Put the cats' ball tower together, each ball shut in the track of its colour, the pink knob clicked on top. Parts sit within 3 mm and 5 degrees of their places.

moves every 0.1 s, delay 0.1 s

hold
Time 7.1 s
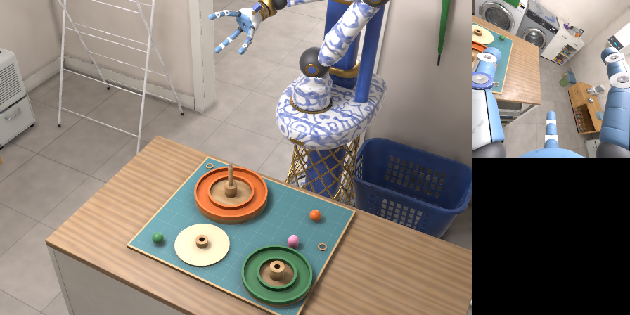C540 R489722663429525434430490571142t500418647i571541647m429541647e610689680

Re499500496
Re497500490
hold
hold
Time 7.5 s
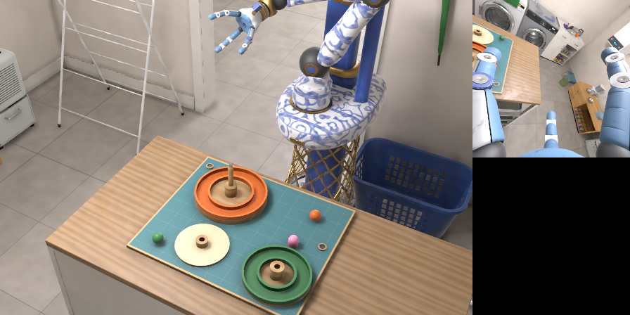C540 R489722663429525434430490571142t500418647i571541647m429541647e609689678

hold
hold
B504499501
B513497504
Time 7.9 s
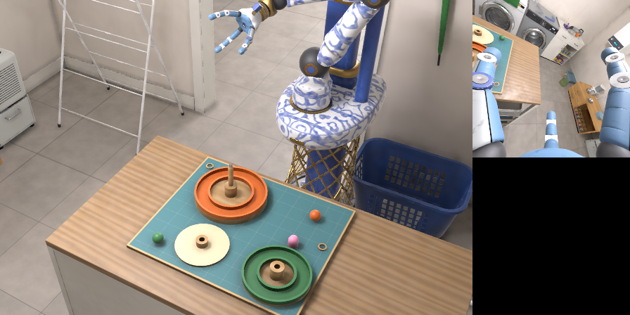C540 R489722663429525434430490571142t500418647i571541647m429541647e609689678

B523494507
B532491509
B539489510
B544489512
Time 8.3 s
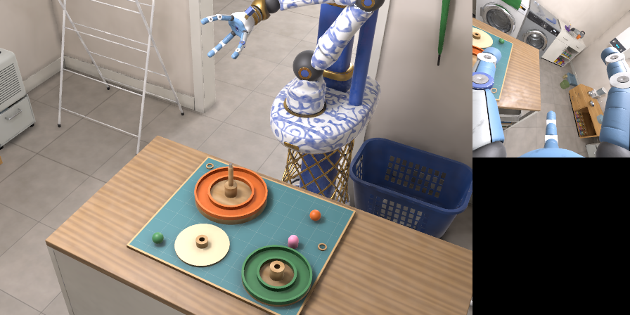C540 R482722654431525432429490569142t500418647i571541647m429541647e603689672

B546489513
B545488513
B542489512
B537490510
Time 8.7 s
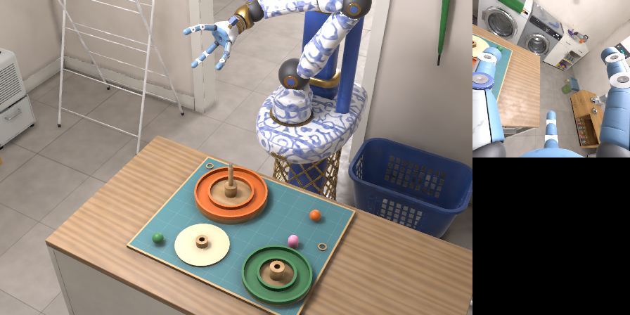C540 R469722637433525430426490567142t500418647i571541647m429541647e590689660

B531492508
B522494506
B511497504
hold
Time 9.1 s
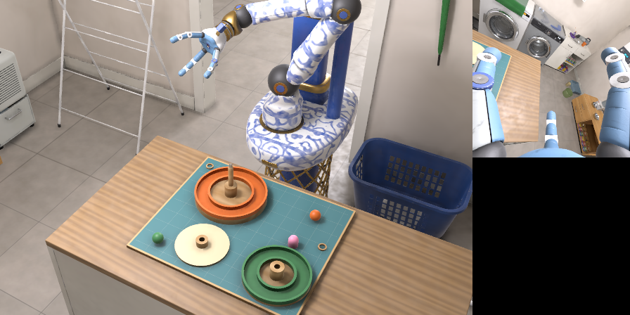C540 R462722626435525429425490565142t500418647i571541647m429541647e581689651

hold
hold
hold
R506500495503498501500t500503500i497499500m503498500
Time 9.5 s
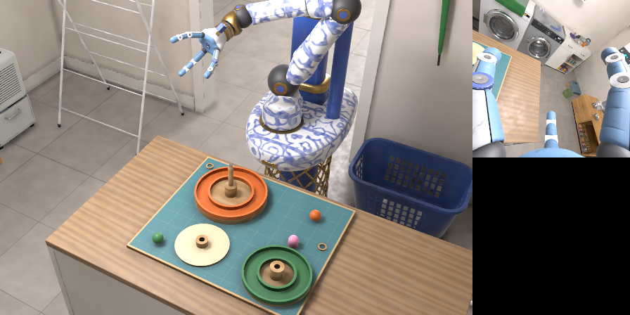C540 R462722626435525428425490565142t500418647i571541647m429541647e580689651

R514500490507495501500t500509500i493496500m507496500
R525500482512491502500t500512500i490494500m510494500
R533501475515488502500t500511500i491494500m509495500e523517494
R539504470516486501500t500508500i491495500m509495500e525519494
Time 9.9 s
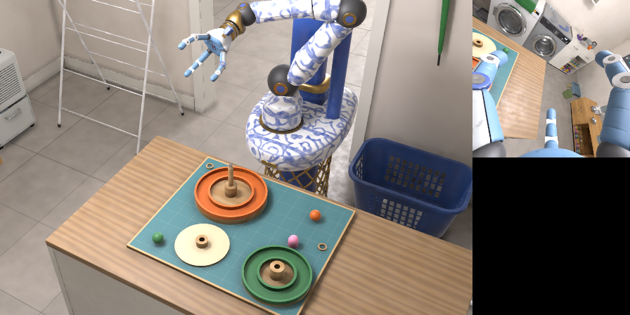C540 R467722622439531427421483558132t500426647i564537647m436537647e585692650

R541509469516485500500t500506500i491495500m509495500e522517498
R541514469516483500500t500505500i491495500m509495500e518514502
R540519470516482500500t500505500i491495500m509495500e514513499
R538524471515481500500t500506500i491495500m509495500e510510499
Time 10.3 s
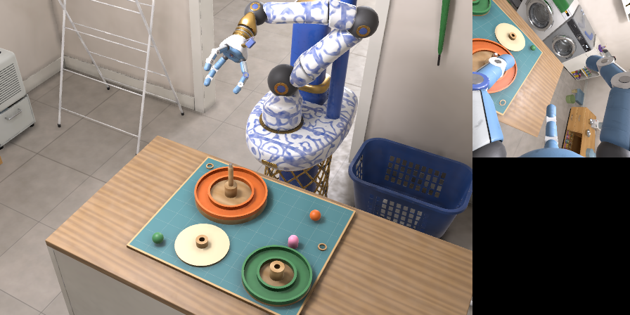C540 R487727608457549425410469532106t500436647i552530647m448530647e595700649

R537528471514481500500t500507500i491494500m510494500e507508498
R535531473513480500500t500508500i490494500m510494500e504503501
R534533474512480500500t500508500i490494500m510494500e500502499
R533534474511479499500t500508500i490494500m510494500e498499500
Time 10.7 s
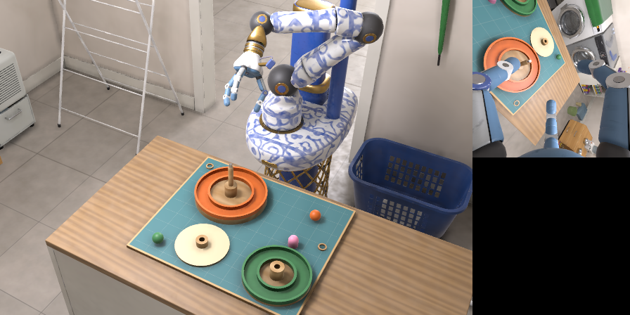C540 R501737598473562426406465504087t500443647i543525647m457525647e599704648

R533534474510479499500t500508500i489494500m511494500e497498498
R533535474510479499500t500509500i489494500m511494500e495495499
R533535475509479500500t500512500i495497500m505497500e492491501
R533535475507479500500t500512500i495497500m505497500e490488503
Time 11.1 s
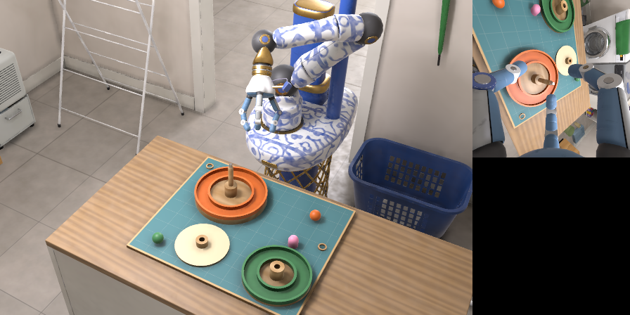C540 R515752587494573432410467472063t500453647i531518647m469518647e599704647

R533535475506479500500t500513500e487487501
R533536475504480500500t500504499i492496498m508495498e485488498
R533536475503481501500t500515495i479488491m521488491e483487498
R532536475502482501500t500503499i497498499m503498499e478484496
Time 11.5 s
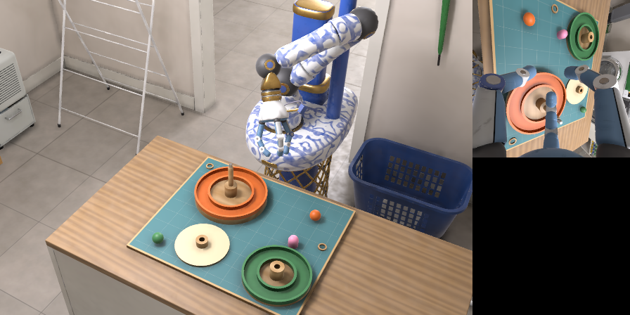C540 R531769576514580441425470442043t500467647i524514646m476514646e594700648

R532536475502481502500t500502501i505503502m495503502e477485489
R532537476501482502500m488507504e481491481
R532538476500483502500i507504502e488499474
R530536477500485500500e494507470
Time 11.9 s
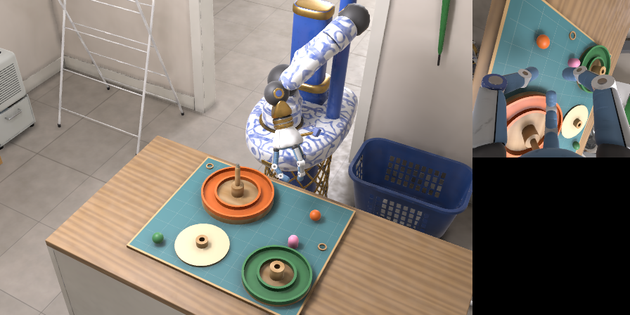C540 R545784566526582449443470423041t500470647i524514647m476514646e586695643

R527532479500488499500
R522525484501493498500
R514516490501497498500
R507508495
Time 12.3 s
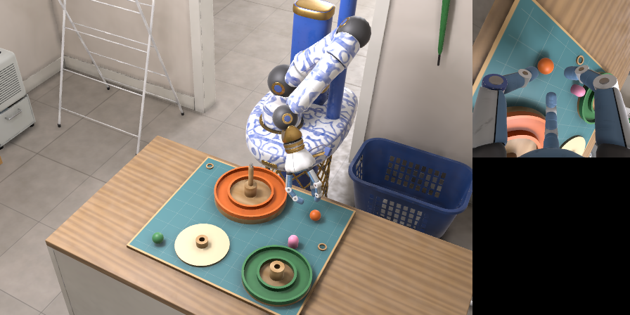C540 R555796558533582454455471416043t500470647i526515647m474515646e586699632

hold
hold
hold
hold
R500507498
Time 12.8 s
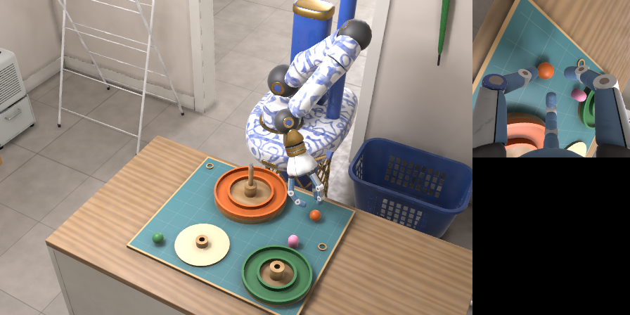C540 R556797557534582454455471416043t500470647i526515647m474515646e586701630

R501514497
R503521495500499499500
R504524494t500504500i497499500m502499500
R503520494t500506500i493496500m507496500
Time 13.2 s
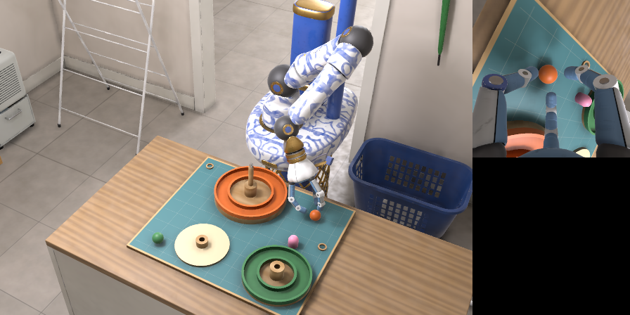C540 R557804556535582454455472415043t500470647i526515647m474515646e587704625

R503513496i491495500m510494500
R502506498t500506500i496497500m504498500
Rt500506500i496497500m505497500
Rt500504498i495497497m504498498
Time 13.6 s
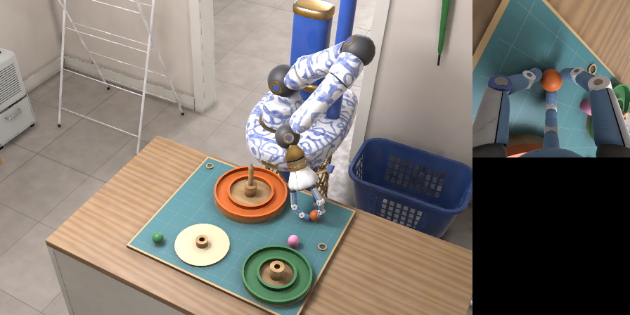C540 R558809554535582454455472415031t500477647i521512647m480512647e588708621

Rt500507496i488493494m511493495
Rt500512494i482490490m516490491
Rt500513494i482490491
R499499501
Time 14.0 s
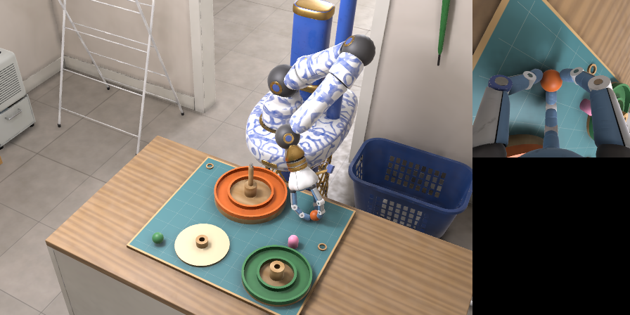C540 R559809554535582454455472415028t500478646i519511646m481511646e588708621

R495495501501502502500
R490490502501503505500
R482483503502505508500t500508497i488494495m511495495
R474479504504506511500
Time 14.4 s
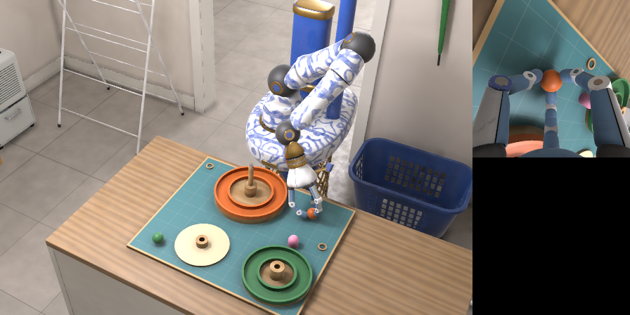C540 R555806555530584454454470416028t500478646i519511646m481511646e589707623

R467478506505508513500t500509496i487493494m512494494
R462479507505509515500t500510496i486492493m514493493
R460480507505509515500t500512495i484491492m516492492e513507507
R460483506506509515500i483490492
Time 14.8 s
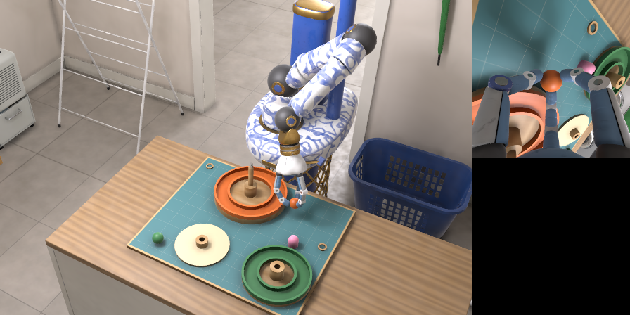C540 R541798557509590458451467420028t500478646i519511646m481511646e590704629

R465489505505508514500
R472496505504507511500
R483504504503505508500
R492511502502503506500
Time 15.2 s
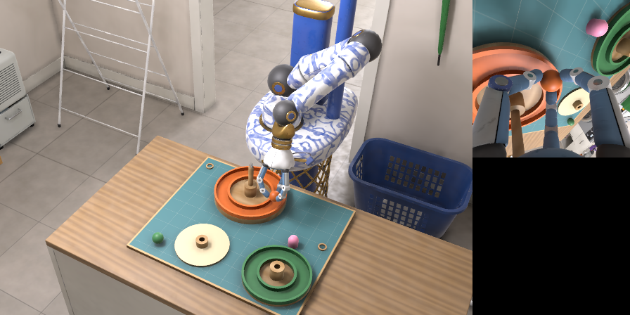C540 R527794560489593464448464423028t500478646i519511646m481511646e595709629

R497509500501502503500
hold
hold
hold
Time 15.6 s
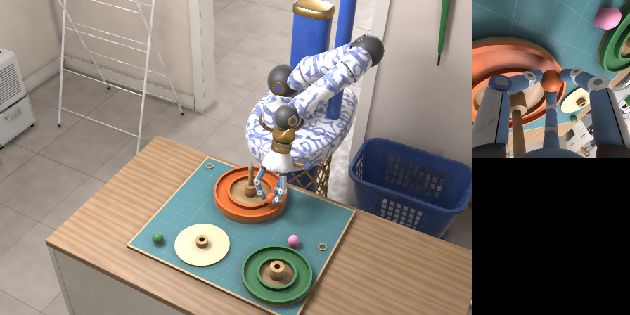C540 R526797560485593466447463423028t500478646i519511646m481511646e597712627

hold
hold
R500505501
R499511502
R499513502
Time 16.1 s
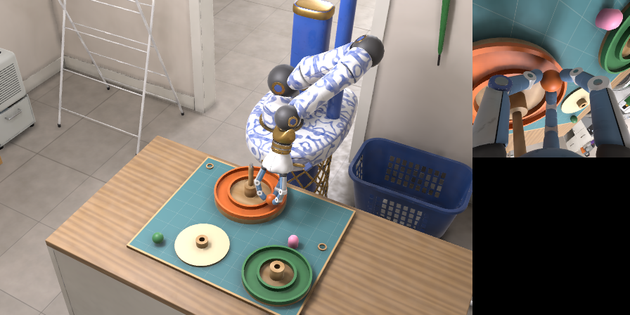C540 R526798560485593466448463423028t500478646i519511646m481511646e597712627

R499511501
R500509501
R500508500
R500505500
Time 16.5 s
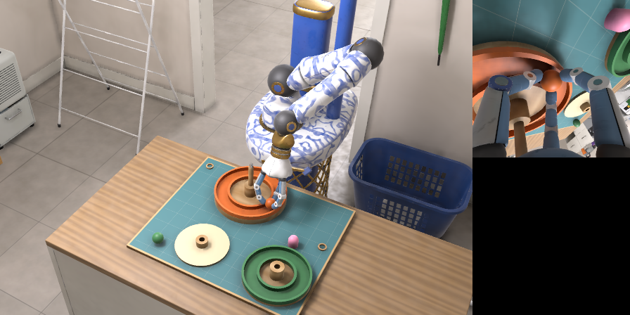C540 R526803560485593465447463423028t500478646i519511646m481511646e596713625

hold
hold
Rt500506498i491495497m508496497
Rt500500499i499500500m501500500
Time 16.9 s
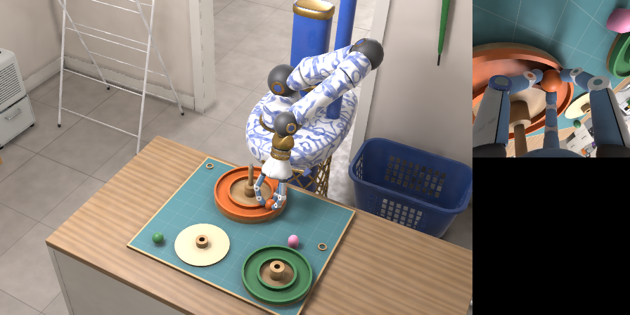C540 R526804560485593465448463423028t500478646i519511646m481511646e596713624

Rt500499500i501500500m499500500
Rt500498500i501501500m499501500
Rt500498500i501501499m498501499
Rt500498500i501501499m498501500
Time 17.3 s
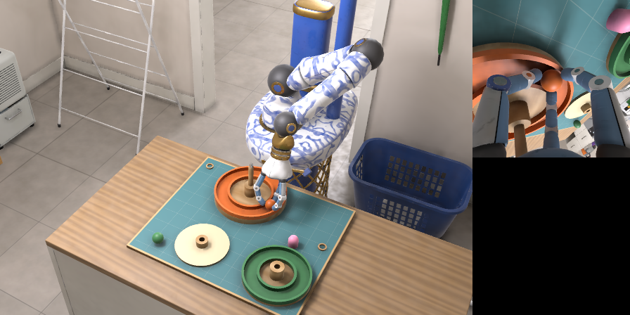C540 R526804560485593465448463423032t500476646i521513647m480512646e596713624

hold
Ri501500500m498500500
hold
Rm498500500
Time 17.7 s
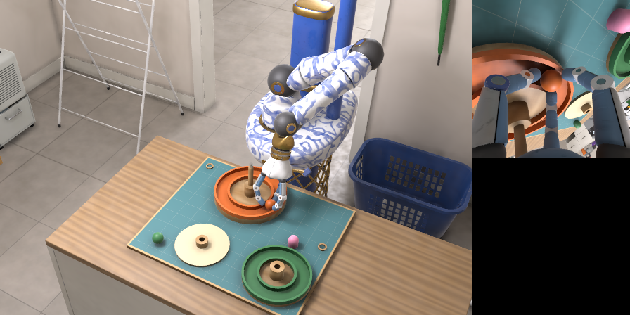C540 R526804560485593465448463423034t500474646i522513646m479513646e596713624

hold
Rm498500501
hold
R500496501500501500500
R500489501500503499500e502500504
R501483496501505497500t500494500i505503500m494503500e501500502
R502481487501508495500t500492500i507504500m493504500e498501496
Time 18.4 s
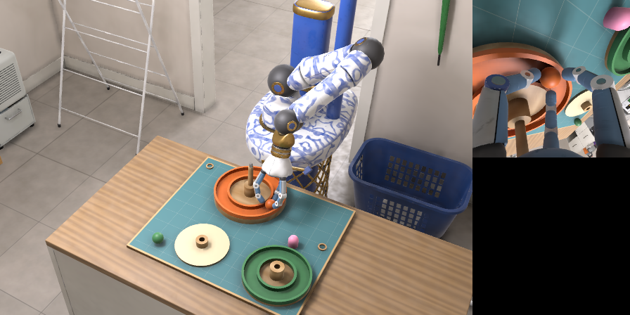C540 R526801561485593466445464425036t500474646i522513646m477513647e597713625

R501484473501510494500i507504500m494504500e494505485
R500489460502510494500t500496500e489511473
R500494451502511493500e484515466
R500496447501512492500e480516464
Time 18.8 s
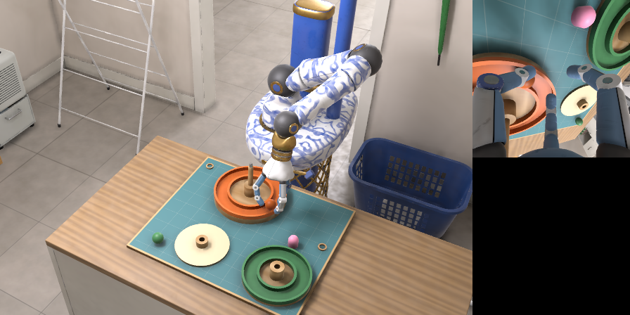C540 R526795548488595471433471432051t500466646i529517647m471517647e594716620

R500497446501512492500e477518464
R500498445501511493500e474519464
R500500445500510493500e471520466
R501502446500509493500
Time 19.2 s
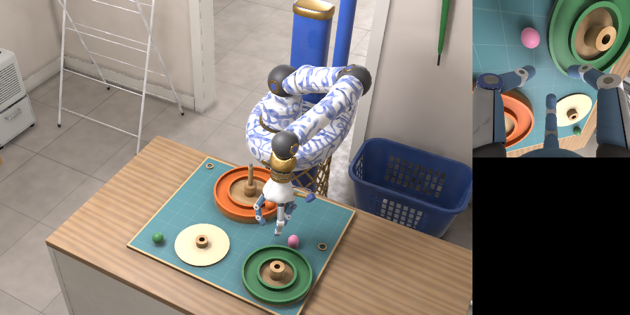C540 R526793526493597475419480445052t500466646i530517647m470517647e585724604

R501506448500508494500
R500508451499507495500
R500508459499506496500
R501506470499504497500
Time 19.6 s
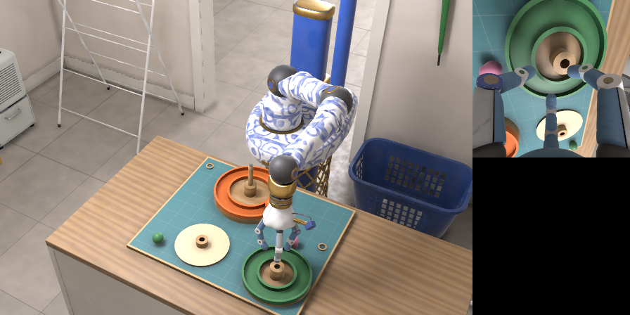C540 R526795507496597477413486453052t500466646i530517647m470517647e571733591

R501504482
R501502492498500498500
hold
hold
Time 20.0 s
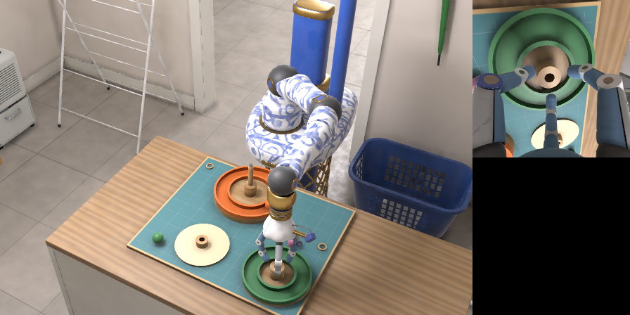C540 R527797499498597477411488457052t500466646i530517647m470517647e563738586

R499505500
R499511499499500500500
R499515499
R500516500t500502500i498499500m502499500
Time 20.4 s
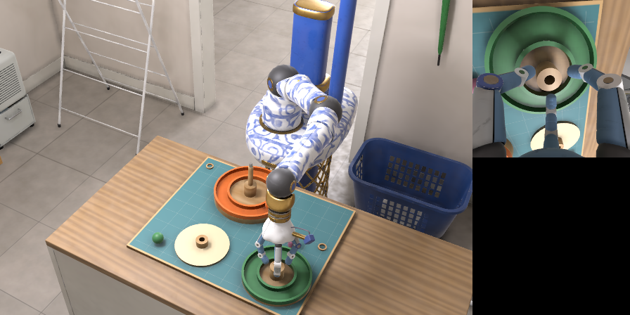C540 R526799498499597476411488457052t500466646i530517647m470517647e563739586

R500513501t500507500i493496500m507496500
R500509501t500511500i490494500m510494500
R500505500t500502500i497498499m503498499
Rt500510496i486492494m514492494
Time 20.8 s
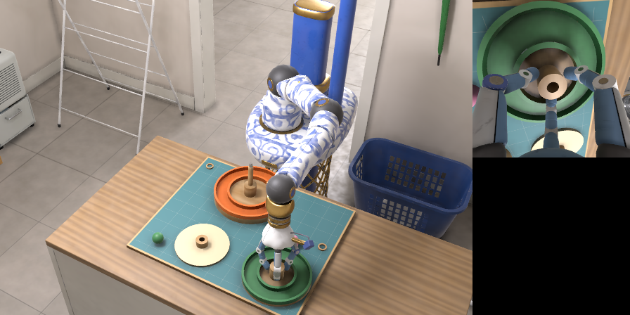C540 R527805498499597475411488457038t500473646i524514647m476514647e564741586

Rt500519491i477487486m524486486
Rt500526487i470482481m531482480
Ri471483482m530483481
hold
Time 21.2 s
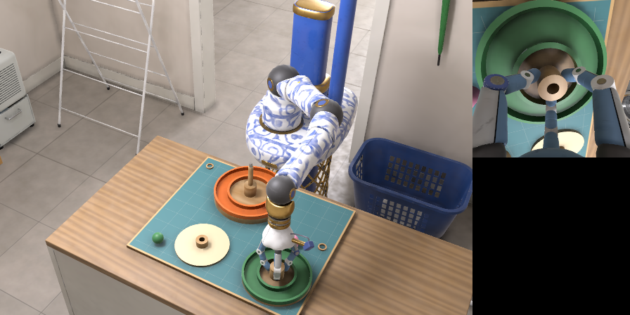C540 R527805498499597476411488457033t500475645i521512645m478512645e564741586

Rt500523489m529483482
hold
hold
R500498500
hold
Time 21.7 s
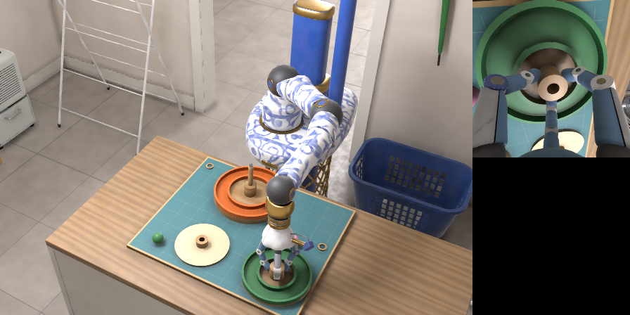C540 R527805498499597476411488457033t500475645i521512645m479513645e564741586

hold
hold
R499492503
R499482506
R498468511500501500500m528482482
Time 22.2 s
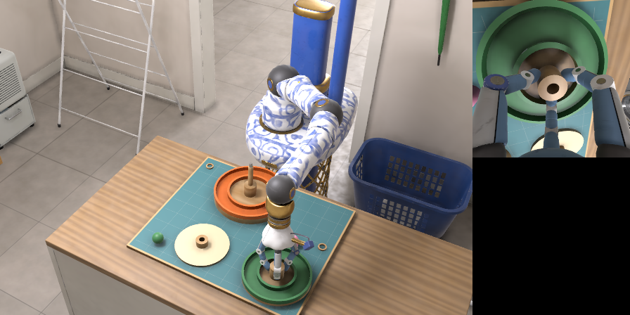C540 R526804499499597476411488457033t500475645i521512645m479513645e564741586

R497457515501502500500
R497450517501502500500
R496447518501502500500
R496446519501502500500
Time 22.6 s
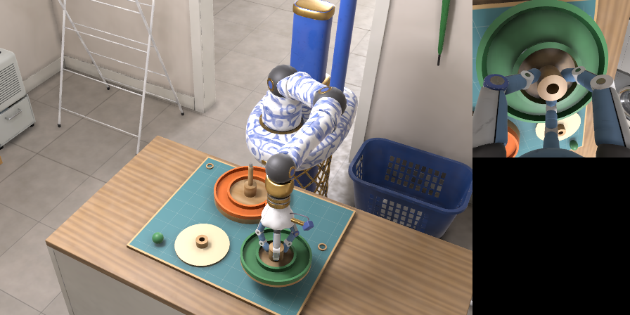C540 R526791503498597476410488458033t500475645i521512645m479512645e566732590

R496446519501502500500
R496448522501503500500
R494450528502503500500
R493457536502503500500
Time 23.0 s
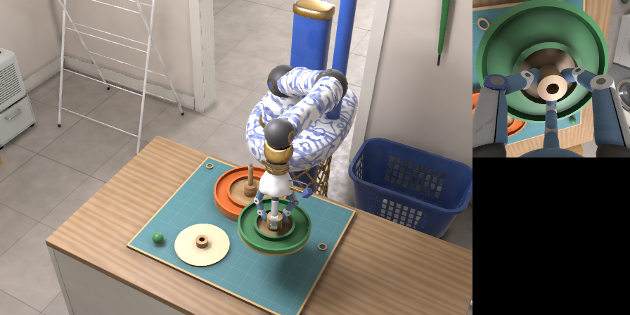C540 R523767513498597477408488461033t500475645i521512645m479512645e566720596

R491465543
R490476549501502500500t500524488i472485483m528481482e518479525
R489486552502503501500e520483526
R489494554502503501500e520484527
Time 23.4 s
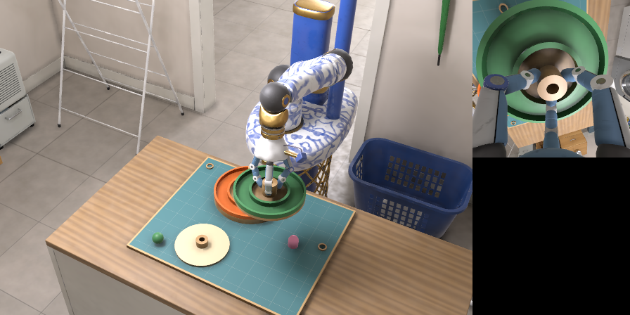C540 R520754527497597478407489464033t500475645i521512645m479512645e571710605

R488499556502503500500
R487502557
R488503556502502501500
R488505555502503501500e513493523
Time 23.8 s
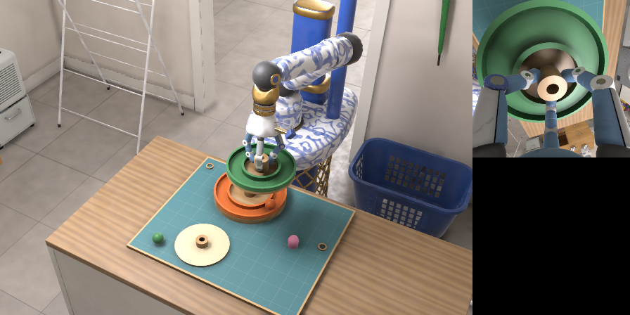C540 R515753552497598479406490468033t500475645i521512645m478512645e579703617

R489508552e512496518
R491519540502502500500
R493528528502502500500
R496528515
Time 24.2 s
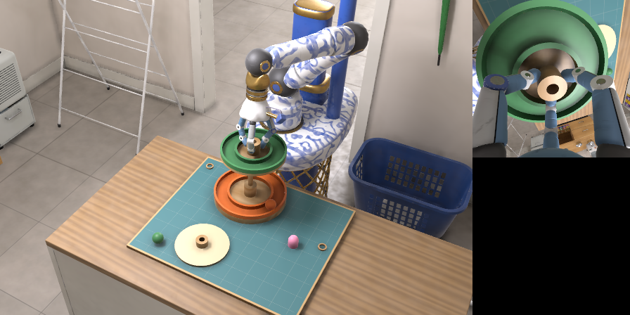C540 R511758573496598480405490470033t500475645i521512645m478512645e584701626

R498521506
R500511502501501501500
hold
R500499500i473483483
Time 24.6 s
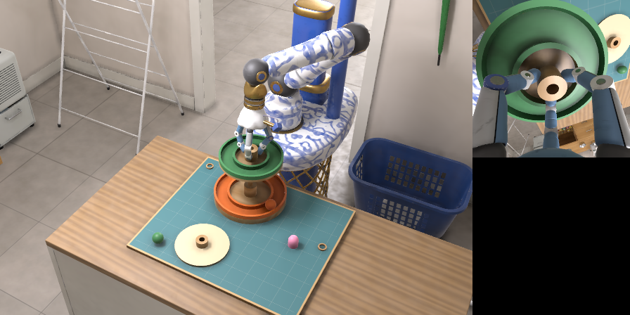C540 R510767577496598482405490472033t500475645i520512645m478512645e585701626

hold
R500500500
R500504499499500499500
R500508499498500499500e500502498
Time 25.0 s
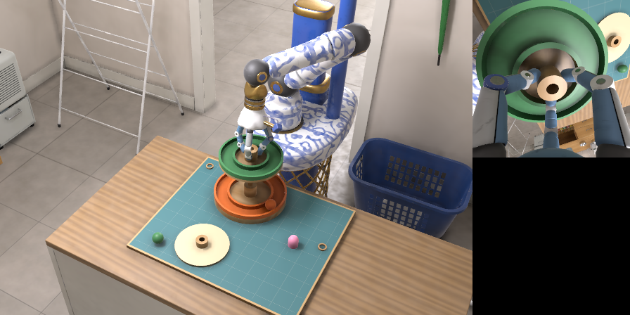C540 R510767577495598482404490472033t500475645i521512645m478512645e585702625

R499510499
R500510500
R500510500
R500512500
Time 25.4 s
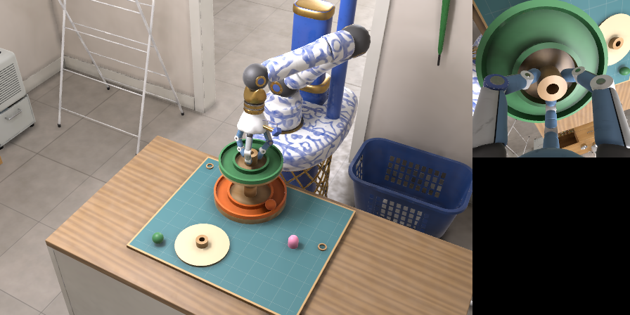C540 R510771576496598480404491472033t500475645i521512645m478512645e585702625

R500516500
R500520500
R500530500t500523489i471484482m529483482e500506492
R499537500e499507490
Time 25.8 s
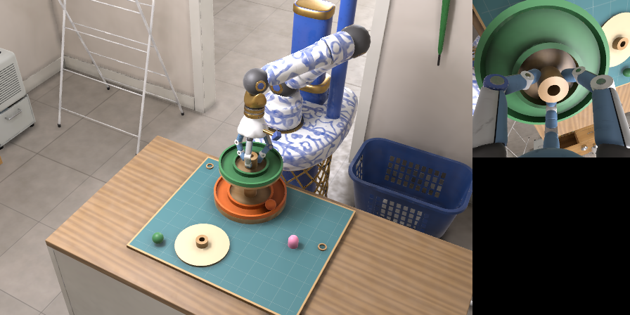C540 R510776576496598480404490472032t500476644i521513645m479511644e584703624

R499543499e498508489
R497501495
R498501496500500500500
hold
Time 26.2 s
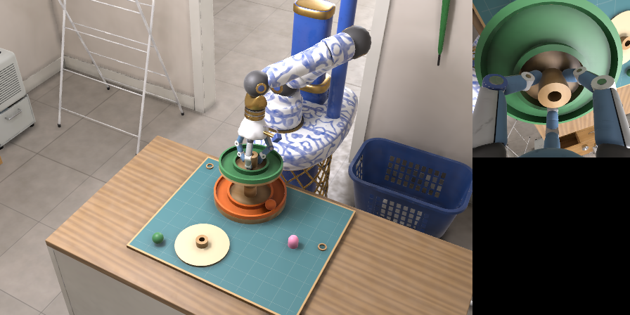C540 R510777577496598481404491472032t500477643i521513645m480513643e585703623

hold
hold
R499502499
R499501499
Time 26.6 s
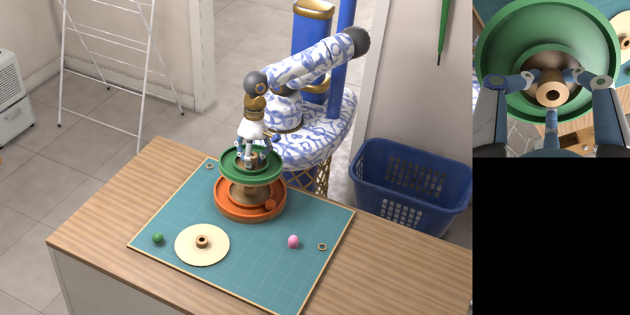C540 R510776577496598481404491473032t500476644i521512645m480512644e585703623

R500500499
R500500500
R500500500
hold
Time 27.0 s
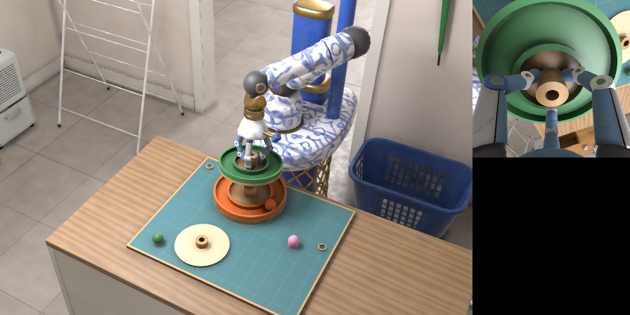C540 R510776577496598481404491473032t500476644i521512645m480512644e585703624

R500500500501500499500
R500499500503500499500
R499499499506500498500
R499498500507500498500
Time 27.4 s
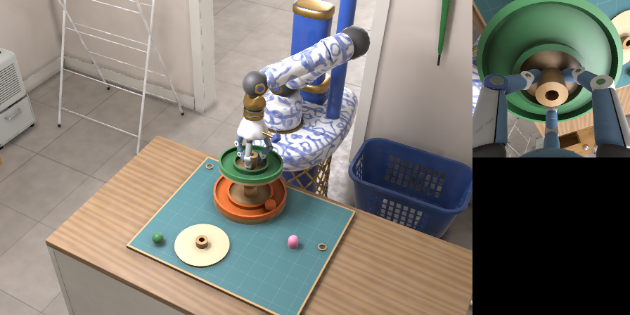C540 R510776577497599483404492473032t500476644i521512645m480512644e584703623

R499498500506500498500
R500498500504500498500
R500499500
hold
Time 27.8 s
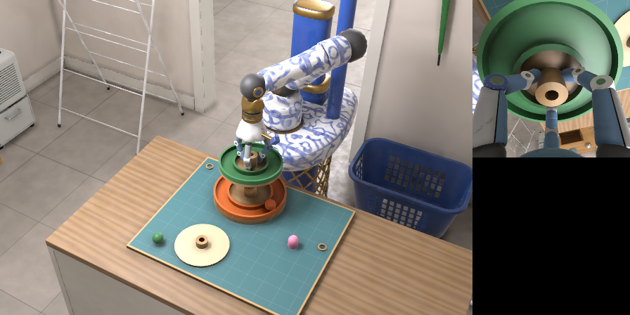C540 R510776577500600491404497472032t500476644i521512645m480512644e582703620

hold
hold
R500499500501500500500
R500499500503500500500
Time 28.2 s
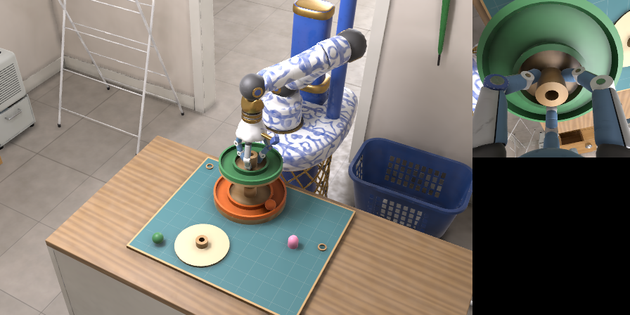C540 R510776577500600491404497472032t500476644i521512645m480512644e581703620

R500501500504500500500
R500503499503500500500
R500504500502500500500
R500504500
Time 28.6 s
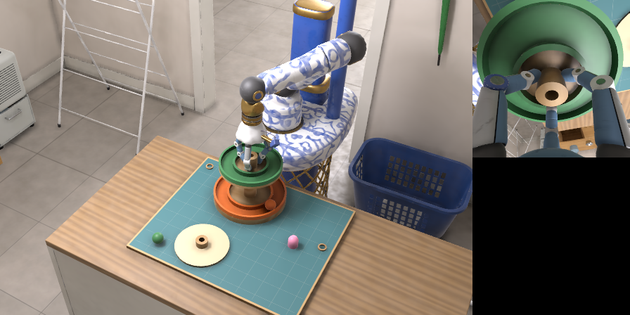C540 R510777577500600496404499472032t500476644i521512645m480512644e581704618

R500505500
R500505500
hold
hold
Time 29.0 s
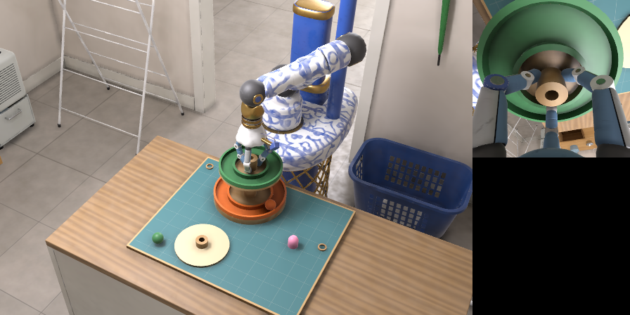C540 R510779577500600496404499472032t500476644i521512645m480512644e581705617

hold
R499507501e502504495
R499516501
R500522500
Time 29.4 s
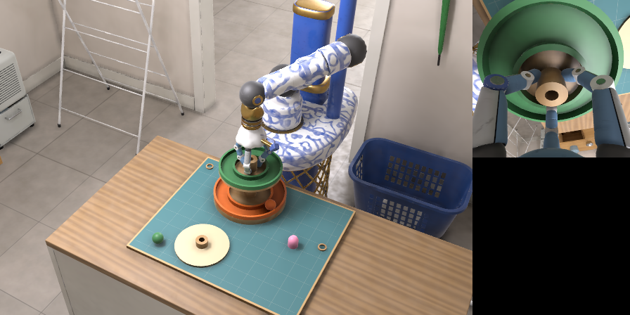C540 R510780577500600496404499472032t500476644i521512645m480512644e581706616

R500524501i471485482m527482482
R500523501
R499521501
R499516501
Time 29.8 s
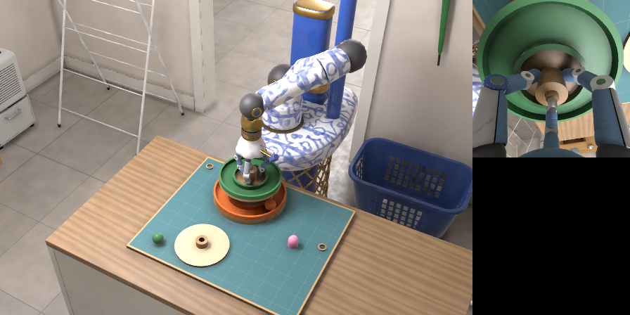C540 R510791577500600496404499472032t500476644i521513645m480512644e581708613

R500510501
R500504501
hold
hold
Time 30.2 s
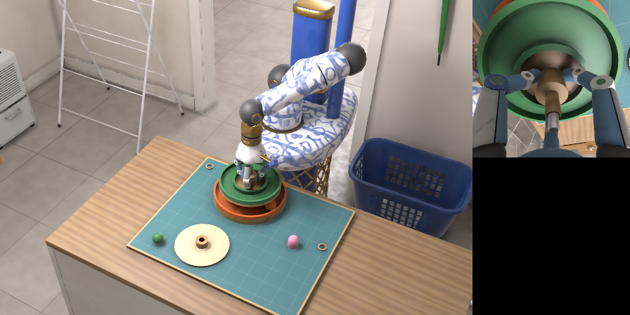C540 R510795576500600496404499472032t500476644i521513645m480512644e581709612

R499500501t500517493i477488488m522486488
Rt500506498i492496497m508495497
Rt500499500i500501500m499500500
Rt500499500i501501500m499501500
R500500500t500499500i501501500m498501500
R500500500t500499500
hold
hold
Ri500500499
hold
Ri500501499
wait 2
R500492500499501500500
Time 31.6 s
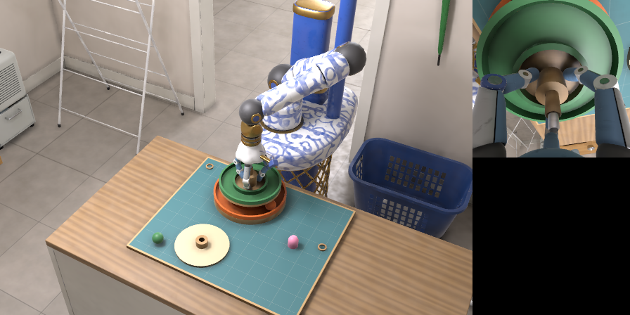C540 R509795577500600496404499472038t500472645i524514645m477514645e580709611

R500482500498501501500i500499501
R501468501496502502500e509493515
R500457500495504503500e511492519
R496450498493505503500e508490519
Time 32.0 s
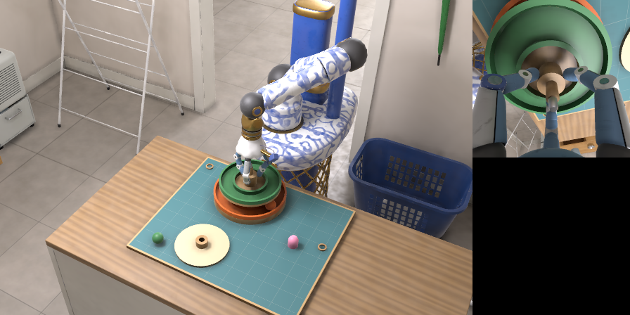C540 R509788577498600493404496474038t500472645i524514646m477514645e582707615

R490451494492505504500t500497502i502501501m497501502e502490515
R480463488491506504500t500498502e495493504
R471479482490506504500e487496493
R462498477491506504500
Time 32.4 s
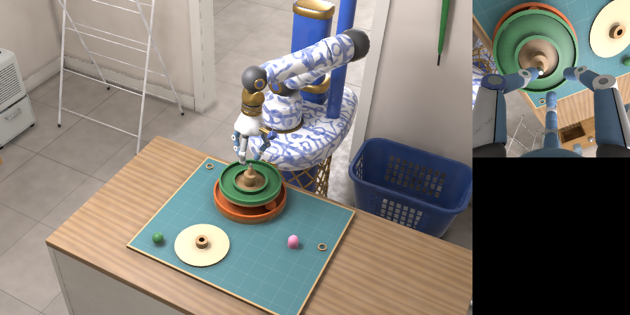C540 R505769574492598483402489482042t500470646i525514647m475514646e583704621

R458512474491505504500
R457520473492505504500
R457524473492505504500
R457525473492505504500e470512472
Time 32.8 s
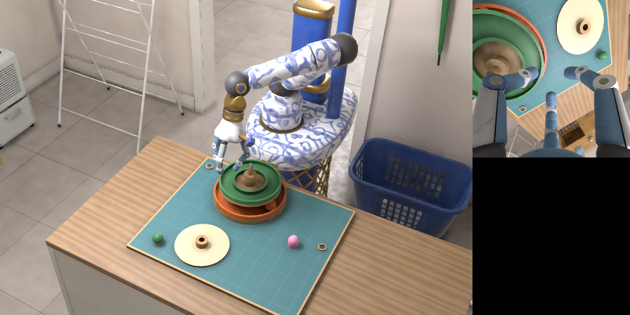C540 R489772564485595472402482491043t500470647i525515647m475515647e572703612

R457526474492504504500e470515472
R457526474492504504500
R457526473492505504500
R457526473492505503500
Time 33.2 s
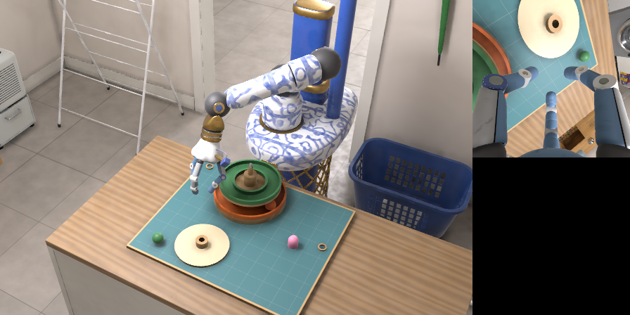C540 R471782552479591464403477500043t500470647i526515647m475515647e559709601

R458526474492504503500
R460525475492504504500
R464523477493504504500
R472517482494503503500
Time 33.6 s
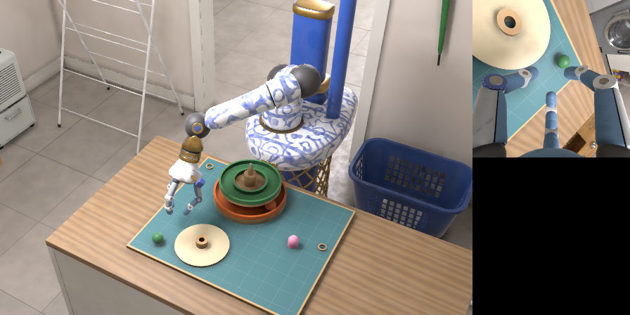C540 R453792541472586456404473508043t500470647i526515647m475515647e545718592

R480512488496502502500
R491506495
R497502498
R500500500499500500500
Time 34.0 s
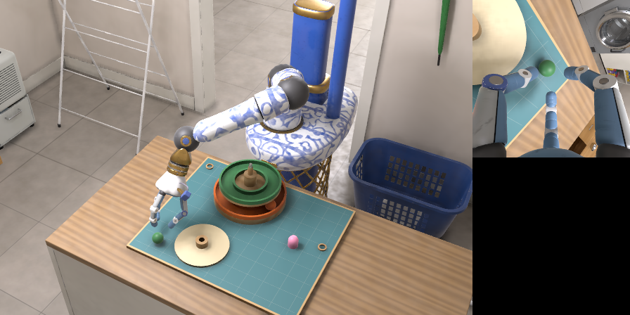C540 R445797535469583453405471513043t500470647i526515647m475515647e539723588

hold
hold
R500500500
hold
hold
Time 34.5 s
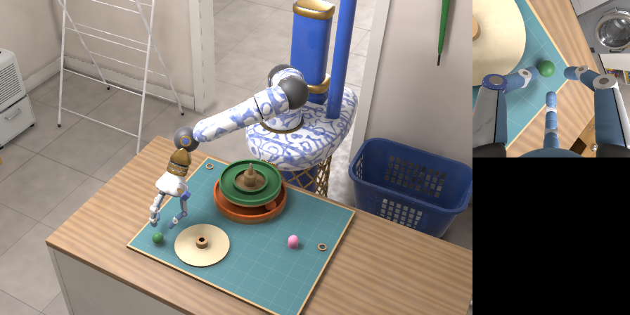C540 R445797535469582452405471513043t500470647i526515647m475515647e538723588

R500501500
hold
hold
hold
R499507498
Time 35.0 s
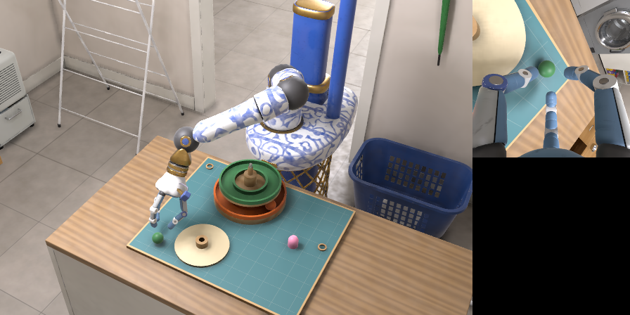C540 R444797535469582452405471513043t500470647i526515647m475515647e538723588

R497515495500501500500
R495522493
R495523493t500504500i497498500m503498500
R495520494499500500500t500506500i492495500m505497500
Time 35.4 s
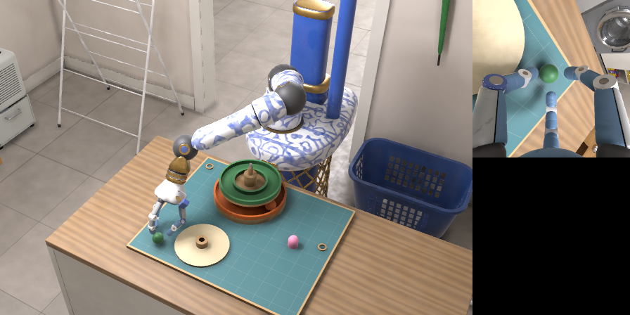C540 R443804533468582453405471514043t500470647i525515647m475514647e537727587

R496513495i495497500
Rt500506500i495497500m505497500
Rt500506500i499499500m505497500
Rt500504498i494496497m504498498
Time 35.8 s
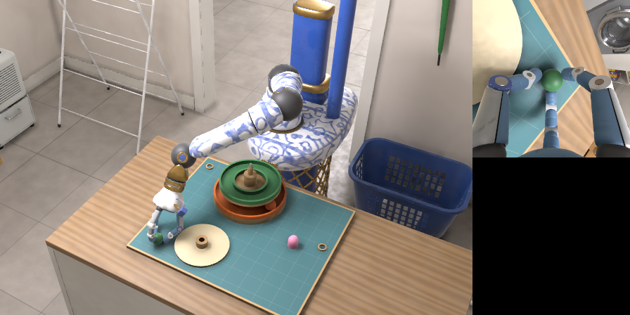C540 R442808531468582452405471514032t500476647i522513647m479512647e534731585

Rt500507496i486492493m510495495
Rt500510495i482489491m513493493
R500500500t500509496i486491494m510495495
R501499501
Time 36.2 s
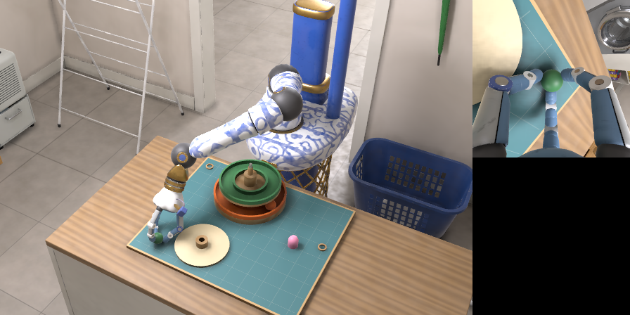C540 R442808531468582452405471514028t500478646i520512647m482510646e534731585

R506495503501500499500
R513488506502500499500t500508497
R524480512503500498500
R533474517505500497500
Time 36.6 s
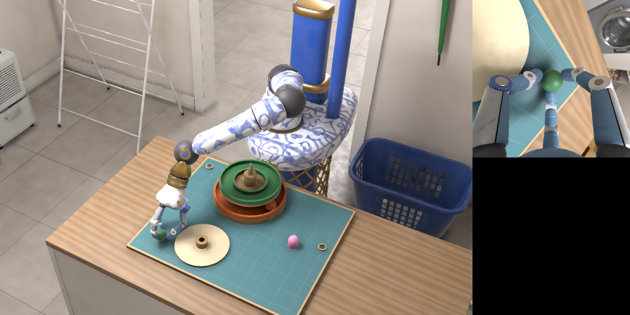C540 R446805533469583453405472513028t500478646i520512647m482510646e537729586

R540471520506500497500t500510496i485491493m512496495
R544472522506500497500t500511496i484490492m513495494
R547474524506500496500t500512495i482489491m515494493
R547477524507500496500
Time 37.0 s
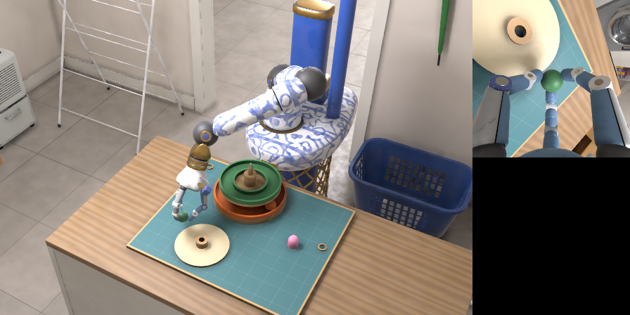C540 R460796541472587458404475512028t500478646i520512647m482510646e551718592

R547479524507500496500i482488491e539485523
R549480524507500496500e540487525
R549481525506500496500e538489527
R547483524506500496500e536491528
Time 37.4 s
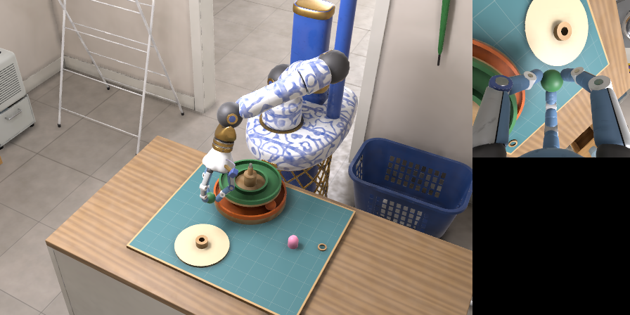C540 R483786552478592467403480510028t500478646i520512647m482510646e567711602

R541486521506500496500e530495525
R532492516505500497500e523498518
R519503510504500498500e513502508
R510511505
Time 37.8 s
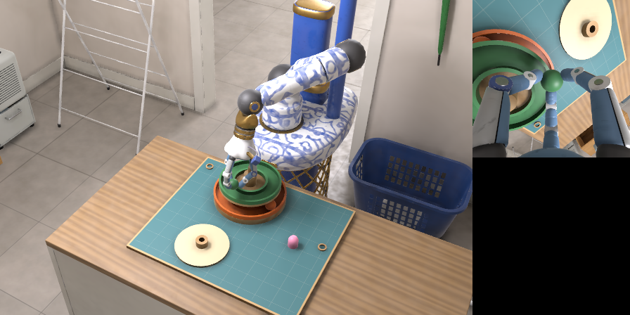C540 R498782560482594473402484508028t500478646i520512647m482510646e580708613

R503510502t500508497i487491494m510497496
R501504501501500499500
hold
Rm510497496
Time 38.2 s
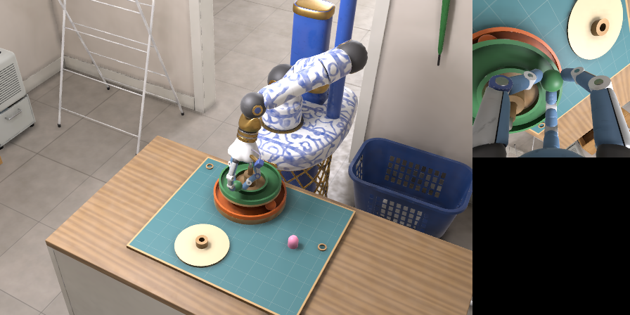C540 R500785561483595475402484508028t500478646i521512647m482511646e582709613

R500500500
R501505501
R501510502
R501512502
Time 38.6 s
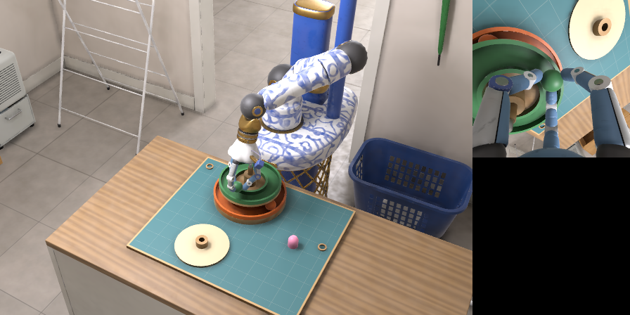C540 R500787562483595475402485508028t500478646i521512647m482511646e581709613

R500511502
R500510501
R500509500
hold
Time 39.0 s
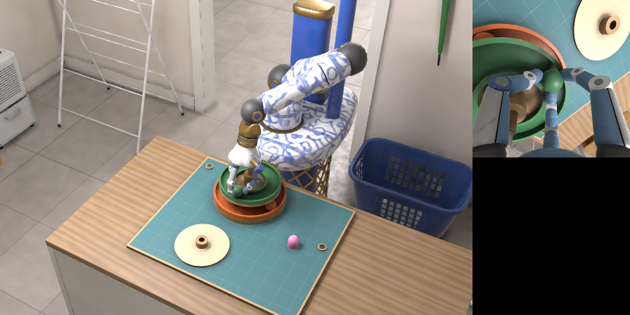C540 R500791562483595475402485508028t500478646i521512647m482511646e581710612

R500502500
R500500501
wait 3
Rt500504498i493495497m505499498
Rt500501500i499500500m501500500
Rt500499500i501500500m499500500
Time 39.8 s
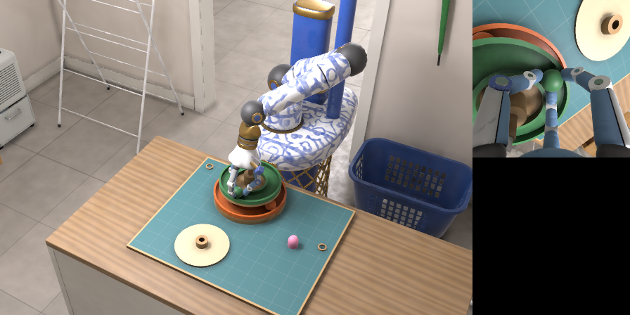C540 R500792562483595475402485508029t500478646i521512647m482511646e581710612

Rt500498500i501501500m499501500
Rt500498500i501501500m498501500
Rt500497500i502501500m498501500
Rm498501500
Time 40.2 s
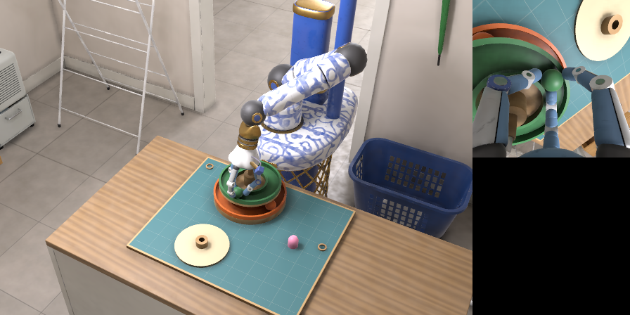C540 R500792562483595475402485508033t500476646i523513647m480512646e581710612

hold
Rt500498500
hold
hold
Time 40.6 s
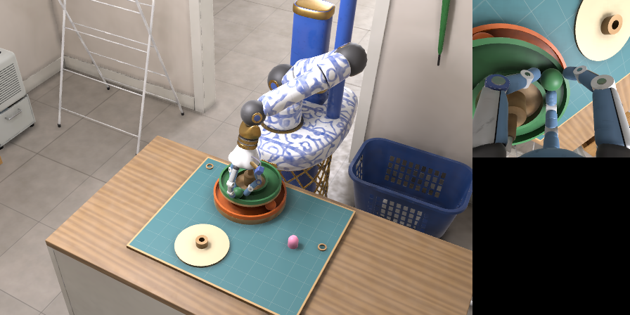C540 R500792562483595475402485508036t500474646i524514648m479513646e581710611

hold
R499492499
R497484496502500499500t500497500i502501499m497502500
R491484487503500498500t500494500i504502499m494503500
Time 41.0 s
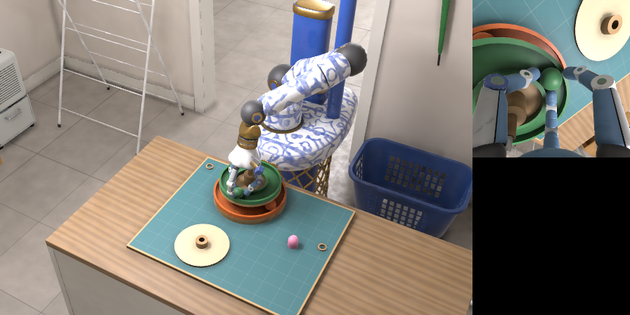C540 R500791562483595475402485508037t500473646i524514648m479513646e581710612

R484490477504500497500t500495500m494503500
R475499466504500496500t500497500e468514468
R469506459504500496500
R466513455504499496500
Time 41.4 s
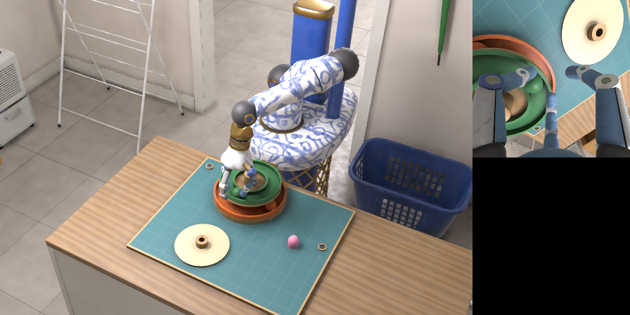C540 R494787553486597480401488507047t500467646i528516647m473515646e573712604

R467517456504499497500
R469520459503500497500
R472522462502500498500
R479519471500500498500
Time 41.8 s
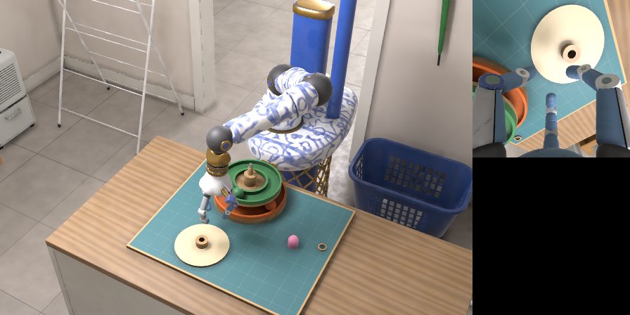C540 R481793536491599487401492506048t500467646i528516647m472516646e553724589

R487514481499500499500
R494507491
hold
hold
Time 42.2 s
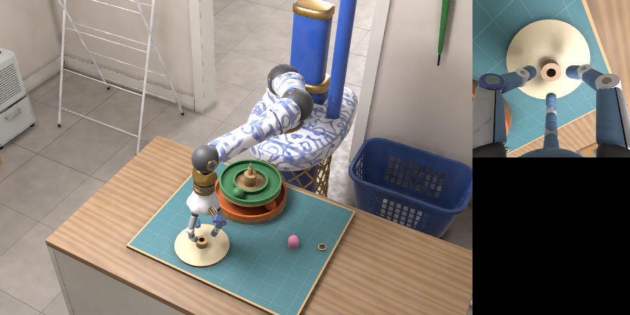C540 R474799527493599489400493506048t500467646i528516647m472516646e542732585

hold
hold
R499506500
R498512500501500500500
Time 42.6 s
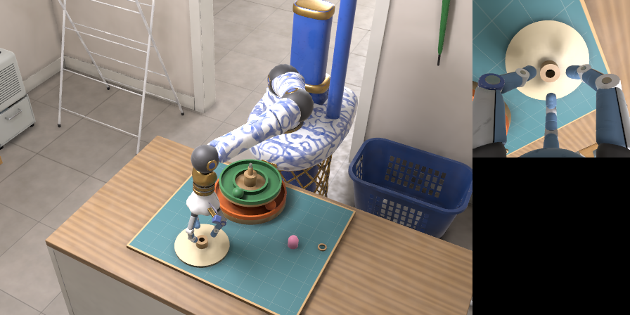C540 R474799527492599488400493506048t500467646i528516647m472516646e542731585

R499517500
R500517500t500502500i498499500m502499500
R500515500t500508500i493496500m507496500
R500510500t500512500i490494500m510494500
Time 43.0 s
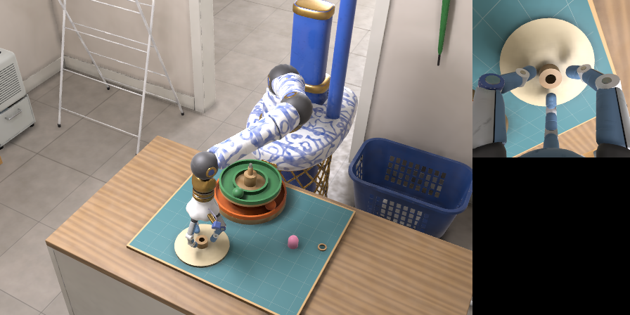C540 R474805527492599489400493506048t500468646i528516647m472516646e542735584

R499505500t500502499i497498499m503499499
Rt500510496i486492494m513493494
Rt500518491i476486486m523487487
R500500500t500522490i473485484m525485485
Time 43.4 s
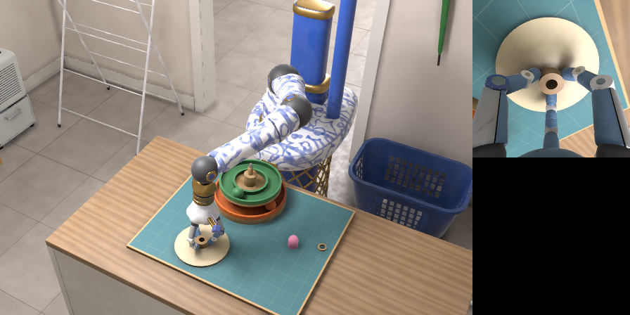C540 R474807526492599489400493506033t500475646i522512646m480512645e541736583

hold
Rt500521490m524486485
R500498501i475485484m526485485
R502491502t500522489i474484483m526485483
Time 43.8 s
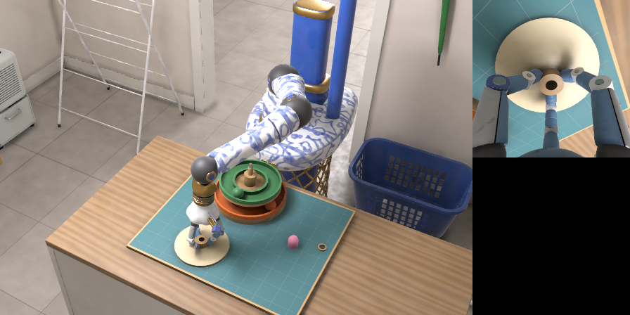C540 R474808526492599489400493506029t500477645i519512645m481511645e541736583

R503482504m527485483
R506468507i473483482
R508455511t500523488m528484482
R510447512
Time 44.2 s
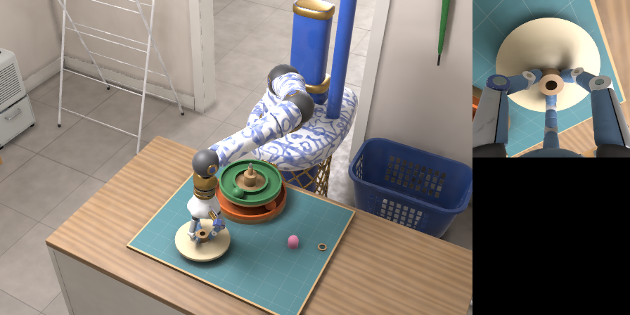C540 R475801528492599489400493506029t500477645i519512645m481511645e543732585

R510445513501500499500
R511445515
R513446517
R517450523501500500500
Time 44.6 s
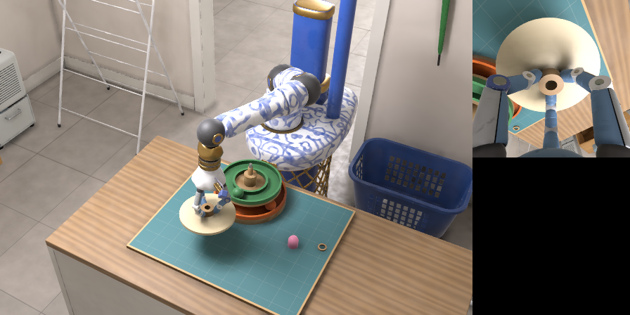C540 R479779534493599489400494506029t500477645i519511645m481511645e547720591

R521456529
R527465537
R531475542502500500500
R533485545e539482531
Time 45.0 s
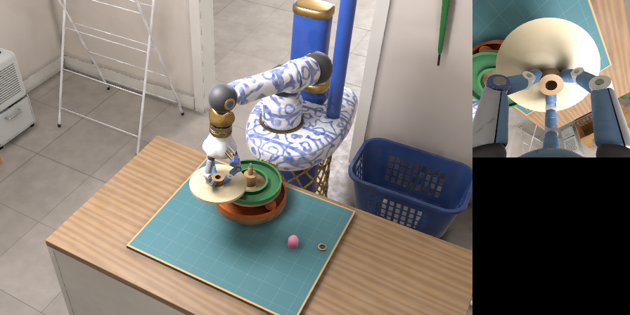C540 R487761546493599489400494506028t500477645i519511645m481511645e557708600

R533492546e540487533
R533498546e539490534
R532503545e536494533
R526515536i474482482m528484481
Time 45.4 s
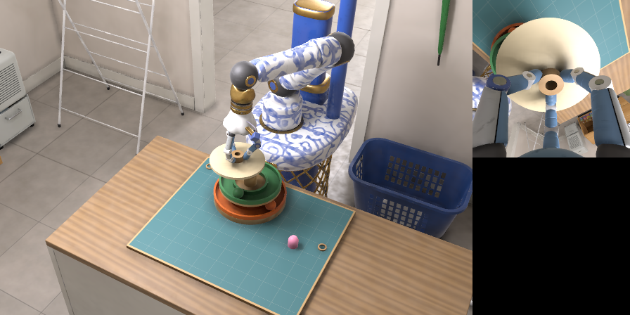C540 R501757565493599490400494506028t500477645i519511645m481511645e573702615

R518525525502500499500
R509527513
R503522506
R501513502
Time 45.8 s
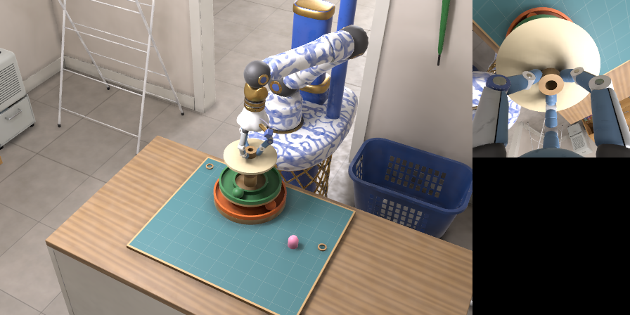C540 R509766576494599491400495506028t500477645i519511645m481511645e583702622

hold
hold
hold
R499503501
R499508501500500499500
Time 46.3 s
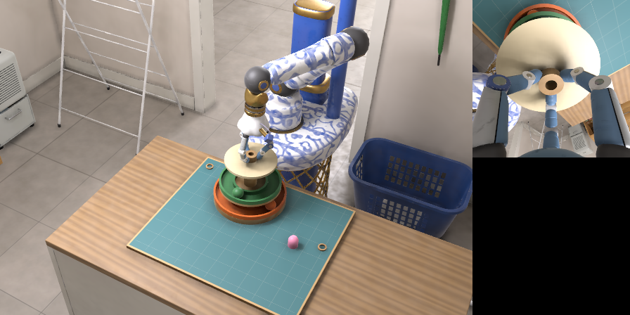C540 R509770576494599491400495506028t500477645i519511645m481511645e583703622

R500510501
R500510501
R500509502
R500509501e502504496
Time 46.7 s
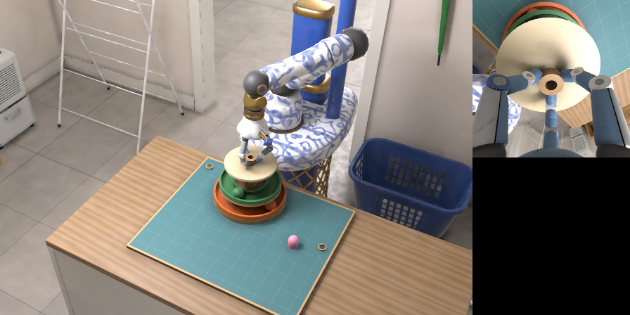C540 R509773577495600491400496506028t500477645i519511645m481511645e583703621

R500511500
R500512500
R500512501
R500512501
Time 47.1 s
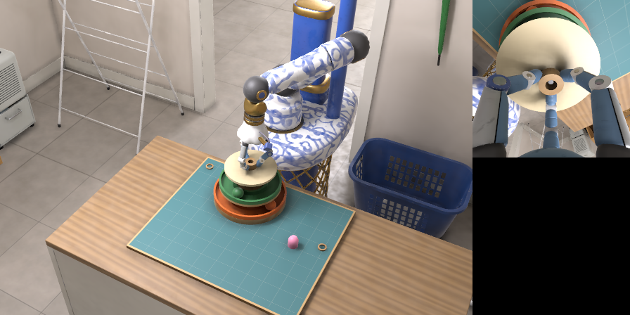C540 R509778577495600492400496506028t500477645i519511645m481511645e583704620

R500511500
R499508500
R499504500
R500501501
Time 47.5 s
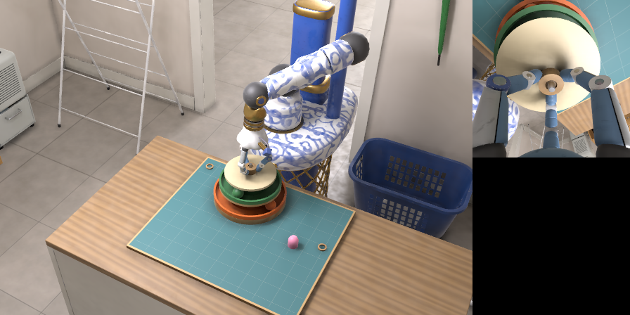C540 R509783577495600491400496506028t500477645i520511645m481511645e583705619

hold
hold
R500500500t500518492i479486488m522487487
Rt500506498i493495497m508495497
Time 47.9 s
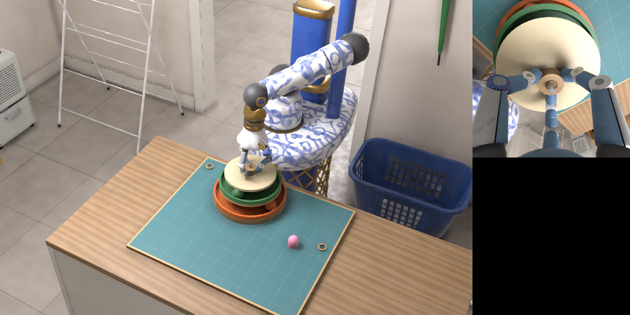C540 R509783577495600491400496506028t500477645i520511645m481511645e583705619

Rt500499500i501500500m499500500
Rt500499500i501501500m499501500
Rt500499500i501501500m499501500
Rt500498500i501501500m499501500
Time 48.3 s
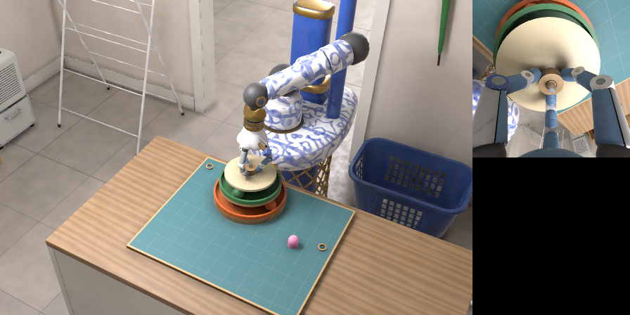C540 R509783577495600491400496506033t500475646i521512646m479511645e583705619

Rm499501500
Ri501500500
Ri501501500m499501500
hold
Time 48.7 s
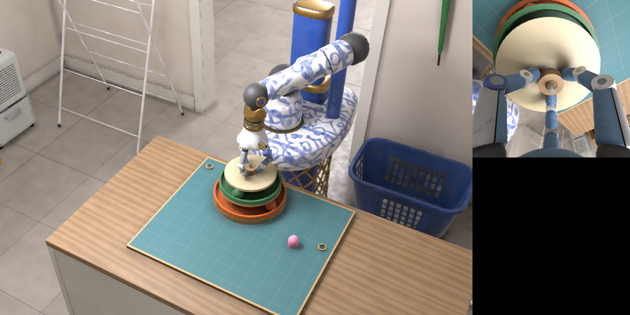C540 R509783577495600491400496506035t500473646i522513646m478513645e583705619

Rm499500500
hold
hold
R500492500t500499500i501501500m499501500
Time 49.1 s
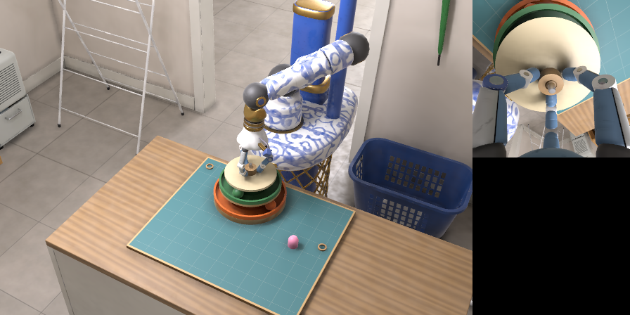C540 R509783577495600491400496506037t500473646i523513646m478513645e583705619

R501482498t500498501i502501501m498502501
R506475491501500499500m497502501
R511473481502500498500m498501501e500502498
R519482468502500498500
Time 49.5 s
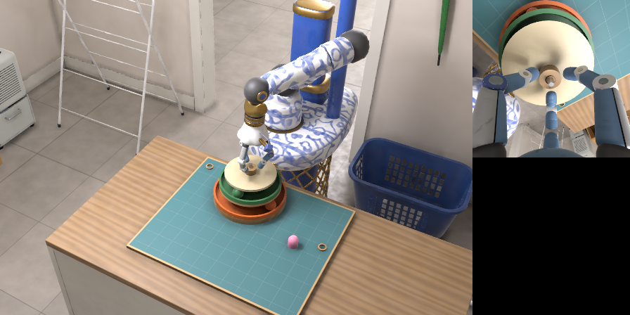C540 R510777575496600492400496506040t500471646i525514646m476514646e583704620

R526495459502500499500
R530505453502500499500
R530510452502500498500
R529517453502500498500
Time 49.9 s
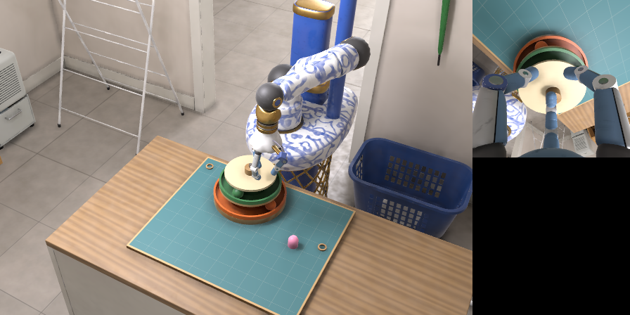C540 R520773560497600495400497506042t500471647i525514647m475514646e584709615

R528523455501500498500
R526531458501500498500e499528476
R524537462
R520542467500500499500
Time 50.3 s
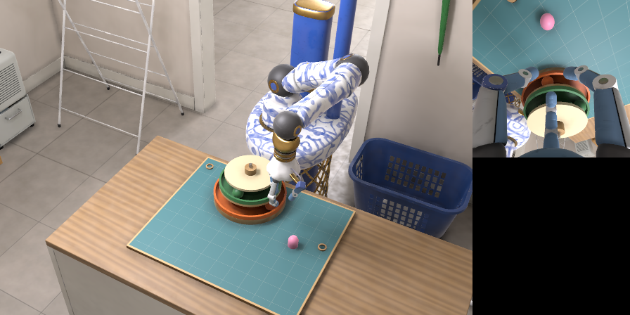C540 R532781541499600499400499506042t500471647i525514647m475514646e583718606

R517541473500500499500
R512532481
R508523487
R504512494499500499500
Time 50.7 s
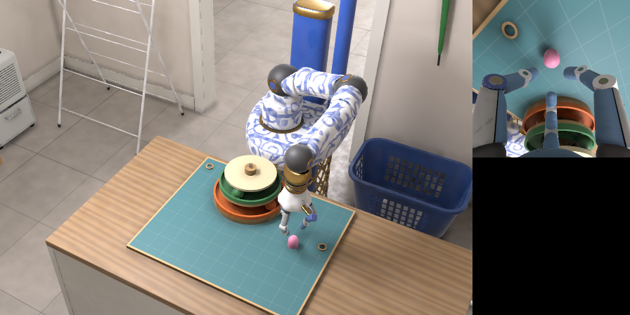C540 R539797530499600501400499506042t500471647i525514647m475514646e582729598

R501504498
hold
hold
R500505499
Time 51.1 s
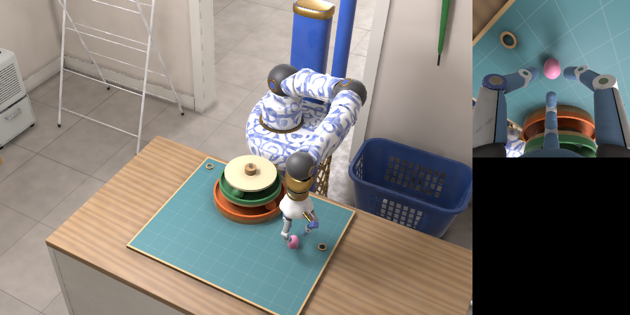C540 R540800528500600500400500506042t500471647i525514647m475514646e582731597

R500512497
R499517498
R499517499t500503500i497499500m502499500
R499514500t500509500i493496500m507496500
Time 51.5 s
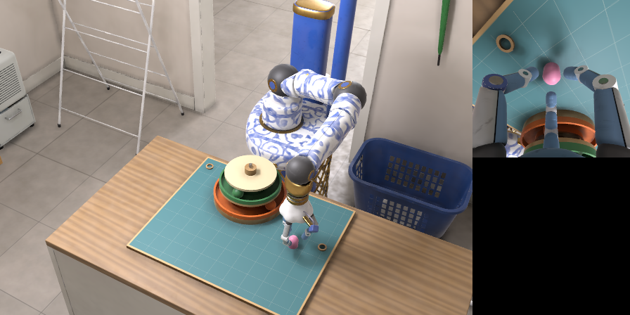C540 R540804527500600500400500506042t500471647i525514647m475514646e582733596

R500510500t500512500i489494500m510494500
R500506500t500512500i489494500m510494500
Rt500504498i495497498m505497498
Rt500516491i479488486m520488487
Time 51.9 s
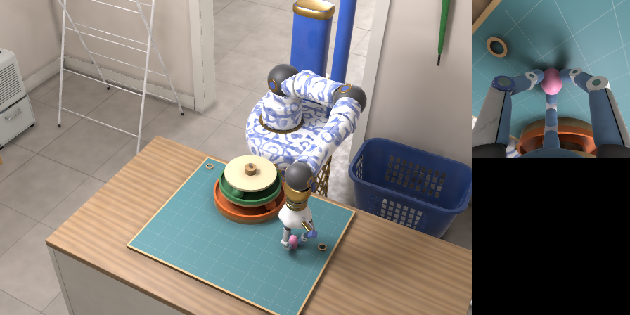C540 R540808527500600500400500506026t500480647i518511648m481511647e582735596

Rt500528481i465479471m534480472
Rt500534476i460477462m540477463
Rt500533477i461477464m539478465
R499498501t500532478
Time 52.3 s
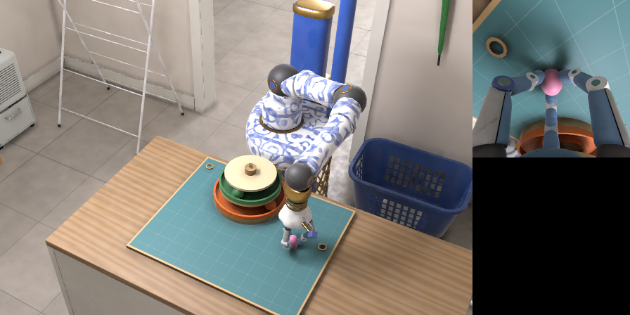C540 R540808527500600500400500506022t500482645i517510646m482510646e582735596

R498493503m539477465
R496485506t500531479
R493473511
R490463516
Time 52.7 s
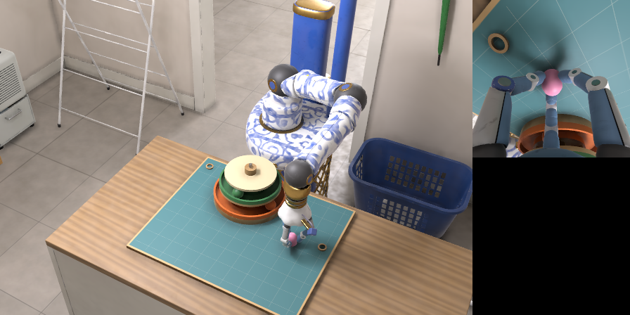C540 R539806528500600500400500506022t500482645i517510646m482510646e582733596

R488458521
R485457524
R482459528
R480462532
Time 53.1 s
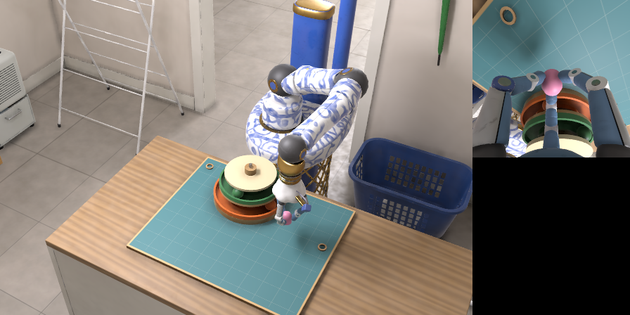C540 R534790536500600499400500506022t500482645i517510646m482510646e582723602

R478466536
R476471539e500480517
R474475541501500501500
R474479542
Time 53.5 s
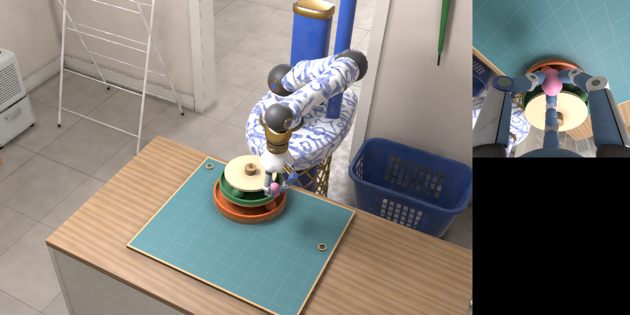C540 R525776551501600499400501506022t500482645i517510646m482510645e582713609

R474481542
R474483541
R479489534
R484495526
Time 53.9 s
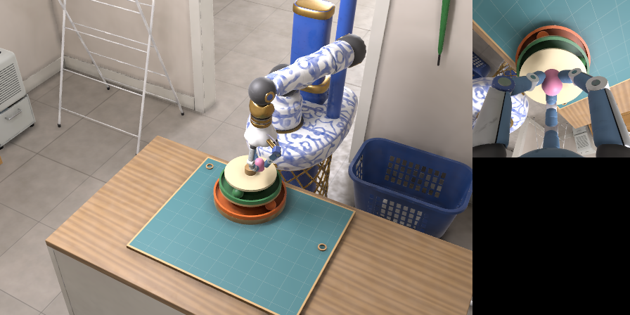C540 R515768568501600499400501506022t500482645i517510646m482510645e580704617

R490504515
R494510508
R498509503
hold
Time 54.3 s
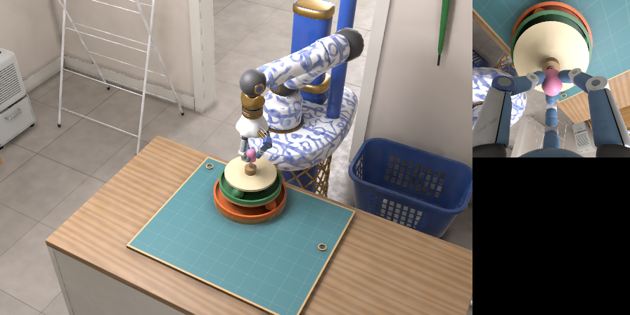C540 R510769576501600500400501506022t500482645i517510646m482510645e579702618

hold
Ri461478464m540477464
hold
R500502500e503504497
R500504501501500501500e503505497
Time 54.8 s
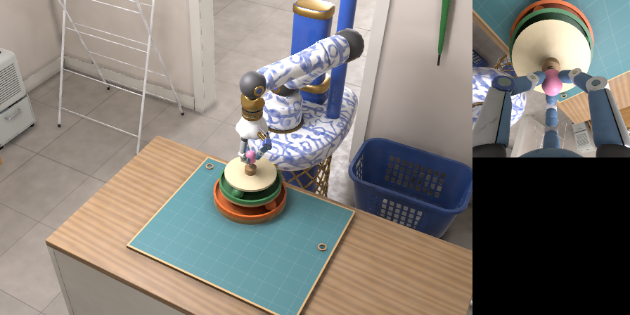C540 R510770576500600500400500506022t500482645i517510646m482510646e579702618

R500506501e503504498
R500506501
R500505500
R500505500
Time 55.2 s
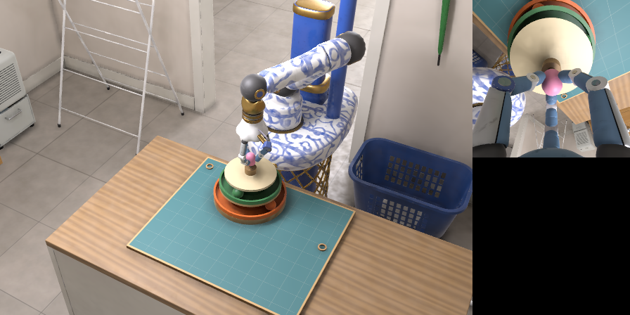C540 R510773577499600501400499506022t500482645i517510646m482510646e580704617

R500506500
R500506501
R500506501
R500506500500500501500
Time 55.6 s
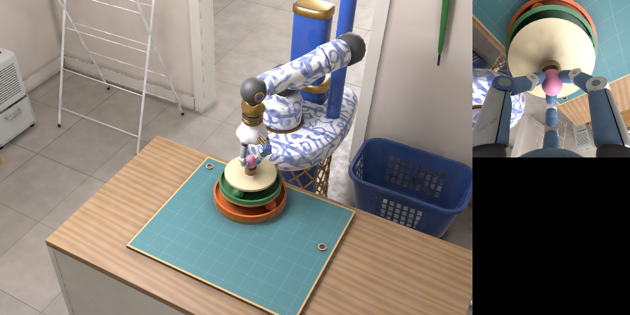C540 R510775576499600501400499506022t500482645i517510646m482510646e580705617

R500505500
R500503500
R500500500
hold
hold
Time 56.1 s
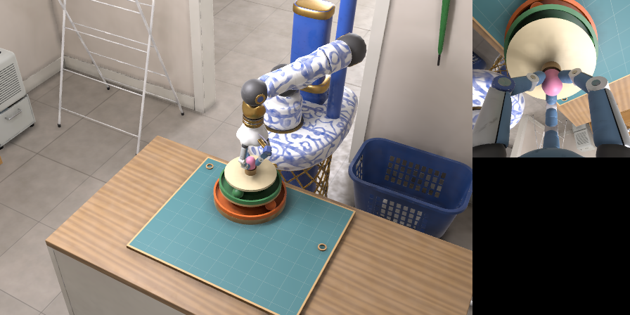C540 R510776576499600501400498506022t500482645i517510646m482510645e581705616

hold
Rt500530480i460478464m540477463
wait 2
R500503500
R500505500
R500507500
R499509500
R499510500t500531479i461477465m539477466
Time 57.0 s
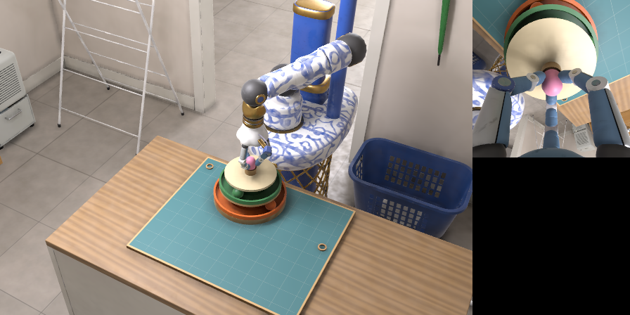C540 R510776576498600501400498506022t500483645i517510645m483510645e581705616

R500512500
R500514501
R500515501
hold
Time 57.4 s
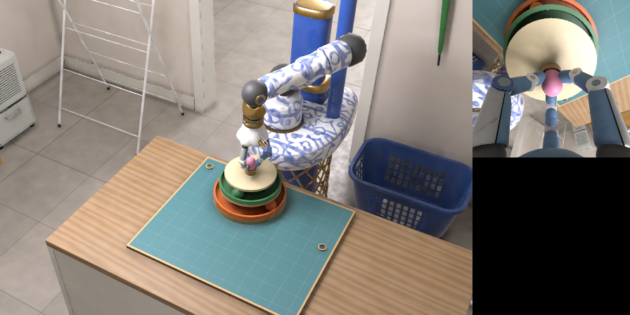C540 R510777576498600500400498506022t500483644i517510645m483510645e581705616

hold
R499511500
R499509500
R499506500
R500504500
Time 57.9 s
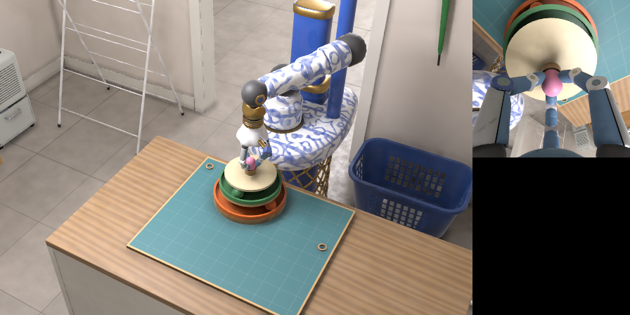C540 R510777576498600500400498506022t500482644i517510645m483510645e581705616

R500501500
R500499500
R500499500
hold
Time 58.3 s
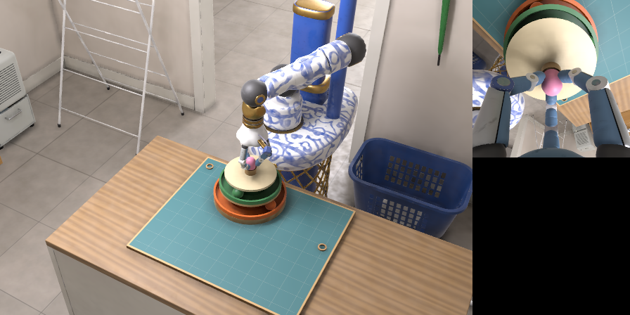C540 R510777576499600501400498506022t500482644i517510645m483510645e581705617

R500499501
hold
Rt500525485i468482476m531482477
Rt500509496i488493494m512493494
Rt500499500i500500501m500500501
Rt500499500i501500500m499500500
Rt500498500i501501500m499500500
R500500500i501501499m499501499
Rt500497499i502501499m497501499
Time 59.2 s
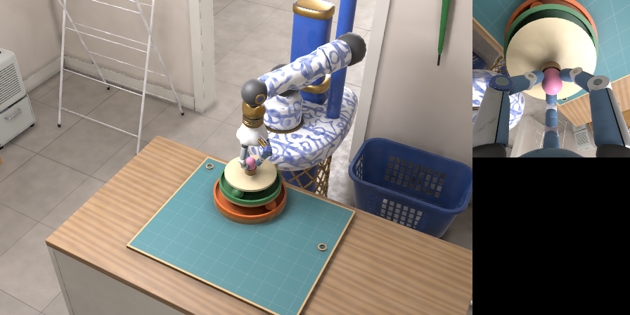C540 R510776577499600501400498506028t500479645i520511646m481511646e581705617

Ri502501499
Rm498501500
Rt500498501i502502501m498501501
R500499500t500497502i502502501m498501501
R500493500t500497502m498501501
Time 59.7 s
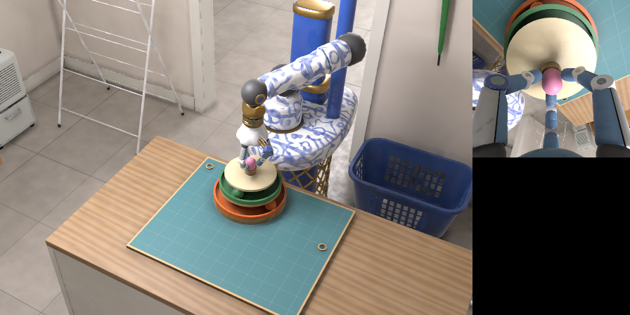C540 R510776576499600501400499506033t500476644i522512645m478512645e581705617

R500485500t500497501i502501500
R500475501498500500500
R501467502495500501500t500496500i503502500m497502500e504492514
R502465505491500503500t500491500i507504500m492505500
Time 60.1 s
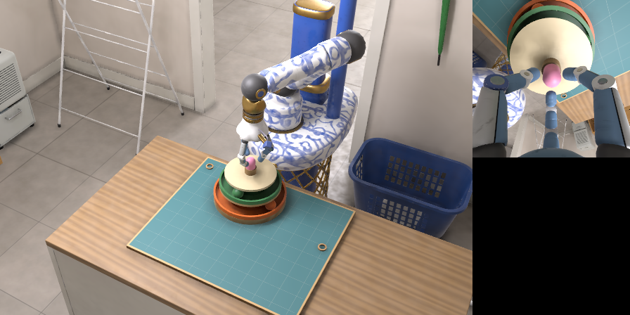C540 R510770577498600500400498506038t500473646i524514646m476513646e580703619

R503468506487500505500t500487500i512507500m488507500
R503472508484500506500t500487500i511506500m489507500
R502474508484500506500t500492500
R502477507485500505500e519503525
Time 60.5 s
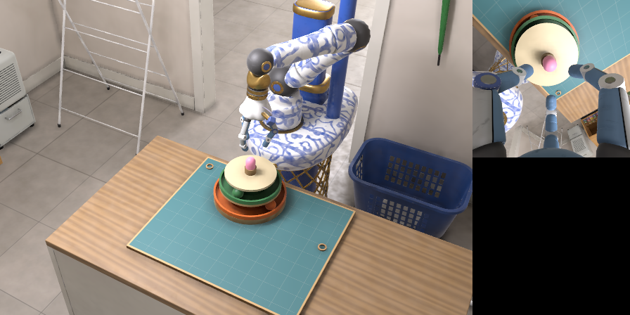C540 R510757579493598482400494507061t500461646i533519646m467519646e586700630

R502480506486500505500e518505520
R502485505489500504500e514505515
R501490504493500502500
R500495501497500501500
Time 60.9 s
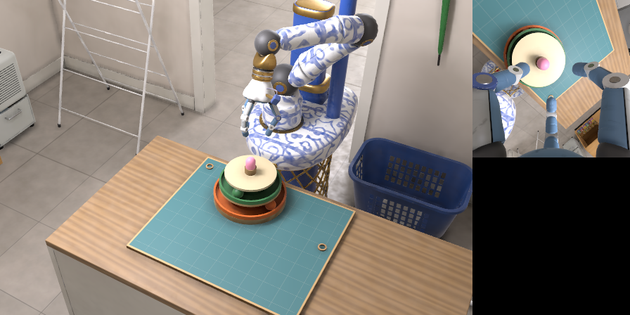C540 R511749581486592463401488509069t500457646i537521646m463522646e593701639

R500498500
hold
hold
hold
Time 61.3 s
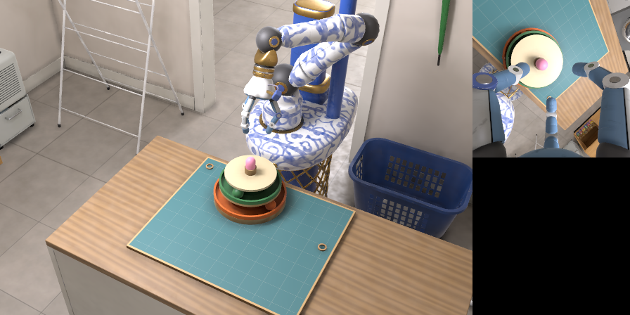C540 R511747581485591461401488509069t500457646i537521646m463522646e594701641

hold
hold
hold
hold
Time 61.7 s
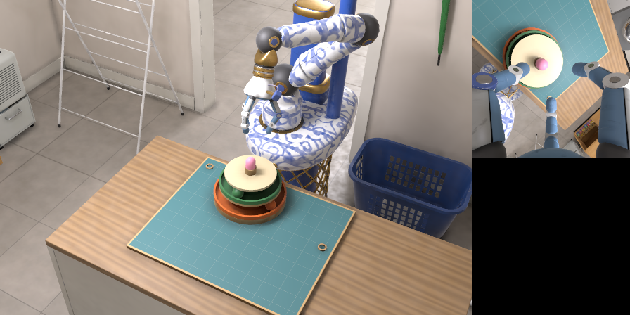C540 R511748581485591461401488509069t500457646i537521646m463522646e594701640

hold
hold
hold
hold
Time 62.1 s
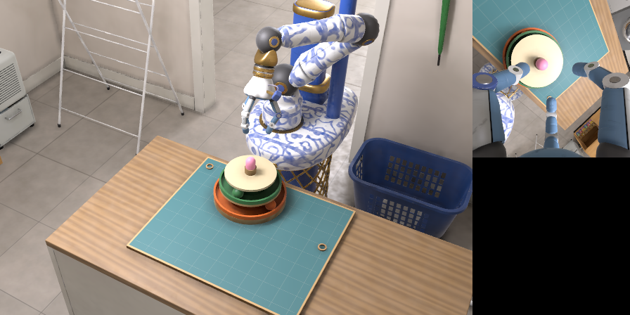C540 R511748581485591461401488509069t500457646i537521646m463522646e594701640

done
